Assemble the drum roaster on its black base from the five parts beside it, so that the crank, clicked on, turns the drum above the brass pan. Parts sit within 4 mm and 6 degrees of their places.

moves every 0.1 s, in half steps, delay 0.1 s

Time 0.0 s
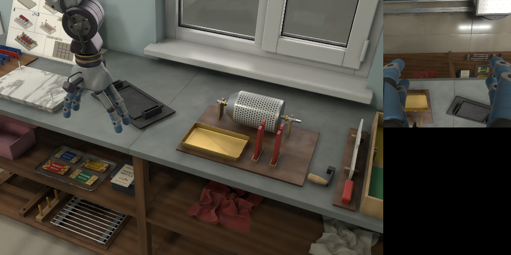C535 R443645469500600501409500541126t518426647i518574647m482574647r482426647e385509472

hold
B500498500
B500491500
B500482500
B500472500
B500463500
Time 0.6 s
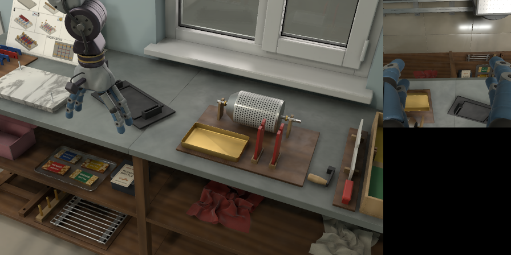C535 R447645467500600500409500541126t518426647i518574647m482574647r482426647e391509469

B500455500
B500447500
B499441500
B499435500
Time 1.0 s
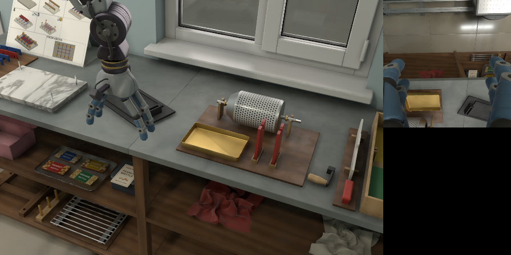C535 R464645459500600501409500541126t518426647i518574647m482574647r482426647e409509461

B500431500
B500427500
B500425500
B500424500
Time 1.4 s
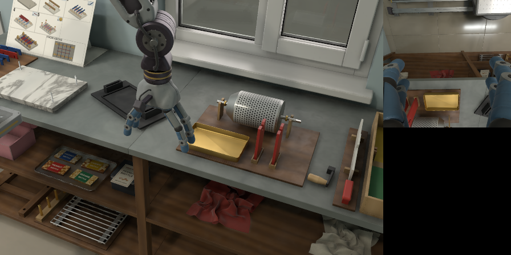C535 R489645448500600501409500541126t518426647i518574647m482574647r482426647e435509449

B500425500
B499426500
B500429500
B500432500
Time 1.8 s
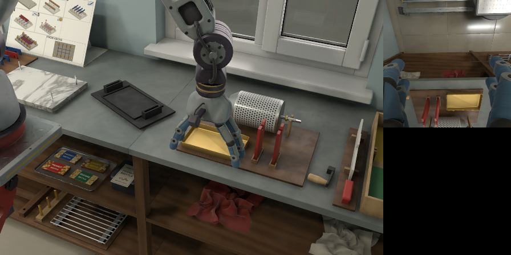C535 R517645435500600501409500541126t518426647i518574647m482574647r482426647e462509437

B500437500
B499443500
B500450500
B500458500
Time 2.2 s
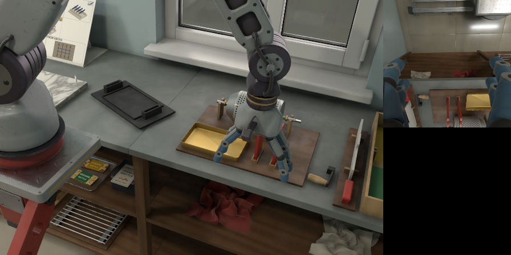C535 R539645425500600501409500541126t518426647i518574647m482574647r482426647e484509427

B500466500
B500475500
B500485500
hold
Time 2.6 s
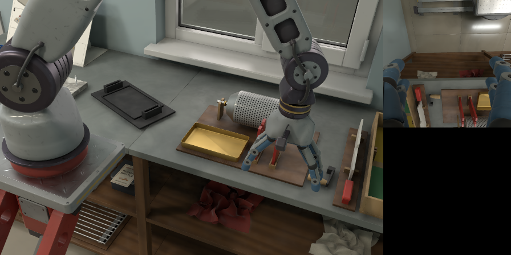C535 R551645420500600501409500541126t518426647i518574647m482574647r482426647e494509423

hold
hold
hold
hold
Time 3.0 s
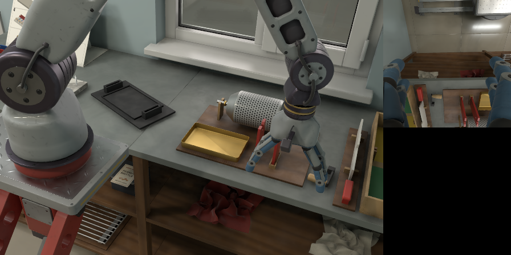C535 R551645420500600501409500541126t518426647i518574647m482574647r482426647e494509423

R500502510t500502500i500498500m500498500r500502500
R501504520t500505500i500495500m500495500r500505500
R501506534t500508500i500492500m500492500r500508500
R500506544t500510500i500490500m500490500r500510500
R500508556t500510500i500490500m500490500r500510500
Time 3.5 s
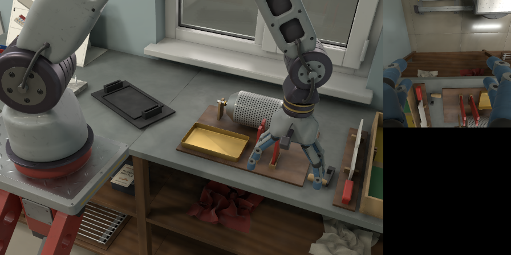C535 R551646424500600500409500541117t518433647i518566647m482566647r482434647e495509426

R501510564t500507500i500490500m500490500r500510500
R503512568t500505500i500490500m500490500r500510500
R501512570t500505500i500489500m500489500r500511500
R501512572t500506500i500489500m500489500r500511500
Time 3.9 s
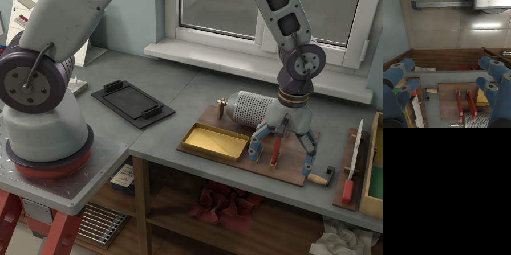C535 R552648437500600500409500541094t518443647i518553647m482553647r482447647e496511433

R501512572t500507500i500489500m500489500r500511500
R503512572t500508500i500489500m500489500r500511500
R501512572t500508500i500489500m500489500r500511500
R501512572t500509500i500489500m500489500r500511500
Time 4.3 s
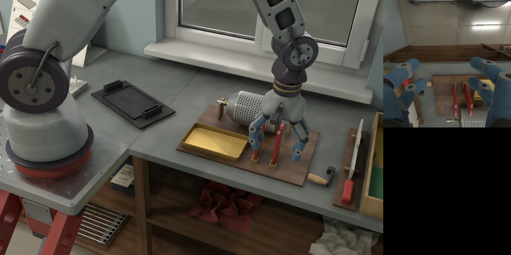C535 R552650451500600500409500541071t518453647i518540647m482540647r482460647e497513441

R501512572t500509500i500489500m500489500r500511500
R501512570t500509500i500489500m500489500r500511500
R501512570t500509500
R501510570t500510500i500494500m500494500r500506500
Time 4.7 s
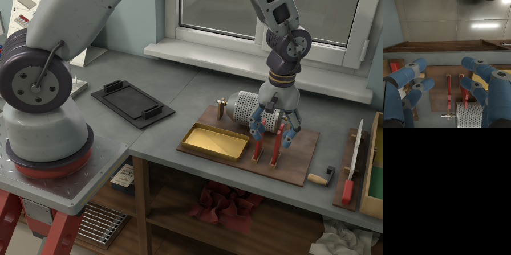C535 R552653466500600500409500541047t518464647i518527647m482527647r482473647e498516449

R501510572t500510500i500495500m500495500r500505500
R501512572t500506500
R501512572t500506500
R501512572500500500500t500504498i500495498m500495498r500505498
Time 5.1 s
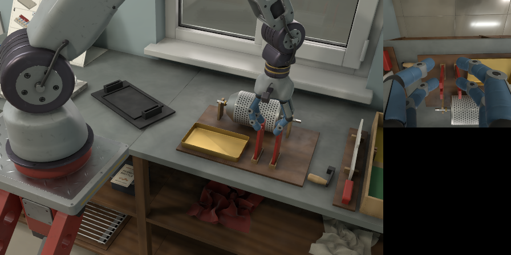C535 R552655480500600500409500541030t518475647i518521647m482521647r482479647e499519458

R501510570t500503500i500500499m500500499r500500499
R503512570i500501500m500501500r500499500
R501512566
R500510558
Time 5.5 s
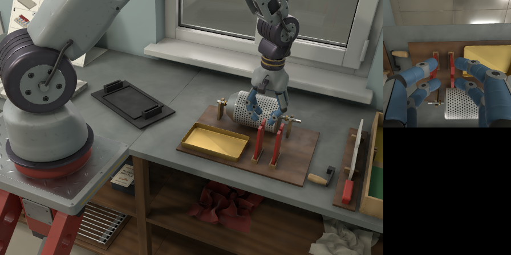C535 R552657494500600500409500541026t518478647i518520646m482520646r482480646e499524466

R500508546
R501506534
R501504522
R501502512
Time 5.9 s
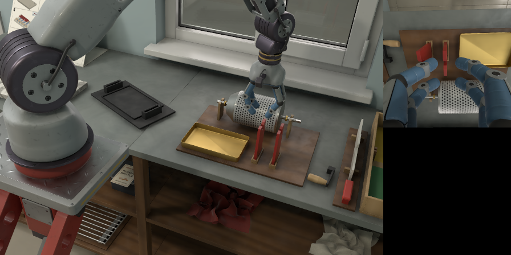C535 R552659503500600500409500541026t518479647i518521647m482521647r482479647e499527470

R500500506
hold
hold
hold
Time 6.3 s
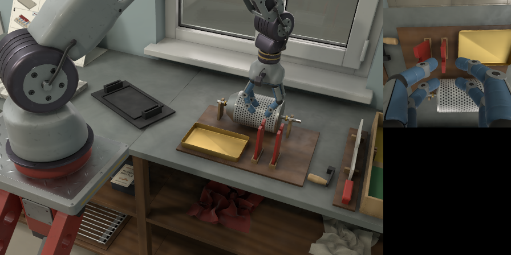C535 R552659504500600500409500541026t518479647i518521647m482521647r482479647e499527471

R502516496t500504500i500497500m500497500r500503500
R504534494t500506498i500494498m500494498r500506498
R506548492t500516494i500479492m500479492r500521492
R506548492t500501500i500499500m500499500r500501500
R504542494t500506498i500491497m500491497r500509497
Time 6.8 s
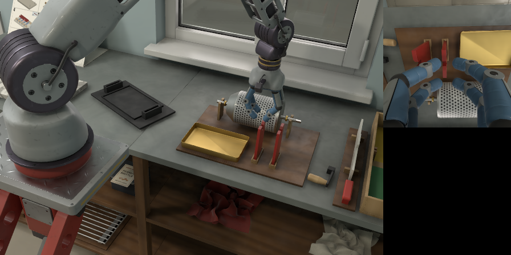C535 R553666503500600500409500541002t518490643i518508643m482508643r482492643e503532472

R500534498t500495503i500506504m500506504r500494504
R500528500500502498500t500501502i500501503m500501503r500499503
R500526500i500506503m500506503r500493503
R500520500t500504501r500497501
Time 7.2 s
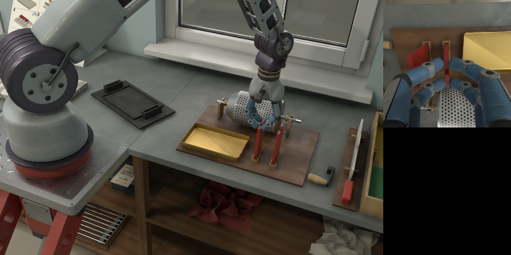C535 R554673502500600500409500542008t518488646i518512646m482512646r482488646e505536473

Rt500505500
Rt500506500
Rt500502499i500498499m500498499r500502499
Rt500512494i500480492m500480492r500519492
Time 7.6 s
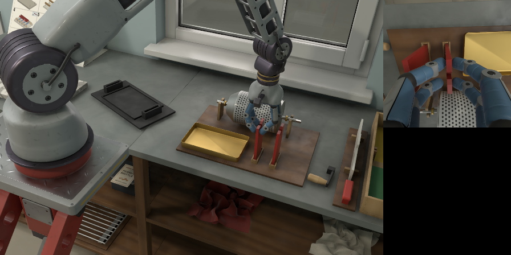C535 R554674502500600500409500542006t518493647i518515647m482515647r482486647e506536473

Rt500522486i500464479m500465480r500534480
Rt500531478i500458470m500460471r500538472
Rt500530479i500460471m500461473r500536474
hold
Rr500535475
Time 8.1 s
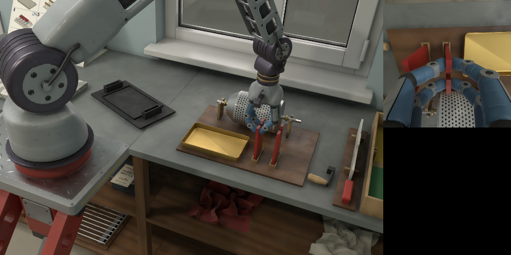C535 R554674502500600500409500542001t518494646i518511645m482510645r482493644e506536473

hold
R500496500
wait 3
R500478500
R496456504
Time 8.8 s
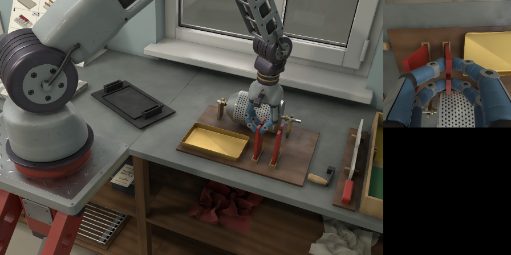C535 R554674502500600500409500542001t518494646i518511645m482510645r482493644e505535473

R475442521500502500500
R448448542500504500500
R421464561500506500500
R409482570500508500500
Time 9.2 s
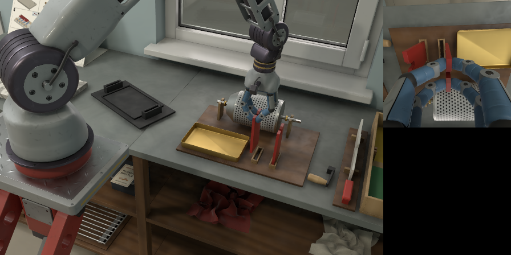C535 R547664508501600500410501544001t519494645i518511645m482510645r482493644e497527475

R405494576498508502500
R405494576500510502500
R405496574500510502500
R403496574500508500500
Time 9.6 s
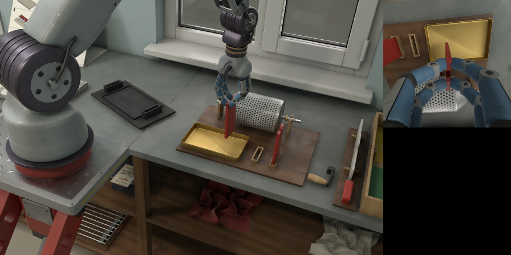C535 R528662522500600500413500549001t519494645i518511645m482510645r482493644e486524485

R403496574500508500500
R403494574502508500500
R405494574502508502500
R405494576500508502500
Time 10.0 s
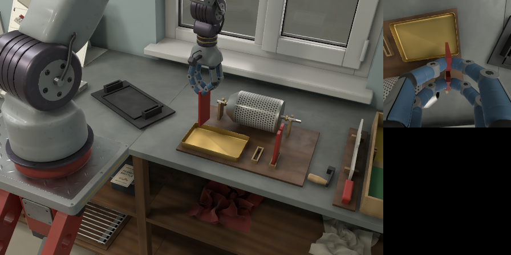C535 R511661535501600499415501553001t519494645i518511645m482510645r482493644e477523491

R405496576500508502500
R403498574500508500500
R405498572502510500500
R405496574502510500500
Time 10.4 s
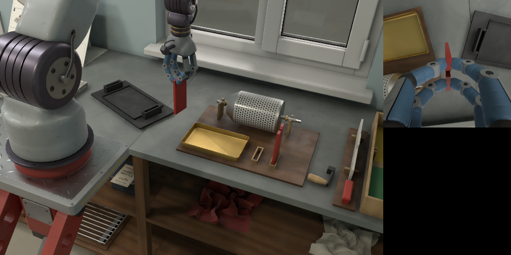C535 R489661552500600499419501559001t519494645i518511645m482510645r482493644e462525501

R405498574500508502500t500528481i500459470
R403498576500508500500
R403500574500508500500
R403498574502508500500
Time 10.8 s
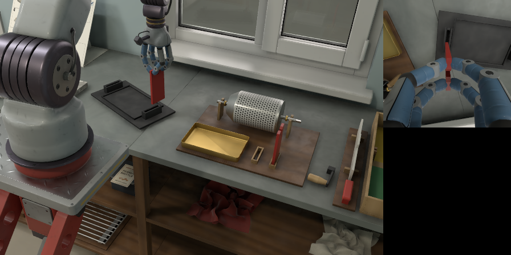C535 R470660567500600499423501564001t519494645i518511645m482510645r482493644e451528508

R405500574502508502500
R405500574502508500500
R405500574500508500500
R405500574500508500500
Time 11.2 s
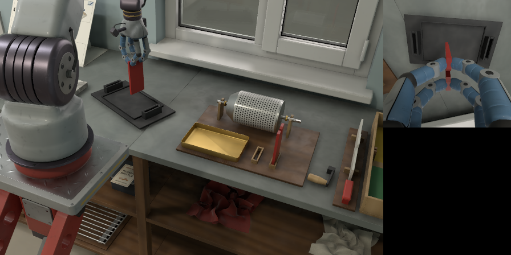C535 R450660582500600499427501568001t519494645i518511645m482510645r482493644e439535515

R409500572500508502500
R413502566502508500500
R432506551502506500500
R453508534502504500500
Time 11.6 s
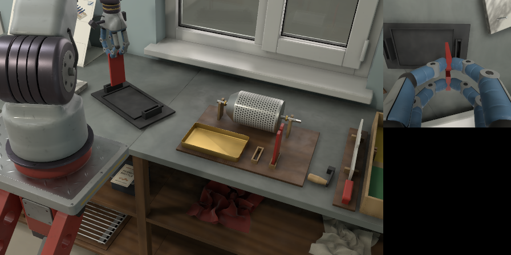C535 R432661595500600499431501572001t519494645i518511645m482510645r482493644e430543521

R479506517
hold
hold
hold
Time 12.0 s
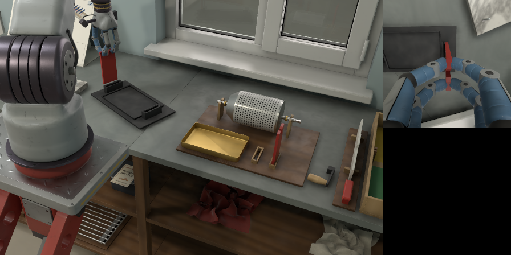C535 R428662599500600500431500573001t519494645i518511645m482510645r482493644e428545522

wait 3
R500500500
hold
hold
R502502500
R506504502500498500500
R508506502
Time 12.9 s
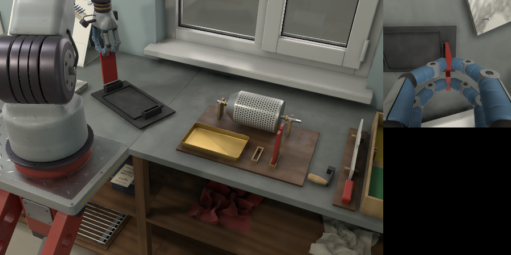C535 R428662599500600500431500573001t519494645i518511645m482510645r482493644e429546522

R508508502500498500500
R504510500500498500500
R504510500
R502510500
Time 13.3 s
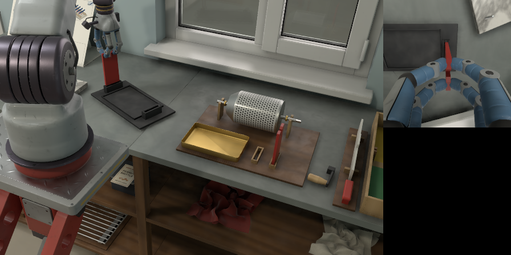C535 R430664599500600500430500572001t519494645i518511645m482510645r482493644e429547523

R500512500
R498512498
R500512498
R500512498
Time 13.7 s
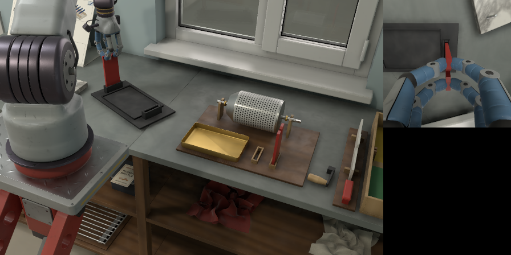C535 R430666599500600500430500572001t519494645i518511645m482510645r482493644e429549523

R500512500
R500512498
R500512498
R500512498t499528481i500459469m500462474
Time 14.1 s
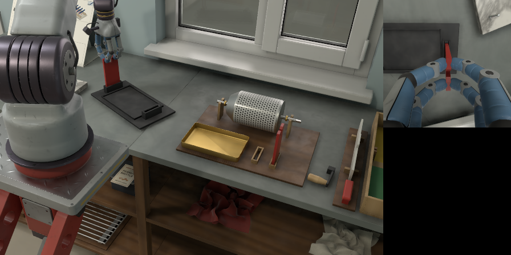C535 R430669599500600500430500571001t519494645i518511645m482510645r482493644e429550524

R500510498
R500512498
R500512498
R500512498
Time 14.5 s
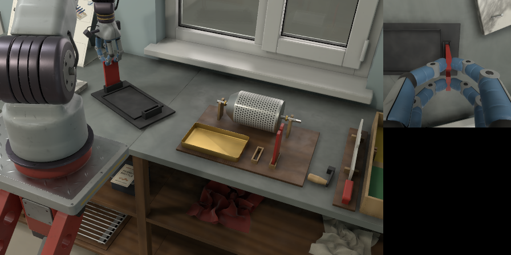C535 R430671599500600500430500572001t518494645i518511645m482510645r482493644e429551525

hold
R500500500
hold
R498500500
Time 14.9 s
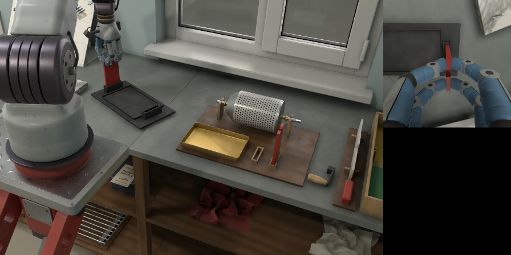C535 R430671599500600500430500572001t518494645i518511645m482510645r482493643e429551525

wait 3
Rt500518490i500472484m500475487r500523487
Rt500503498i500495498m500495498r500505498
Rt500499500i500500501m500500501r500500501
Ri500501500m500501500r500500499
Rr500500499
Rt500500499i500500499m500500499r500500499
Rt500497499i500503499m500503499r500497500
Rt500490500i500506500m500507500r500492501
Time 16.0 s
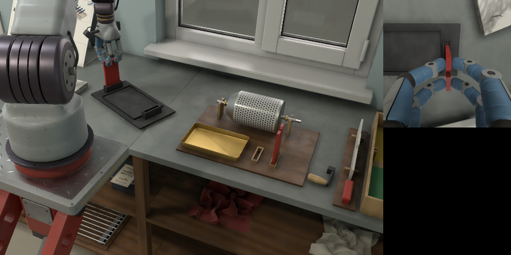C535 R430671599500600500430500572007t518491646i518514646m482513646r482490644e429551525

Rt500490501i500506501m500507501r500491502
Rt500494501i500503501m500504501r500494502
R500492500t500499501i500500501m500500501
R500474500r500500501
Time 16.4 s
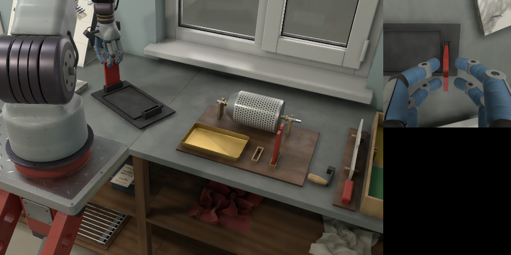C535 R430671599500600500430500572022t518482646i518519646m482519646r482482646e429551525

R510456492500498500500t500497500i500502500m500502500r500497500
R535448475500496500500
R562458455500496500500m500502500r500498500
R583476439498494500500
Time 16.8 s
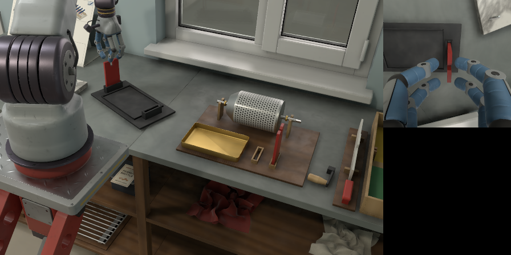C535 R434663595500600500429500570025t518479646i518521647m482520646r482480646e433542520

R593492432498492500500
R597498428498492500500
R597498426500492500500
R597498428500492500500
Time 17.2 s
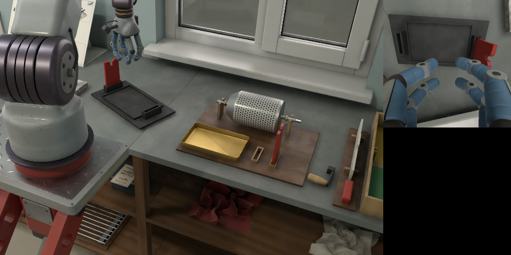C535 R452661582500600500426500567026t518479646i518521647m482521646r482479646e444533514

R597500428500492500500
R597498428498492500500
R597500426498494500500
R597498428500494500500
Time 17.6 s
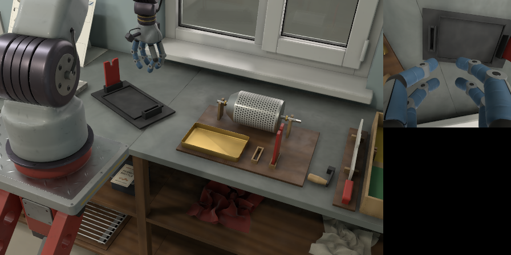C535 R472661567499600500422500562026t518479646i518521647m482521646r482479646e455528507

R597500428500492500500
R597498428500492500500
R597498428498492500500
R597498426498492498500
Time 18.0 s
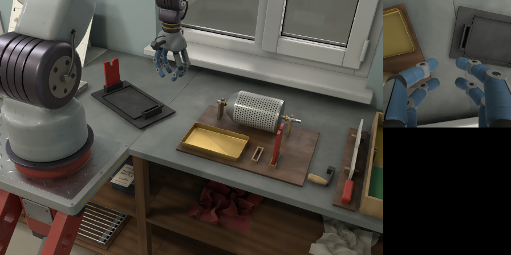C535 R492661553499600500419499558026t518479646i518521647m482521646r482479646e467525499

R597500428498492498500
R595500428500494500500
R597500428500494500500
R597498426500492500500
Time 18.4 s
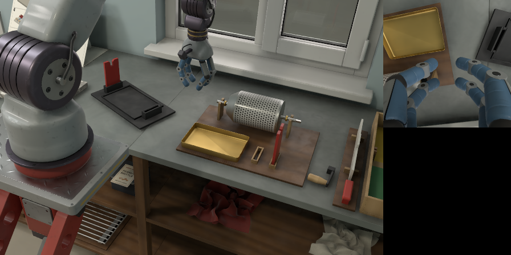C535 R511661538499600500416499554026t518479646i518521647m482521646r482479646e479524491

R597498426498492498500
R595498426498492500500
R595500428500492500500
R597500428500492500500
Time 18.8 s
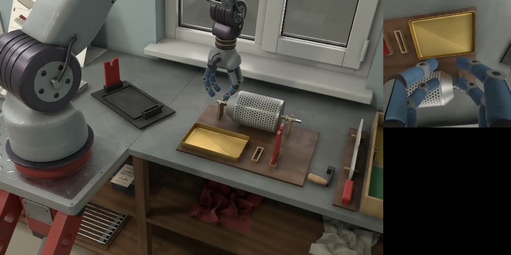C535 R530660524499600500413499549026t518479646i518521647m482521646r482479646e490525482

R597500428498494498500
R597500428498494498500
R595500428500492500500
R591498430500492500500
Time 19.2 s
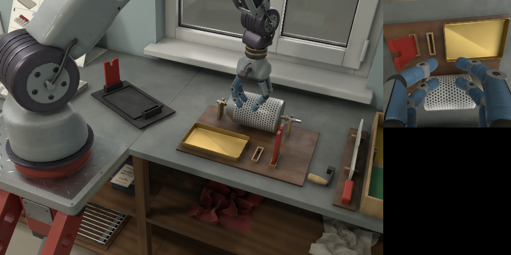C535 R550660509499600500411500545026t518479646i518521647m482521646r482479646e500529473

R581498437500494500500
R562500455500496498500
R541500470
R519500487498498498500
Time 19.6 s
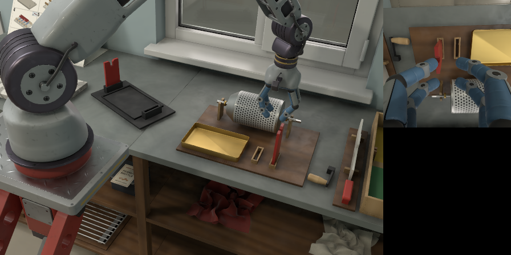C535 R565660498499600500409499541026t518479646i518521647m482521646r482479646e506532467

hold
hold
R500500500500500500500
hold
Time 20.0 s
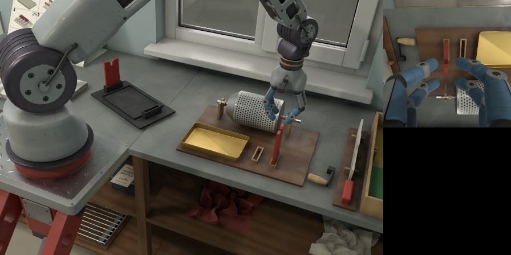C535 R566660497500600499409500541026t518479646i518521647m482521646r482479646e506532467

Rt500501500i500499500m500499500
R500512500t500504500i500496500m500496500r500504500
R500528498500502500500t500506498i500491497m500491497r500508497
R502542498t501500500i500499500m500499500r500500501
R502544498502502500500t500501501i500500501m500500501r500500501
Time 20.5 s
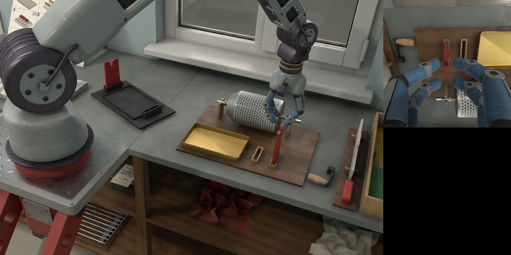C535 R566665497500600499409500542016t518483645i518516645m482515645r482484645e508535467

R500540498t500510497i500486495m500487495r500514495
R500532498t500499500i500500501m500501500r500501500
R500528500t500500501i500500501m500500501r500500501
R500526502t500500502i500505503m500506503r500494503
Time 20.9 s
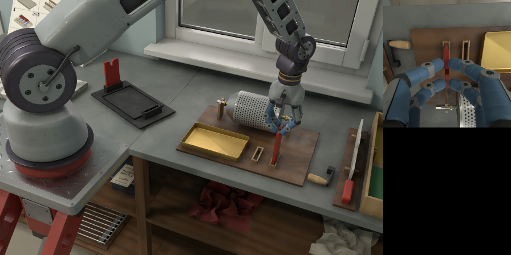C535 R567672497500600500409500542013t518484646i518513646m482513645r482487645e511540468

R498518500m500503501
R500508500t500505500i500501500
Rt500505500
Rt500505500
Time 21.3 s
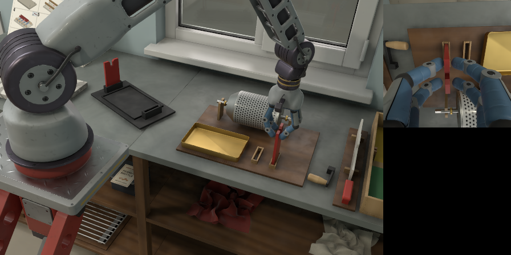C535 R567674497500600500409500542009t518490647i518515647m482516646r482484647e512541469

Rt500505500
Rt500503499i500495499m500496499r500505499
Rt500514492i500476489m500478490r500523489
Rt500525483i500462476m500463478r500537477
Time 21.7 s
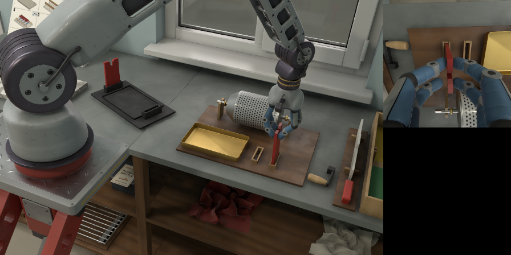C535 R567674497500600500409500542005t518493647i518514646m482514646r482487646e512541469

Rt500530478i500459470m500462474r500536474
R500490500t500529480i500459471m500463475r500534476
R500472500r500533477
R490454506500502500500
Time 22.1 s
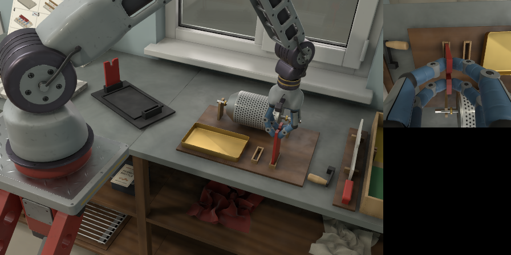C535 R566672497500600500409500542001t519495645i518512645m482511644r482493643e511540468

R469446521500504500500
R442452538500506500500
R420470551500508500500
R405490558500512500500
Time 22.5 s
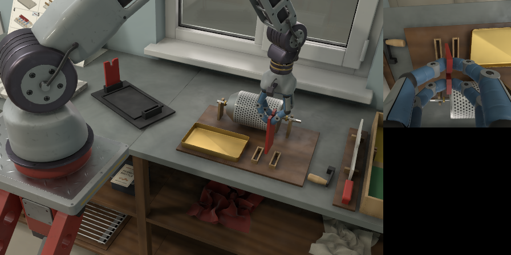C535 R556663503500600500411500545001t519495645i518512645m482511644r482493643e503531471

R401498562500512500500
R401498562500512500500
R403498560500510502500
R401498560500510502500
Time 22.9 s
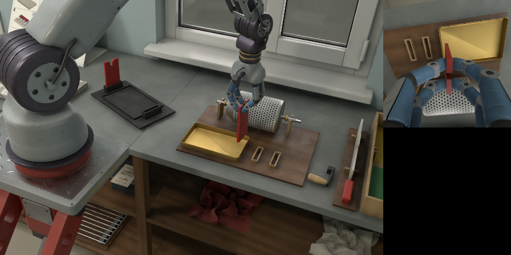C535 R537663515500600500415500553001t519495645i518512645m482511644r482493643e493526479

R403498562500512500500
R401498562500512500500
R401498562500512500500
R401498560500510502500
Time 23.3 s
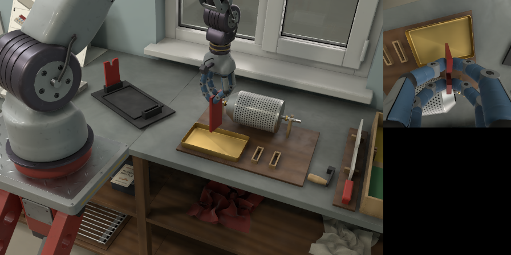C535 R517663527501600500420501559001t519495645i518512645m482511644r482493643e482523487

R401498562500510502500
R403498560502512500500
R401498562502512500500
R401498560500512500500
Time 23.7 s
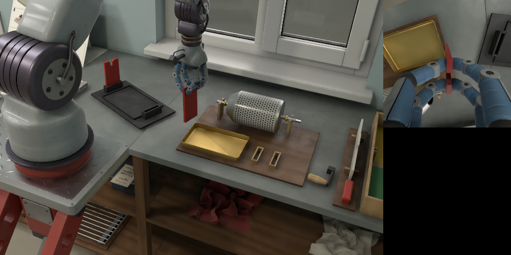C535 R497663539501600500424500566001t519495645i518512645m482511644r482493643e470522495

R403498562500510502500
R403498560500510500500
R408500556502510500500
R418502551502510500500
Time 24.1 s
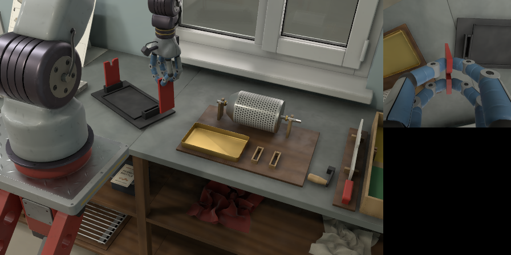C535 R478663551501600500429501571001t519495645i518512645m482511644r482493643e458523502

R440504537500508502500
R463506524500504502500
R484504511
hold
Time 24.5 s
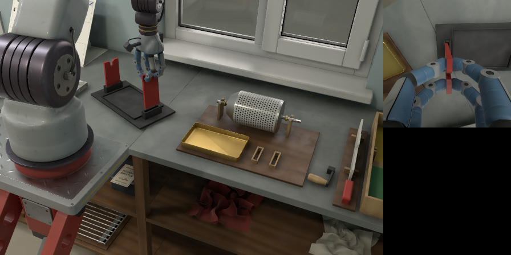C535 R469664557500600500432500573001t519495645i518512645m482511644r482493643e453525505

hold
hold
R500502500
R498506500500496500500
R498508500
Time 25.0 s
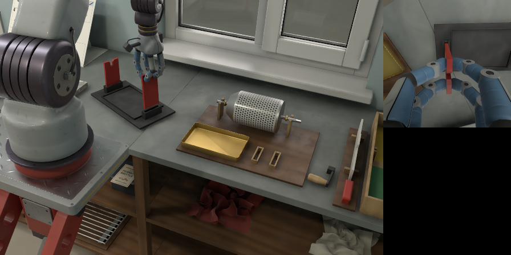C535 R469664557500600500431500573001t519495645i518512645m482511644r482493643e453525505

R500510500500496500500
R500512500
R500512500500498500500
R500510500
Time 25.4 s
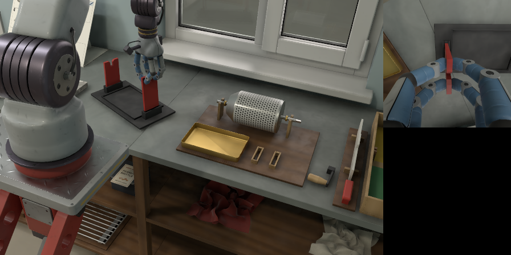C535 R469667557500600500430500571001t519495645i518512645m482511644r482493643e453527506

R500510500
R500512500
R500512498
R500512498i500459470m500464476r500533478
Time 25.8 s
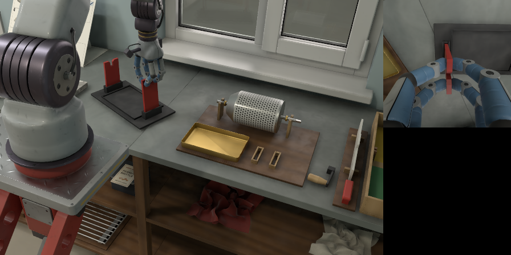C535 R469669557500600500430500571001t519495645i518512645m482511644r482493643e454528508

R500512498
R500512498
R500512498
R500512498
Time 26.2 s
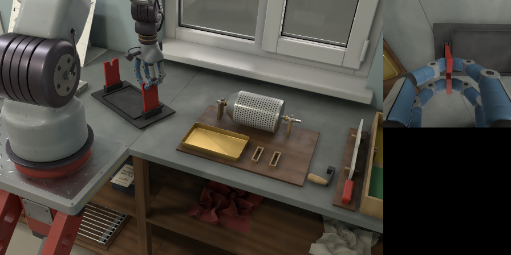C535 R469671557500600500430500571001t519495645i518512645m482511644r482493643e454529508

R500512498
R500514498
R500514498
R500512498
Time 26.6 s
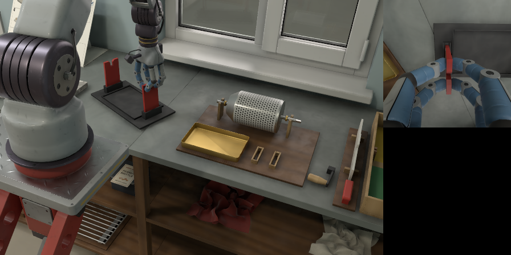C535 R469673556500600500430500571001t519495645i518512645m482510644r482493643e455531509

hold
R500500500
hold
R498500500
hold
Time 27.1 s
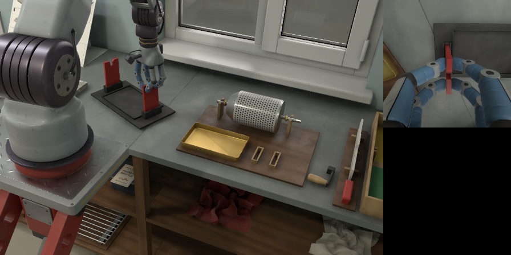C535 R469673556500600500430500571001t519495645i518512645m482510644r482493643e455531509

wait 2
Rt500520489i500470483m500475487r500523487
Rt500505498i500492497m500493498r500506498
Rt500499500i500500501m500500501r500500501
Ri500501500m500501500r500500499
Rt500500499r500500499
Rt500500499i500500499m500500499r500500499
Rt500497499i500503499m500503499r500498499
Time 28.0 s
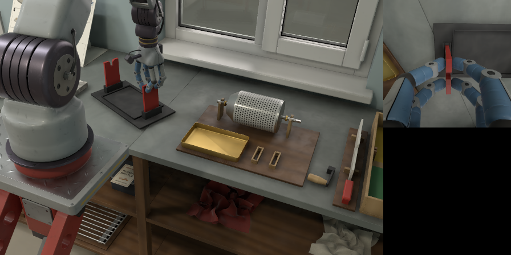C535 R469673556500600500430500571006t519492646i518514646m482513645r482490644e454531509

Rt500491500i500506500m500507500r500493501
Rt500491501i500506501m500508502r500490503
Ri500503501m500505502r500493503
R500496500t500498501i500500501m500501502r500497502
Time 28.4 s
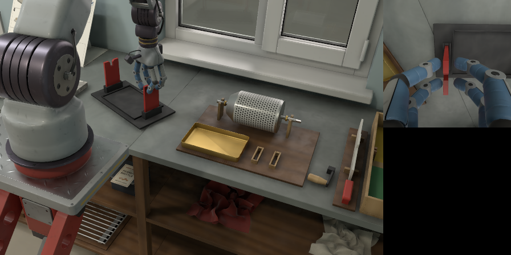C535 R469673556500600500430500571021t519482646i518519646m482520646r482482646e454531510

R500486500m500499500r500501500
R502470500t500496500i500502500m500502500r500497500
R504450498500502500500t500493500i500506500m500506500r500493500
R510442494500506500500t500490500i500510500m500510500r500490500
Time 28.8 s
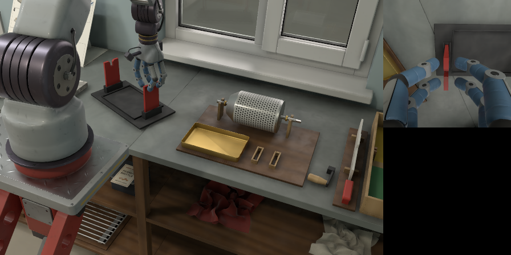C535 R469668556500600500430500572027t519478647i518521647m482522647r482479647e454527507

R521458483500516500500t500489500i500511500m500511500r500489500
R533480473500526500500t500489500i500512500m500512500r500489500
R539494468500532500500t500489500i500511500m500511500r500488500
R539498468500532500500t500490500i500511500m500512500r500488500
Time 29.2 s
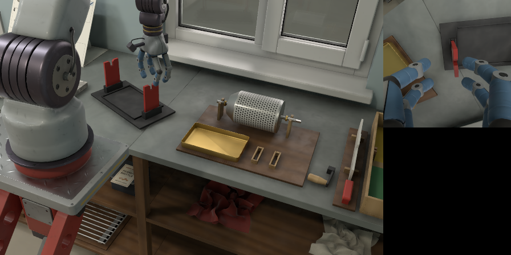C535 R475662552500600500442500581055t519464647i518535647m482535647r482465647e456522502

R539502468498530500500t500490500i500511500m500512500r500488500
R539502468498530500500t500489500i500512500m500512500r500489500
R539504468500530500500t500489500i500512500m500511500r500489500
R539506468500530500500t500489500i500512500m500511500r500489500
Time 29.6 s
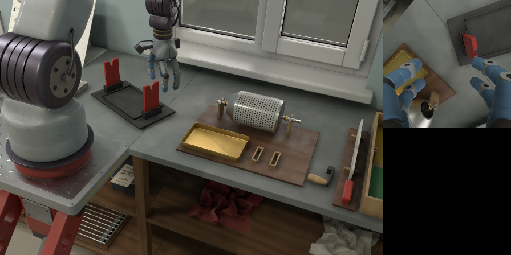C535 R483663545500600500461500592083t519450647i518549647m482550647r482451647e462522499

R539510468500530500500t500489500i500511500m500511500r500488500
R539512468500530500500t500489500i500511500m500511500r500488500
R539514468500530500500t500489500i500511500m500511500r500489500
R539516470500530498500t500490500i500511500m500511500r500489500
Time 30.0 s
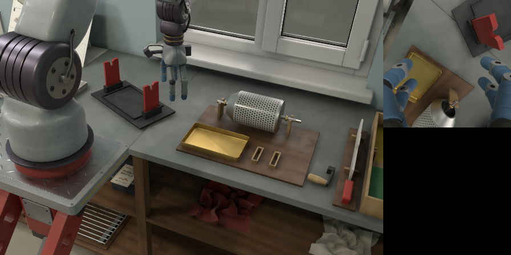C535 R491665539499600500481500598112t519436647i518563647m482564647r482436647e467522496

R539516468500532498500t500491500i500511499m500510499r500490499
R537516468500532500500t500494500
R537516468500530500500r500497500
R537516468500530500500m500501500
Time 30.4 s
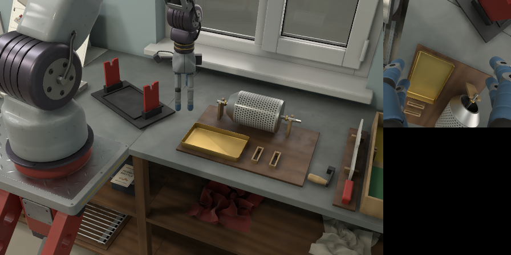C535 R499668533500600500502500600126t519426647i518574646m482574646r482426646e473524494

R537516468500530500500
R539516468500530500500
R539516470500530500500
R539516470500530500500
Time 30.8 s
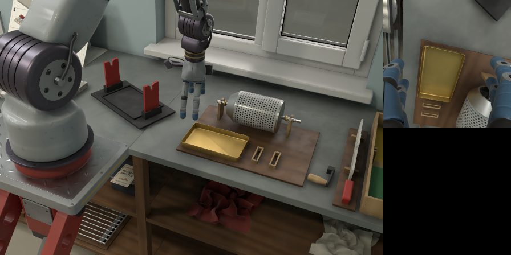C535 R506671526499600500523500597126t519426647i518575646m482574646r482426647e480526492

R535516471500528498500
R529512475498522498500
R521508483498516500500
R514506491500510500500
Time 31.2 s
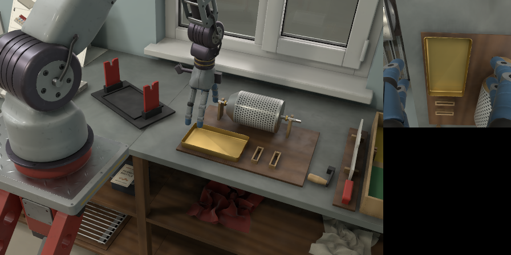C535 R512674521500600500539500592126t519426647i518575646m482574646r482426647e484528490

hold
hold
R500500500
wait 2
R506510496
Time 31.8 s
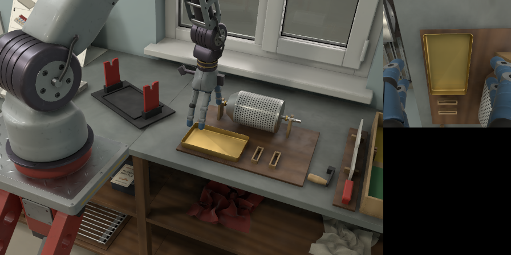C535 R513674521500600500540500591126t519426647i518575646m482574646r482426647e485528489

R514522493500502500500
R529542487
R539556486
R539562486
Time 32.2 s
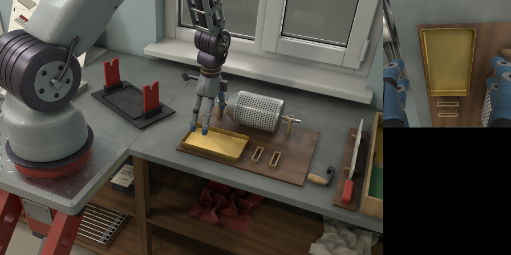C535 R518682519500600500541500591126t519426647i518575646m482574646r482426647e491534490

R528558489
R518552493
R510548496t500501500i500498500m500499500r500501500
R502542498t500504500i500495500m500495500r500504500
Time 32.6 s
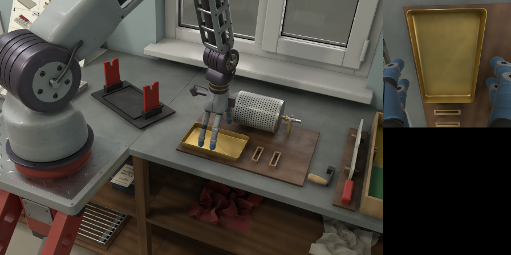C535 R523692517500600500541500591126t519426647i518574646m482574646r482426647e497544492

R500538498t500505500i500494500m500494500r500505500
R500526500t500504500i500495500m500495500r500504500
R500512500500502500500t500503500i500495500m500495500r500504500
Rt500503499i500499500m500499500r500504499
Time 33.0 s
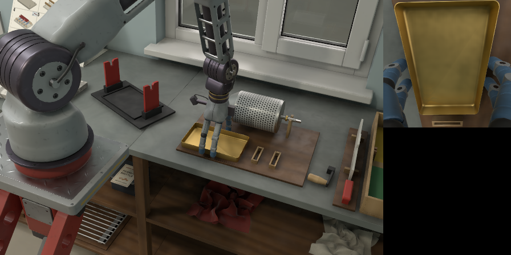C535 R523698517500600500542500591119t519432647i518567646m482567646r482432647e498548493

Ri500501500m500501500r500504499
Rt500504501i500490502m500490502r500508502
Rt500513503i500473503m500473503r500522504
Rt500523504i500459502m500459502r500536504
Rt500526503i500460501m500460501r500540502
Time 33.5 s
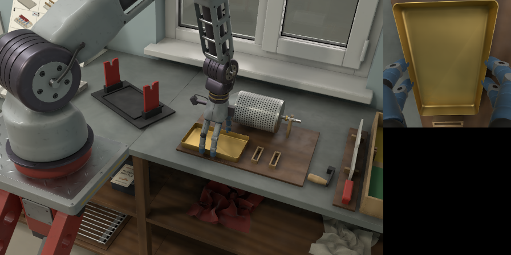C535 R523698517500600500542500591115t519434647i518564647m482564647r482434647e498548493

hold
R498494500r500540502
R498476500
R494452506
R479428519500502500500
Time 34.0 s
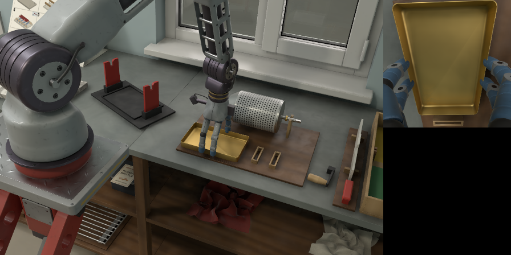C535 R522695517500600500542500591114t519434647i518564647m482564647r482434647e497544492

R460416536500506500500
R440418549500510500500
R429426559500512500500
R423432563500512500500
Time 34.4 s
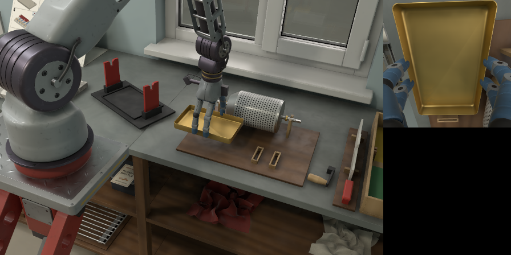C535 R513680524500600500546500589114t519434647i518564647m482564647r482434647e484532494

R423432567502512500500
R419438567500512500500
R417446569500512500500
R413458572500512500500
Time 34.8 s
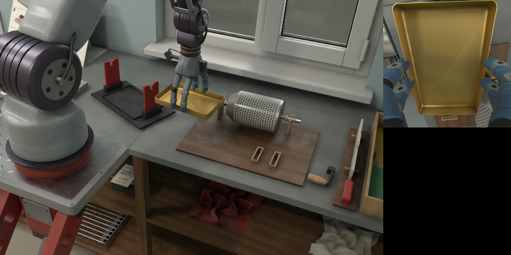C535 R497667537501600500554500584114t519434647i518564647m482564647r482434647e470524496

R411468574502514500500
R409480576500514502500
R409486576500514502500
R409492576500514500500
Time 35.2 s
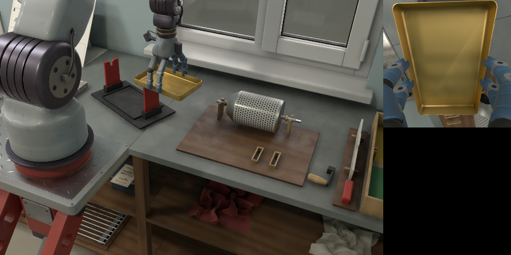C535 R479661552500600500562500579114t519434647i518564647m482564647r482434647e457523502

R407494576502514500500
R407494576502514500500
R409498574502514500500
R415514568500512500500
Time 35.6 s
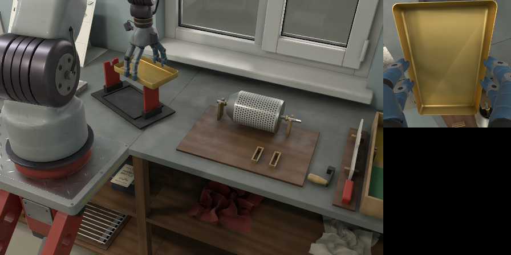C535 R461660568501600500569499572114t519434647i518564647m482564647r482434647e445527509

R431540559500510502500
R460576534
R487602511
R500614498
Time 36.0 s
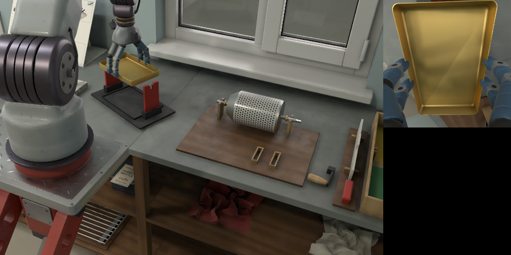C535 R449670577500600500573500568114t519434647i518564647m482564647r482434647e441539518

R500604498
R500578500
R500550500
R502524500
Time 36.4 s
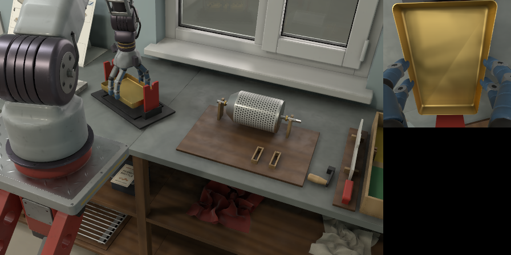C535 R449689577500600500573500568114t519434647i518564647m482564647r482434647e442551524

hold
R500498498
hold
hold
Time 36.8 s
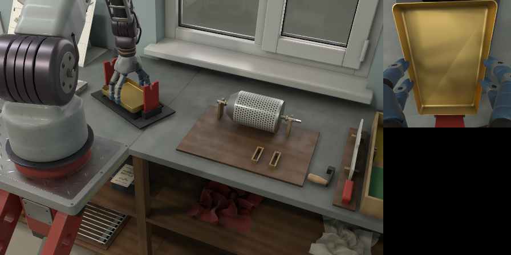C535 R449691577500600500573500568114t519434647i518564647m482564647r482434647e442552524

R502506502
R504516502500502500500
R504520502
R502518500
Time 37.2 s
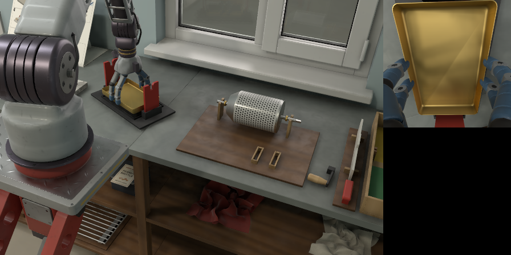C535 R450694577500600500574500568114t519434647i518564647m482564647r482434647e442554525

R500514500
R500516500
R498512498t500526503i500462501m500462501r500541502
R498508498
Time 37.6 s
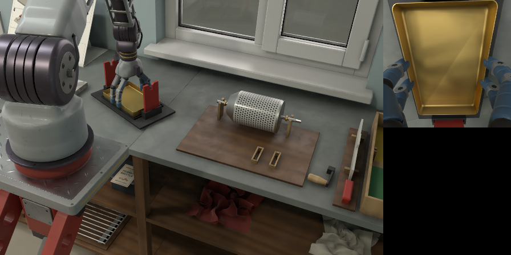C535 R450697578500600500574500567114t519434647i518564647m482564647r482435647e443556526

hold
hold
hold
hold
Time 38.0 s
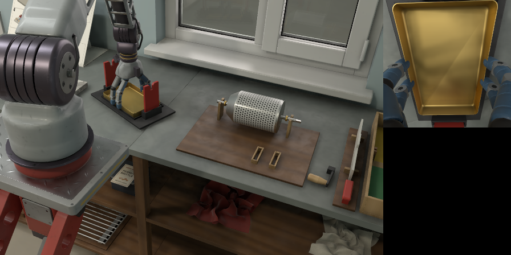C535 R450697578499600500574500567114t519434647i518564647m482564647r482435647e443556526

hold
R500498500500500500500
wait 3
R500500500t500522503i500467502m500467502r500535503
Rt500509502i500486502m500486502r500514503
Rt500499500i500501500m500501500r500499500
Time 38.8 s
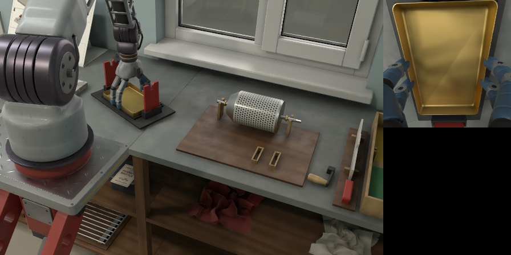C535 R450697578499600500574501567117t519433647i518566647m482566647r482433647e443557526

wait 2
Rt500500501i500500501m500500501r500500501
Rt500498500i500502500m500502500r500498500
Rt500494499i500506500m500506500r500495500
Rt500495499r500495500
Rt500497500r500497500
hold
R498486498t500501500
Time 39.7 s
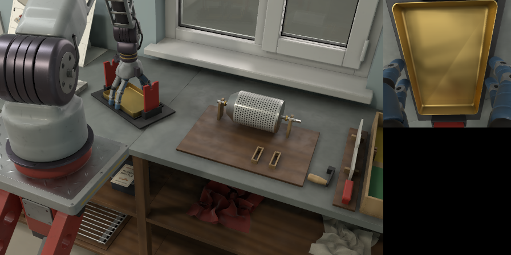C535 R450697578499600500574500567126t519426647i518573647m482573647r482426647e443556526

R498466498
R498434500
R500410500t500499500i500501500m500501500
R504392498
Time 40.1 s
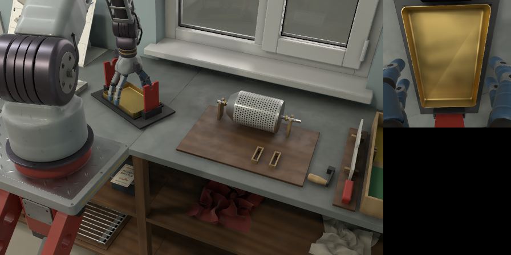C535 R450688577499600500574500567126t519427647i518573647m482573647r482426647e442547522

R512388497500498498500
R540402490500494498500
R569422479498492500500
R597454470498490500500
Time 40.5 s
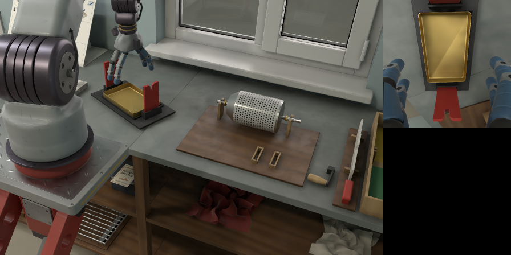C535 R455667576500600501572499569126t519426647i518574646m482574647r482426647e445533513

R606476466500486500500
R612494465500486500500
R614498465498486500500
R614500467498486500500
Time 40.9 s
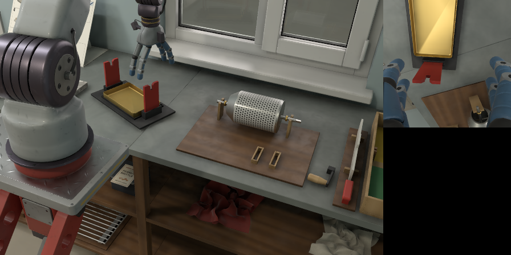C535 R476663569500600501566500575126t519426647i518574646m482574647r482426647e458531508

R614502467500486498500
R612502465500486498500
R612502465500486498500
R614502465500486500500
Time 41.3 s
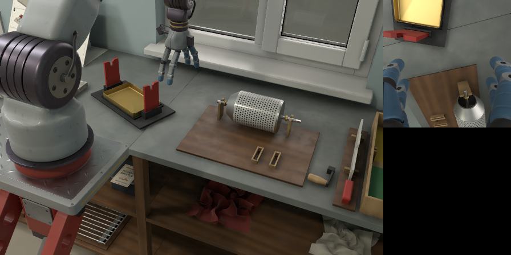C535 R498663563500600500558500582126t519426647i518574646m482574647r482426647e470533504

R614504465498486500500
R614502465498486500500
R612502465500486500500
R610502467500488498500
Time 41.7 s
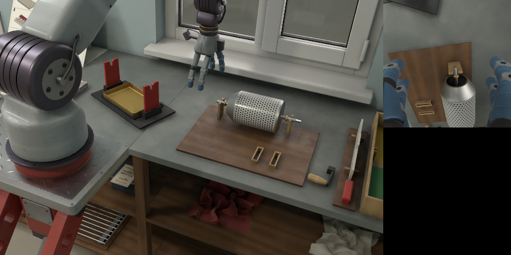C535 R521663556500600500549500587126t519426647i518574646m482574647r482426647e483537499

R601504468500488498500
R581502475500490498500
R559502481500492500500
R532500491
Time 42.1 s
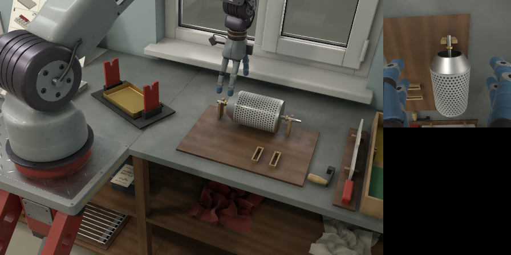C535 R540664550500600500542500591126t519426647i518574646m482574647r482426647e492542496

hold
hold
R500502500
hold
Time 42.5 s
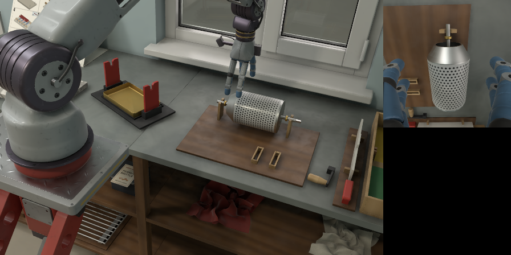C535 R542664549500600500541500591126t519426647i518574646m482574647r482426647e493543495

hold
R514508493
R533518485
R557534476
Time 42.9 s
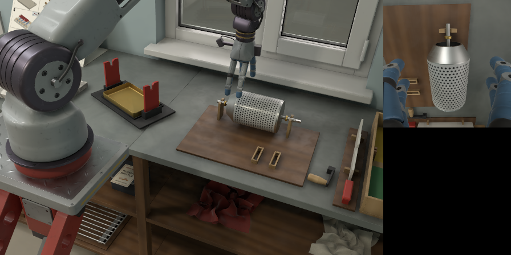C535 R544665548500600500541500591126t519426647i518574646m482574647r482426647e494545495

R567546475
R557566476
R535574485
R514570493
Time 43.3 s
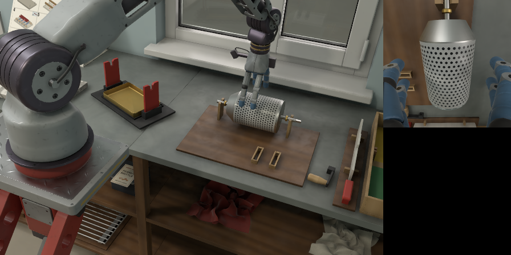C535 R556675544500600500541500591126t519426647i518574646m482574647r482426647e502556494

R506558498t500502500i500498500m500498500r500501500
R500542500t500505500i500495500m500495500r500505500
R500530500t500505500i500495500m500495500
R500514500t500504500i500495500m500496500r500504500
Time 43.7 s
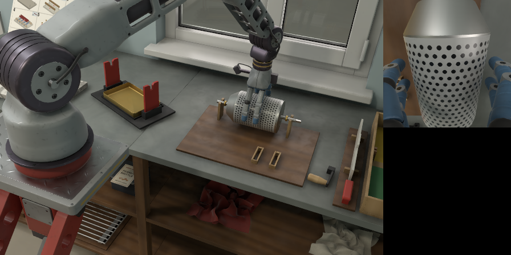C535 R557686543500600500541500591124t519430647i518570647m482570647r482430647e504563495

Rt500503500i500495500m500496500r500504500
R500500500t500503500i500495500m500496500r500504500
Rt500503500i500496500m500496500r500503500
Rt500503500i500496500m500496500r500503500
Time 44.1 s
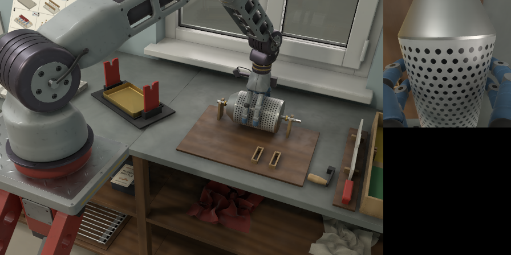C535 R557687543500600500541500591113t519435647i518563647m482564647r482435647e504564495

Rt500503500i500496500m500496500r500503500
Rt500503500i500501500m500496500r500503500
Rt500503500m500501500r500503499
Rt500503500r500498500
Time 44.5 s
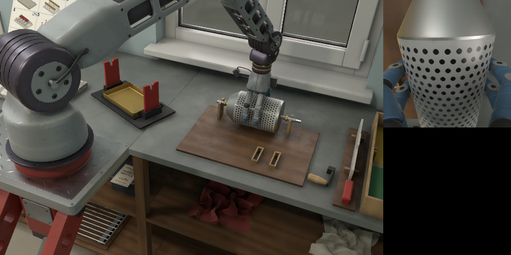C535 R557687543500600500541500591108t519439647i518563647m482562647r482439647e504564495

Rt500504500i500491501m500490501r500507501
Rt500516502i500472502m500471502r500526502
Rt500528501i500456498m500455498r500543498
Rt500532499i500453496m500452495r500547496
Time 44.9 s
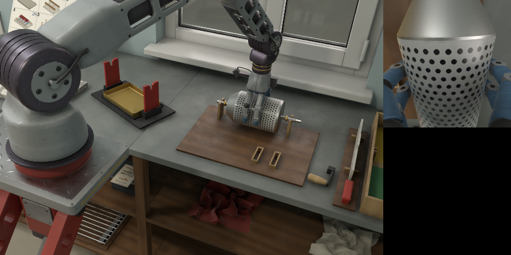C535 R557687543500600500541500591102t519441647i518559647m482559647r482441647e504564495

R500488500
R500468500
R496436502500502500500
R490408506
R469400513500504500500
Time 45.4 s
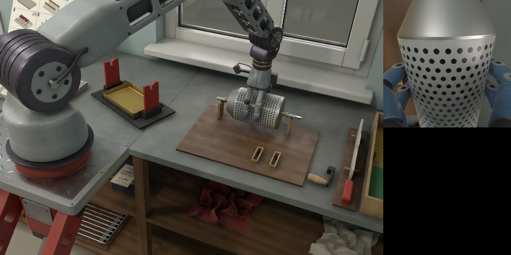C535 R556680543500600500542500591102t519441647i518559647m482559647r482442647e502556494

R437416521500506500500
R409440530498510500500
R394458536498512500500
R390466537500512500500
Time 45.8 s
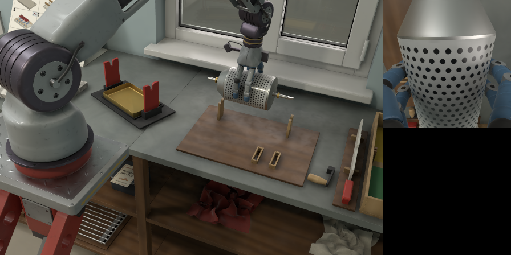C535 R543665548500600500546500589102t519441647i518559647m482559647r482442647e491542496

R388468535500512500500
R388468535500512500500
R388468537500510500500
R388470537500510500500
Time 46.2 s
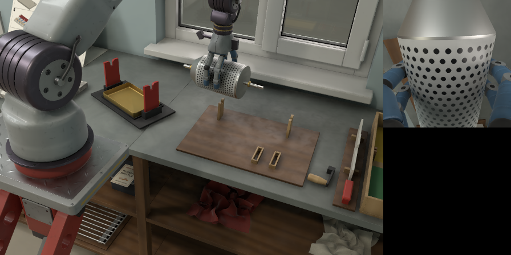C535 R521659555501600500554500584102t519441647i518559647m482559647r482442647e478532499

R388472537500512502500
R388476535500512502500
R388482537500512500500
R386488537500512500500
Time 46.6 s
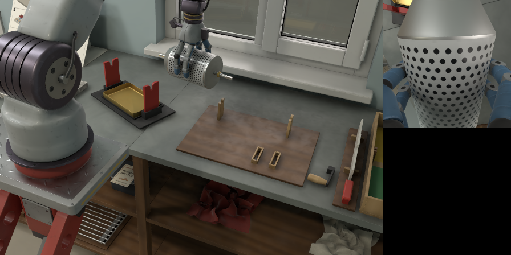C535 R498654562500600500560500580102t519441647i518559647m482559647r482442647e465527502

R386490537500512500500
R384492537500512502500
R384496537500512502500
R384498537500512500500
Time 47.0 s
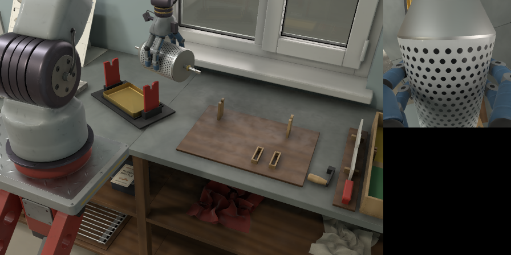C535 R475653570500600500567500574102t519441647i518559647m482559647r482441647e453526506

R386498535500510500500
R401516532502510500500
R429550523
R459568512500504500500
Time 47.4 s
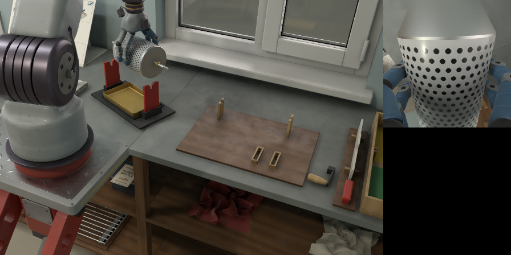C535 R454656576500600500573500569102t519441647i518559647m482559647r482441647e442529511

R484562503
R496538502
R500516500
hold
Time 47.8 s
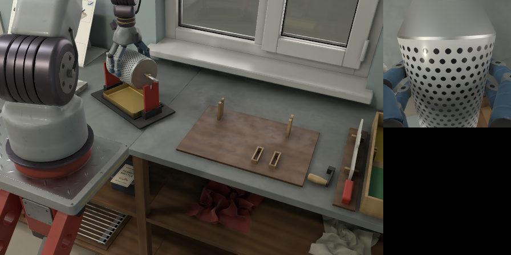C535 R450667577500600499573500568102t519441647i518559647m482559647r482441647e441535515

hold
hold
hold
R500502498
R498506498
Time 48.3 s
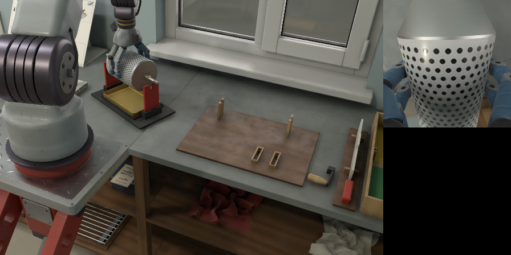C535 R450667577500600500573500568102t519441647i518559647m482559647r482441647e441535515

R498510496
R498508498
R500508498
R500508500
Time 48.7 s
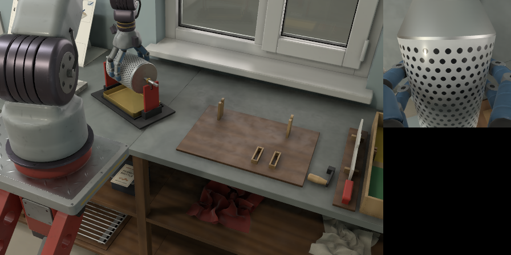C535 R450670577500600500573500568102t519441647i518559647m482559647r482441647e441536516

R500510500
R500510500
R500510500
R500508500
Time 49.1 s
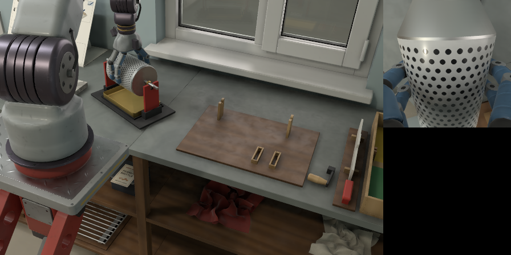C535 R450672577500600500573500568102t519441647i518559647m482559647r482442647e441538517

R500510500
R500510498
R500510498
R500510498
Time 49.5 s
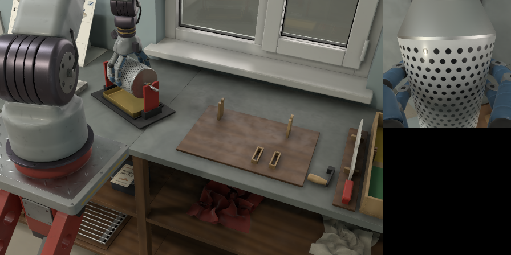C535 R450675577500600500573500568102t519441647i518559647m482559647r482442647e442540518

R498510500
R498508500
R500498500
hold
hold
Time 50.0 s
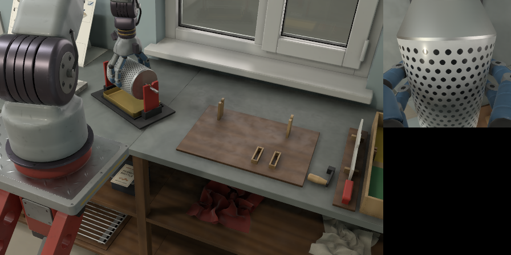C535 R450675577500600500573500568102t519441647i518559647m482559647r482442647e442540518

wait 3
R500500500t500527500i500460498m500460498r500539498
Rt500511501i500483501m500483501r500517501
R498500498t500499500i500500501m500500501r500500501
Ri500501500m500501500r500499500
hold
Rt500499500i500499500m500499500r500499500
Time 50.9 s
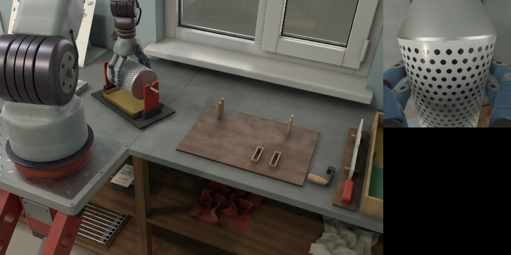C535 R450675577500600500573500568108t519439647i518563647m482562647r482439647e442540518

R500500500t500498500i500500501m500500501r500498500
Rt500493500i500505501m500505501r500494500
Rt500491500i500510500m500510500r500491500
Rt500492500m500509500r500490500
Ri500504499m500504499r500495499
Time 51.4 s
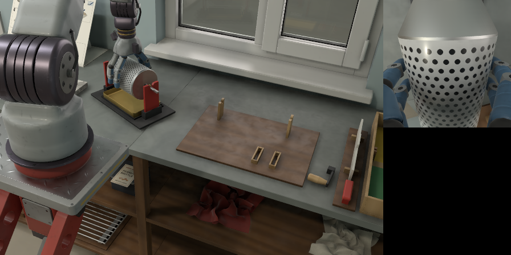C535 R450675577500600500573500568124t519431647i518571647m482570647r482431647e442540518

hold
hold
R500484500
R500462500
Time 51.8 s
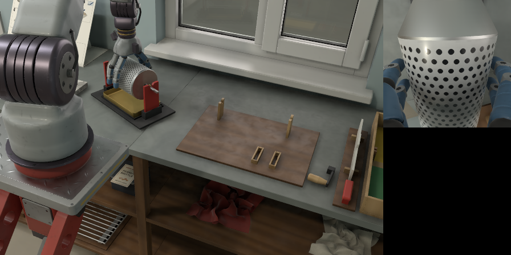C535 R450674577500600500573500568126t519428647i518572646m482572646r482428647e441539518

R500430500
R502408500t500501500i500498500m500498500r500501500
R520402491500510500500t500505500i500495500m500495500r500505500
R545412476500524500500t500508500i500492500m500492500r500508500
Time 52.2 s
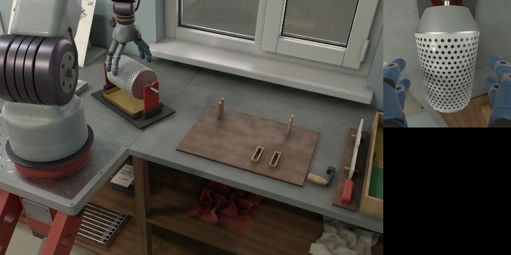C535 R451658576500600500574500567124t519430647i518570647m482569647r482430647e441529511

R574446459500540500500t500510500i500491500m500491500r500510500
R592478448500550500500t500509500i500490500m500490500r500510500
R603504442500554502500t500507500i500490500m500490500r500510500
R603506440500556500500t500505500i500489500m500489500r500511500
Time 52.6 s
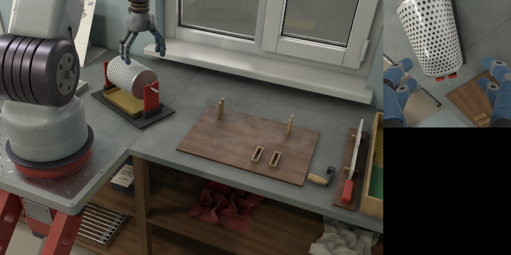C535 R468652567500600500592500540099t519442647i518557647m482557647r482443647e450522503

R603508442500556500500t500505500i500489500m500489500r500511500
R603512442498556500500t500506500i500489500m500489500r500511500
R603518442500554500500t500507500i500489500m500489500r500511500
R601522442500554500500t500508500i500489500m500489500r500511500
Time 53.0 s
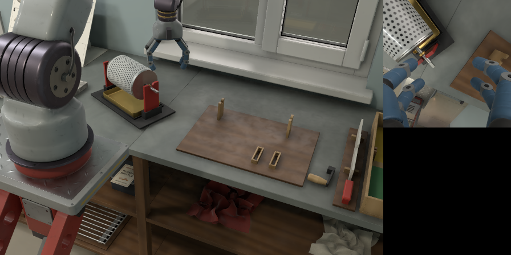C535 R489654555499600500600501502078t519449647i518544647m482544647r482456647e462522498

R601524442500554498500t500509500i500488500m500488500r500511500
R601526442498554498500t500509500i500488500m500488500r500512500
R601524442498554498500t500508500i500488500m500488500r500512500
R601524442500554500500t500509500i500495500m500495500r500505500
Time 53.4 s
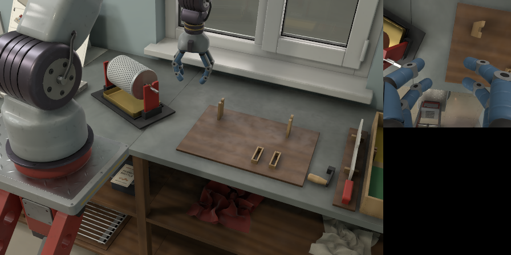C535 R509659544500600500594500465053t519461647i518530647m482529647r482470647e475525494

R601524442500554500500t500510500i500495500m500495500r500505500
R601526442500554498500t500510500i500496500r500504500
R601526442500554498500i500497500m500497500
R601526442500554498500t500506500
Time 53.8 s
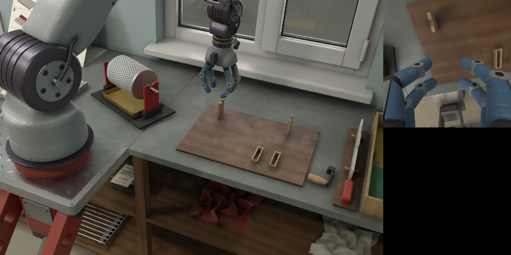C535 R529664532500600500574500433036t519472647i518524647m482525647r482476647e488530488

R601526442500554500500t500506498i500492498m500492498r500508498
R600524444500556500500t500502500i500499500m500499500r500500499
R601524442500556498500i500501500m500501500r500498500
R599526442498554498500
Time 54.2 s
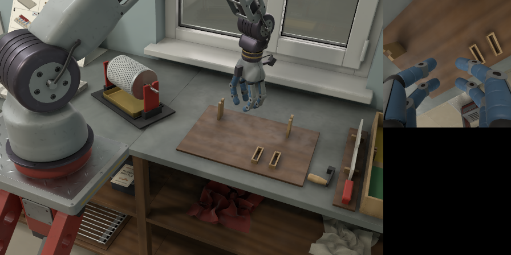C535 R549669521499600500543501410030t519476647i518522646m482522646r482478646e500537482

R601526442498554498500
R601524442500554498500
R601524442500554498500
R601526442500554500500
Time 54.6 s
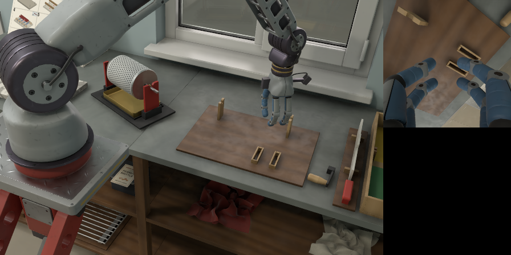C535 R570674509500600500507500400032t519476647i518523646m482523646r482476646e511546475

R601526442500554500500
R599526442500554498500
R596524444500552498500
R590524448498550498500
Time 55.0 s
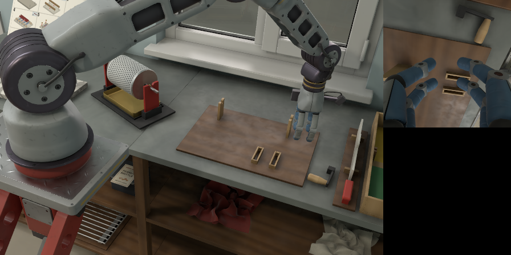C535 R590679498499600500470500405032t519476647i518523646m482523646r482476646e521560467

R574518457498540498500
R553514470500528498500
R529508483500516498500
hold
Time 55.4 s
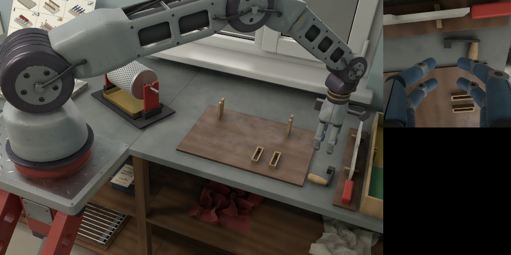C535 R601682492499600500451500413032t519476647i518523646m482523646r482476646e525570463

R500500502
hold
hold
R502514498502500506500t500502499
R506528496503500512500t500501499r500501500
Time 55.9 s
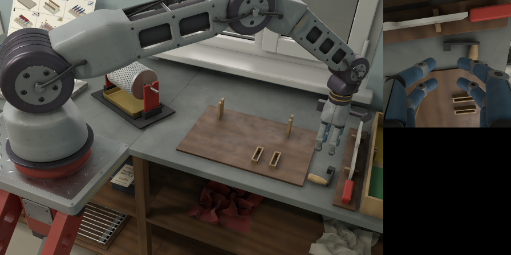C535 R601682491500600500449500414032t519476647i518523646m482523646r482476646e526572463

R510548494507502518500
R510554494507502520500
R506554492507502518500
R502544496505502512500
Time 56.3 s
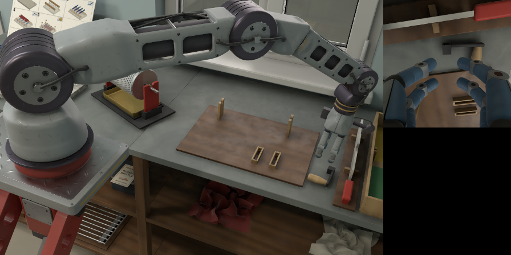C535 R603691491487599504449497414031t519477646i518523646m482523646r482477646e529594460

R500534498
R498532502i500499500m500499500r500501500
R496528502t500504500i500496500m500496500r500504500
R496524502
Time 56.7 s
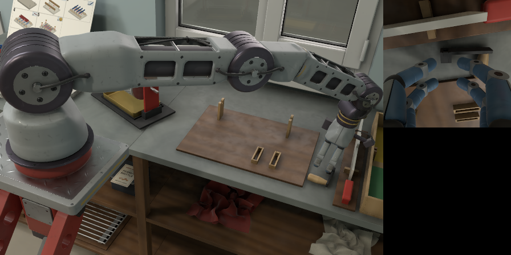C535 R603698491484598506448497414030t519477646i518523646m482523646r482478646e529604459

R498516500t500504500i500496500m500496500r500504500
Rt500504500i500496500m500496500r500504500
R500500500i500496500m500496500r500504500
Rt500504500i500496500m500496500r500504500
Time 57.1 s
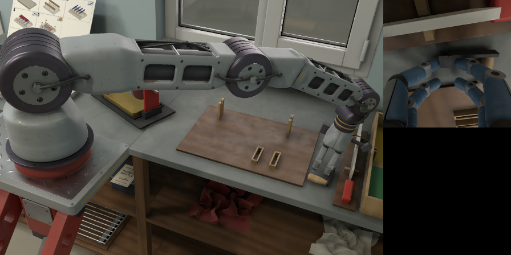C535 R602701491484599506448497414019t519483646i518518646m482518646r482483646e529606459

Rt500504500i500496500m500496500r500504500
Rt500499500i500496500m500496500r500504500
Ri500501500m500496500r500504500
Ri500501500m500496500r500504500
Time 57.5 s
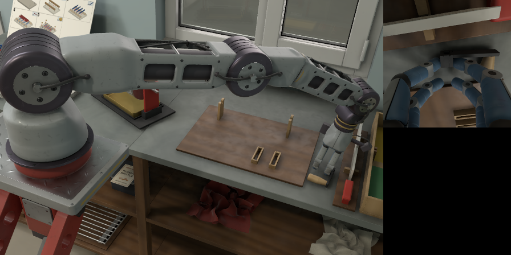C535 R602700491484599506448497414016t519483647i518515647m482513646r482487646e529605459

Rm500496500r500504500
Rm500496500r500504500
Rm500496500r500504500
Rm500495500r500504500
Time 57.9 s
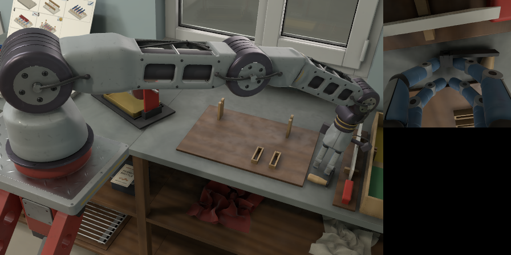C535 R602700491484599506448497414018t519483646i518516647m482509646r482492646e529605459

Rt500504499i500492498m500494498r500506498
Rt500501500i500498500m500499500r500501500
Rm500498499r500502499
Rt500511496i500484493m500483492r500517492
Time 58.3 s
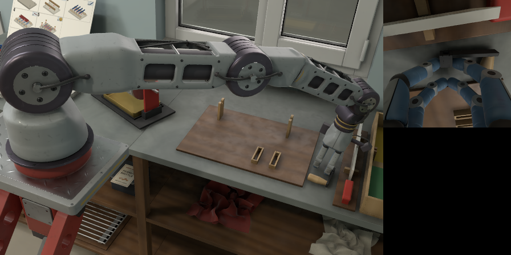C535 R602700491484599506448497414016t519483646i518515647m482507647r482493647e529605459

Rt500521490i500470483m500469481r500530481
Rt500526486i500463476m500463473r500537473
Rr500536474
Ri500464478
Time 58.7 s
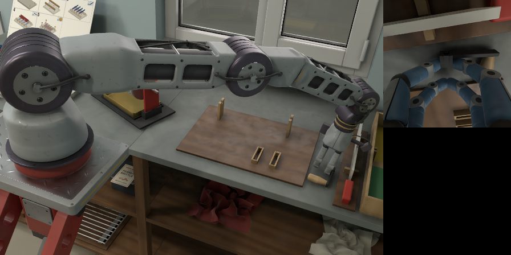C535 R602700491484599506448497414011t519486645i518513646m482505646r482495646e529605459

R500498500
R500482500
R496464502500496500500
R480456511500482496500
R457462520500468494500
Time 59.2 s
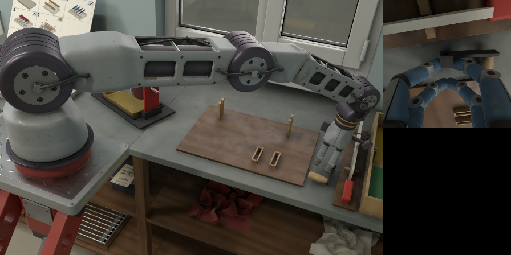C535 R602696491484599506450497413011t519486645i518513646m482505646r482495646e529595460

R439466525500458490500
R423472531501446488500
R406474538501434484500
R396476544501426486500
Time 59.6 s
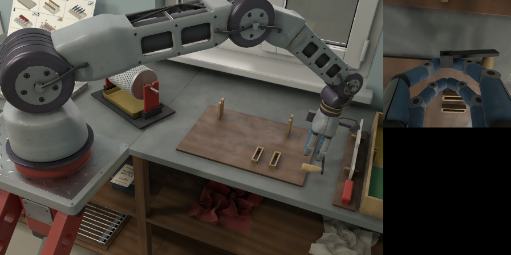C535 R589690496491600502480500402011t519486645i518513646m482505646r482495646e524569467

R394476542501424488500
R394478542500424492500
R394476542500424494500
R396476542500426498500
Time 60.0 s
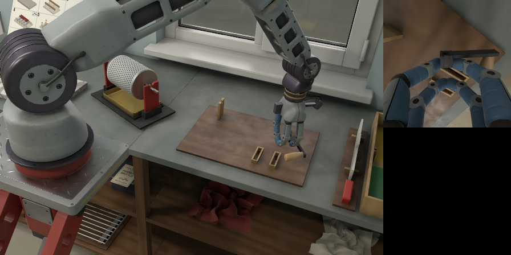C535 R568685504499600500532501405011t519486645i518513646m482505646r482495646e513550475

R396476542500426500500
R396476542500424502500
R394476542500424502500
R396476542500424502500
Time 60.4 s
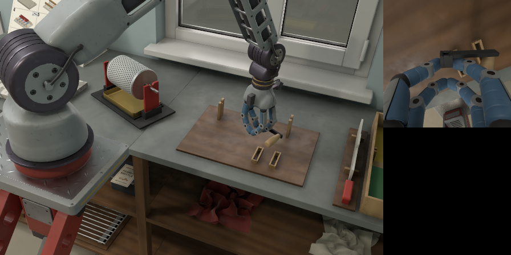C535 R547681513500600500575500434011t519486645i518513646m482505646r482495646e502540482

R396476544500426500500
R396476542500426500500
R396478542500424502500
R396478542498424502500
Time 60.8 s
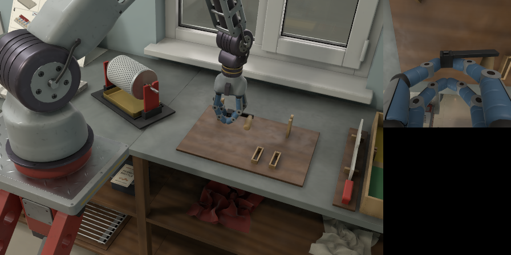C535 R526676521500600500598500481011t519486645i518513646m482505646r482495646e490532488

R396476544500426500500
R394476542500426500500
R396476542500426502500
R400482544500430502500
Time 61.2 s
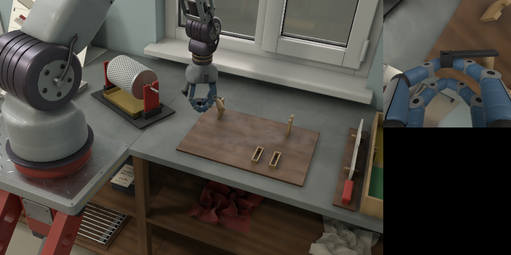C535 R505672529500600500595500533011t519486645i518513646m482505646r482495646e476526494

R408488540500438500500
R426500539502456500500
R444512536502474500500
R461520530502488498500
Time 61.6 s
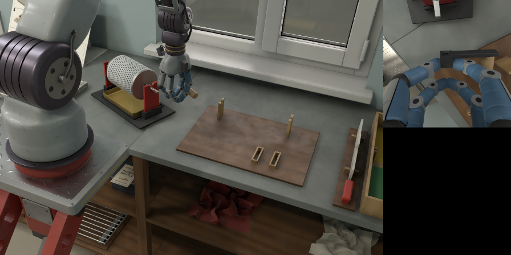C535 R489670536501600500577499564011t519486645i518513646m482505646r482495646e468524498

R471520525502494498500
R485512513
hold
hold
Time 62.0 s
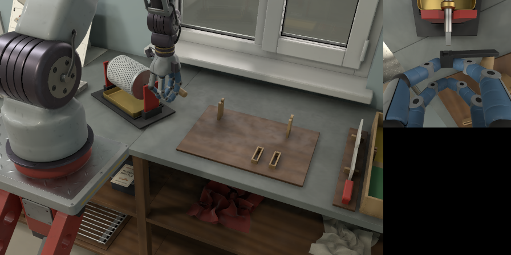C535 R483673541501600501573498569011t519486645i518513646m482505646r482495646e464527502

hold
R500500500
R500500502500500498500
R500500502498500496500
R500500504498500494500
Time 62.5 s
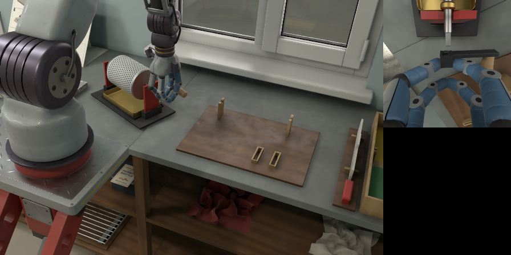C535 R483673541502600501573498568011t519486645i518513646m482505646r482495646e464527503

R498500504496502494500
R498500504496502494500
R498500504496500494500
R500500502496500494500
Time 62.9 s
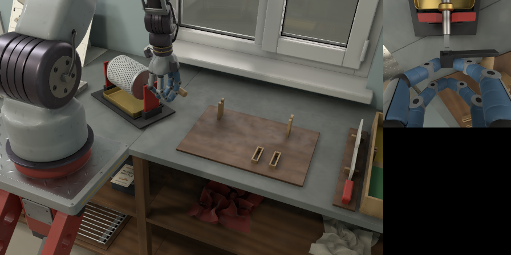C535 R483673542506600499573497568011t519486645i518513646m482505646r482495646e462527504

R500500502496500494500
R498500502496500494500
R498500504496500494500
R498500504496500496500
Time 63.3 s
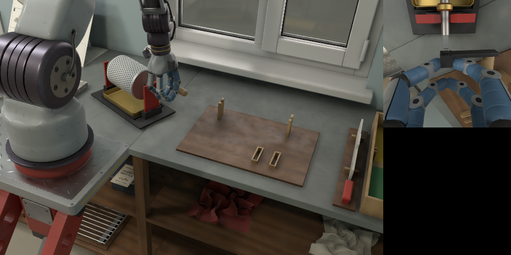C535 R483673542510599496573495568011t519486645i518513646m482505646r482495646e461528505

R500500504496500496500
R498500504496500496500
R494500508498500496500
R492500510
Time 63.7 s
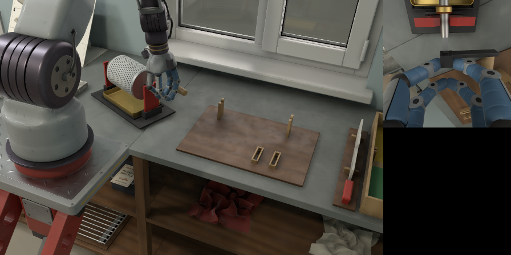C535 R482674543513599493573495568011t519486645i518513646m482505646r482495646e459529506

R490500510
R492500508
R492498508
R492498510
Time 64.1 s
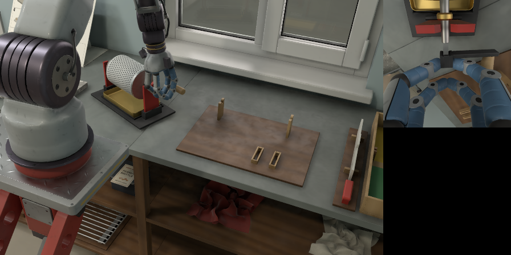C535 R481674545514599493573495568011t519486645i518513646m482505646r482495646e457529507

R492500510
R492500510
R492500510
R492500510
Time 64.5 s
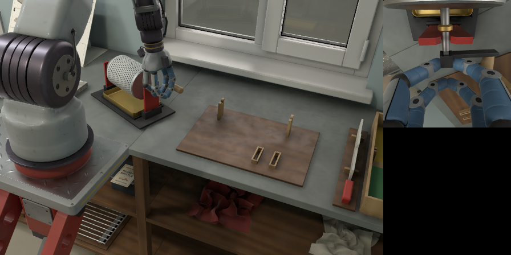C535 R479673547514599493573495568011t519486645i518513646m482505646r482495646e456530508

R492500510
R492500510
R491500512
R500500500500500500500
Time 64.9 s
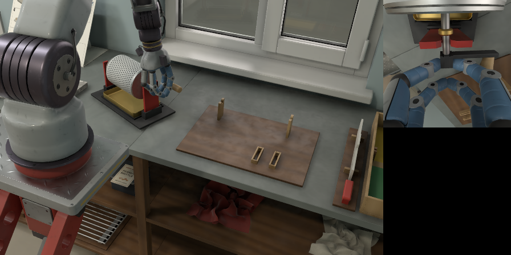C535 R478673548514599493573495568011t518486645i518513646m482505646r482495646e455530508

hold
hold
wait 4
R502500500
R504500496
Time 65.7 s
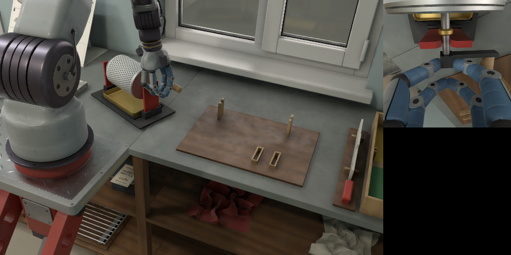C535 R478673547514599493573495568011t518486645i518513646m482505646r482495646e455530508

R508500492
R508500490
R508500490
R508500490
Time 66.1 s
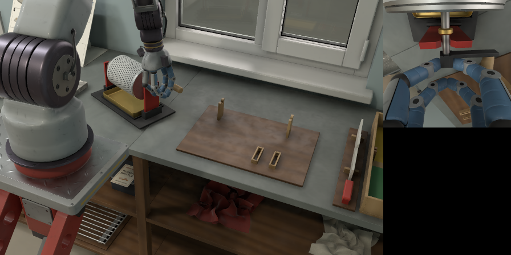C535 R479673546514599493573495568011t519486645i518513646m482505646r482495646e456529508

R510500490
R508500492
hold
R500500500500500500500
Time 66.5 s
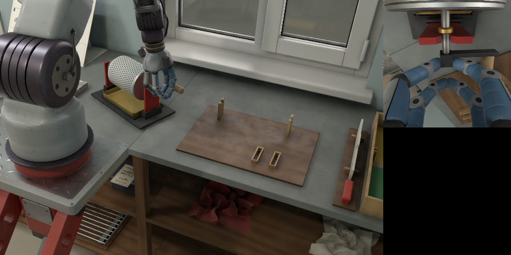C535 R480673545513599493573495569011t519486645i518513646m482505646r482495646e457529507

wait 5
R500500504
R496500508t499519491i500471484m500471482r500529482
R496500508t500507497i500489496m500489495r500511495
Rt501500500i500500501m500500501r500500501
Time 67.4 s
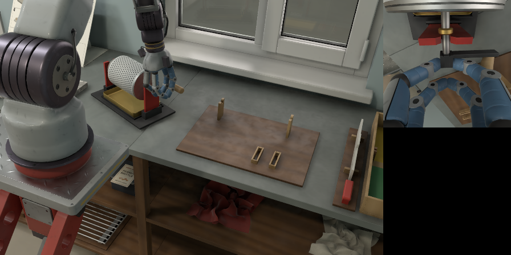C535 R480673546513599493573495569011t519486645i518513646m482505646r482495646e457529508

Rt501500500i500501500m500501500r500499500
Rt500500499
Rt500500499i500501499m500500499r500500499
Rt500498499i500502499m500502499r500498499
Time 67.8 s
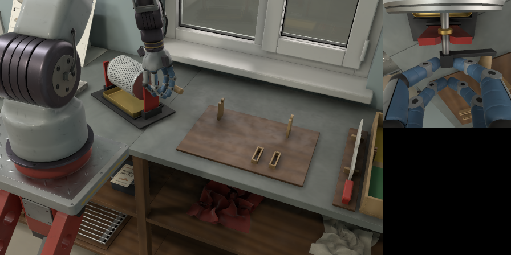C535 R479673546513599493573495568016t519483645i518515646m482507647r482493647e456529508

Rt500493501i500507500m500508500r500492500
Rt499488501i500511500m500514500r500486500
Rt499488501m500514500r500486500
Rt500495500i500503500m500510500
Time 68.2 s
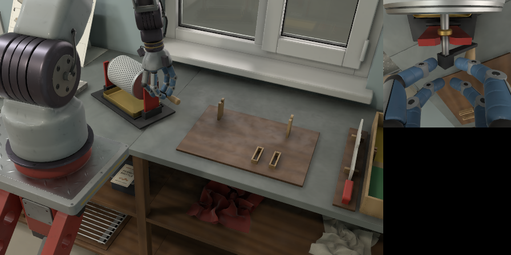C535 R479673547513599493573495568034t519474646i518524646m482517646r482483646e456530508

Rt500501500i500499500r500495500
Rt500504500
Rt500504500
Rt500503500
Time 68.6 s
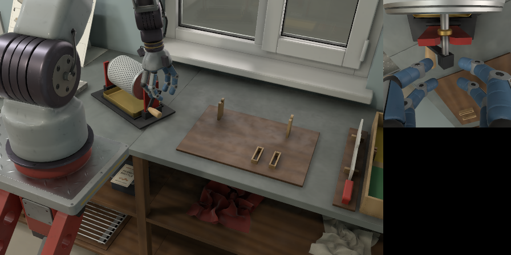C535 R479673547513599493573495568035t518473646i518525646m482524646r482476646e456530508

hold
hold
hold
R500498500t500497500i500503500m500503500r500497500
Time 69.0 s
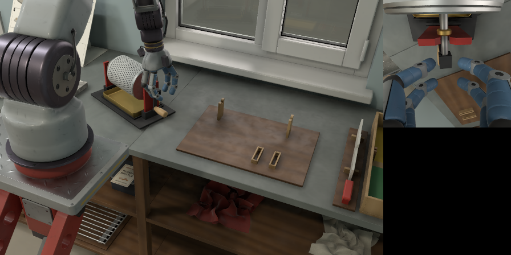C535 R479673547513599493573495568033t518475646i518524646m482524646r482476646e456530508

R500486500t500494500i500506500m500507500r500493500
R500468500t500498500i500503500m500503500r500497500
R502442496500502502500t500497500i500504500m500504500r500496500
R508426492502502504500t500495500i500506500m500506500r500494500
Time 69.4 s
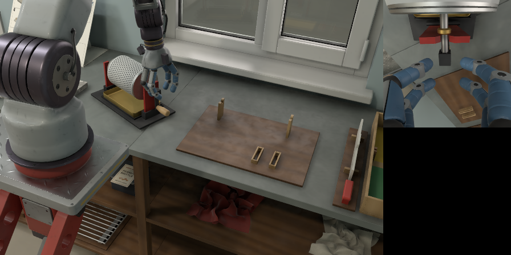C535 R479669546513599493573495568041t518471646i518528646m482528646r482472646e455525505

R517412485504500508500t500491500i500509500m500509500r500491500
R521410479505500512500t500489500i500511500m500511500r500489500
R523412475507500514500t500489500i500511500m500511500r500489500
R521424477505500514500t500489500i500512500m500512500r500488500
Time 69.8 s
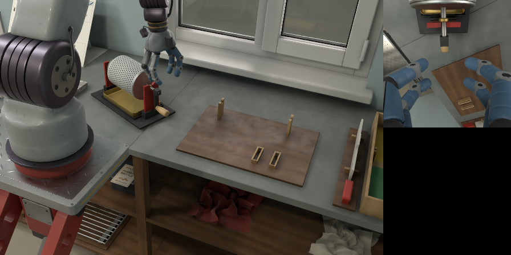C535 R482652543507600497573497568062t518461646i518539646m482539647r482461646e457513492

R517442483504500510500t500489500i500512500m500512500r500488500
R510462490502500508500t500489500i500512500m500512500r500488500
R506480494t500489500i500511500m500511500r500489500
Rt500490500i500511500m500511500r500489500
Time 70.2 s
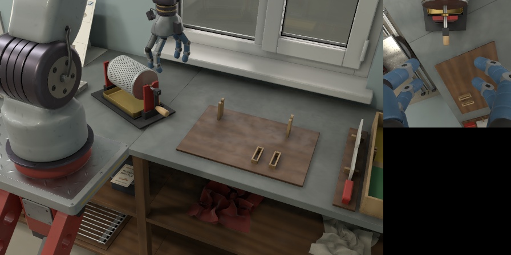C535 R485642540501600500573500568087t519448646i518551646m482551647r482449647e457509485

Rt500490500i500511500m500511500r500489500
Rt500490500i500511500m500511500r500489500
Rt500490501i500511500m500511500r500489500
Rt500492501i500508500m500508500r500492500
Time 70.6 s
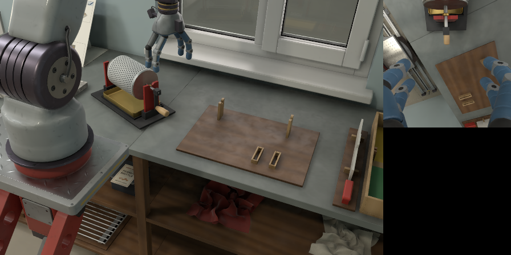C535 R485641540500600499573500568119t519432646i518568647m482568647r482432647e457508485

Rt500495500
Rm500501500
hold
hold
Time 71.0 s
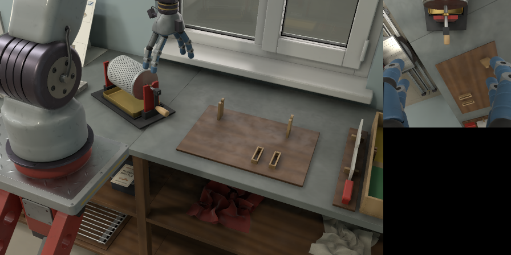C535 R485641540500600499573500568126t519426647i518574647m482574647r482426647e457508485

hold
hold
hold
hold
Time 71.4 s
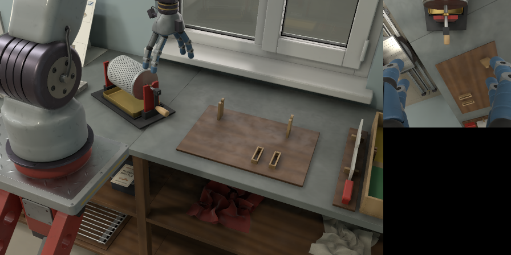C535 R485641540500600499573500568126t519425647i518574647m482574647r482426647e457508485

hold
hold
hold
hold
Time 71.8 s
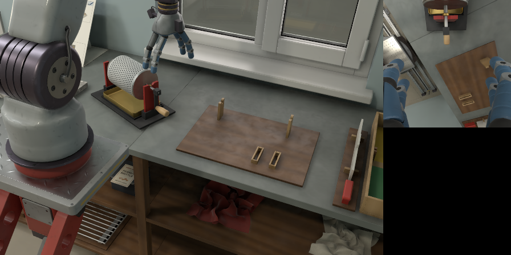C535 R485641540500600499573500568126t519425647i518574647m482574647r482426647e457508485

done
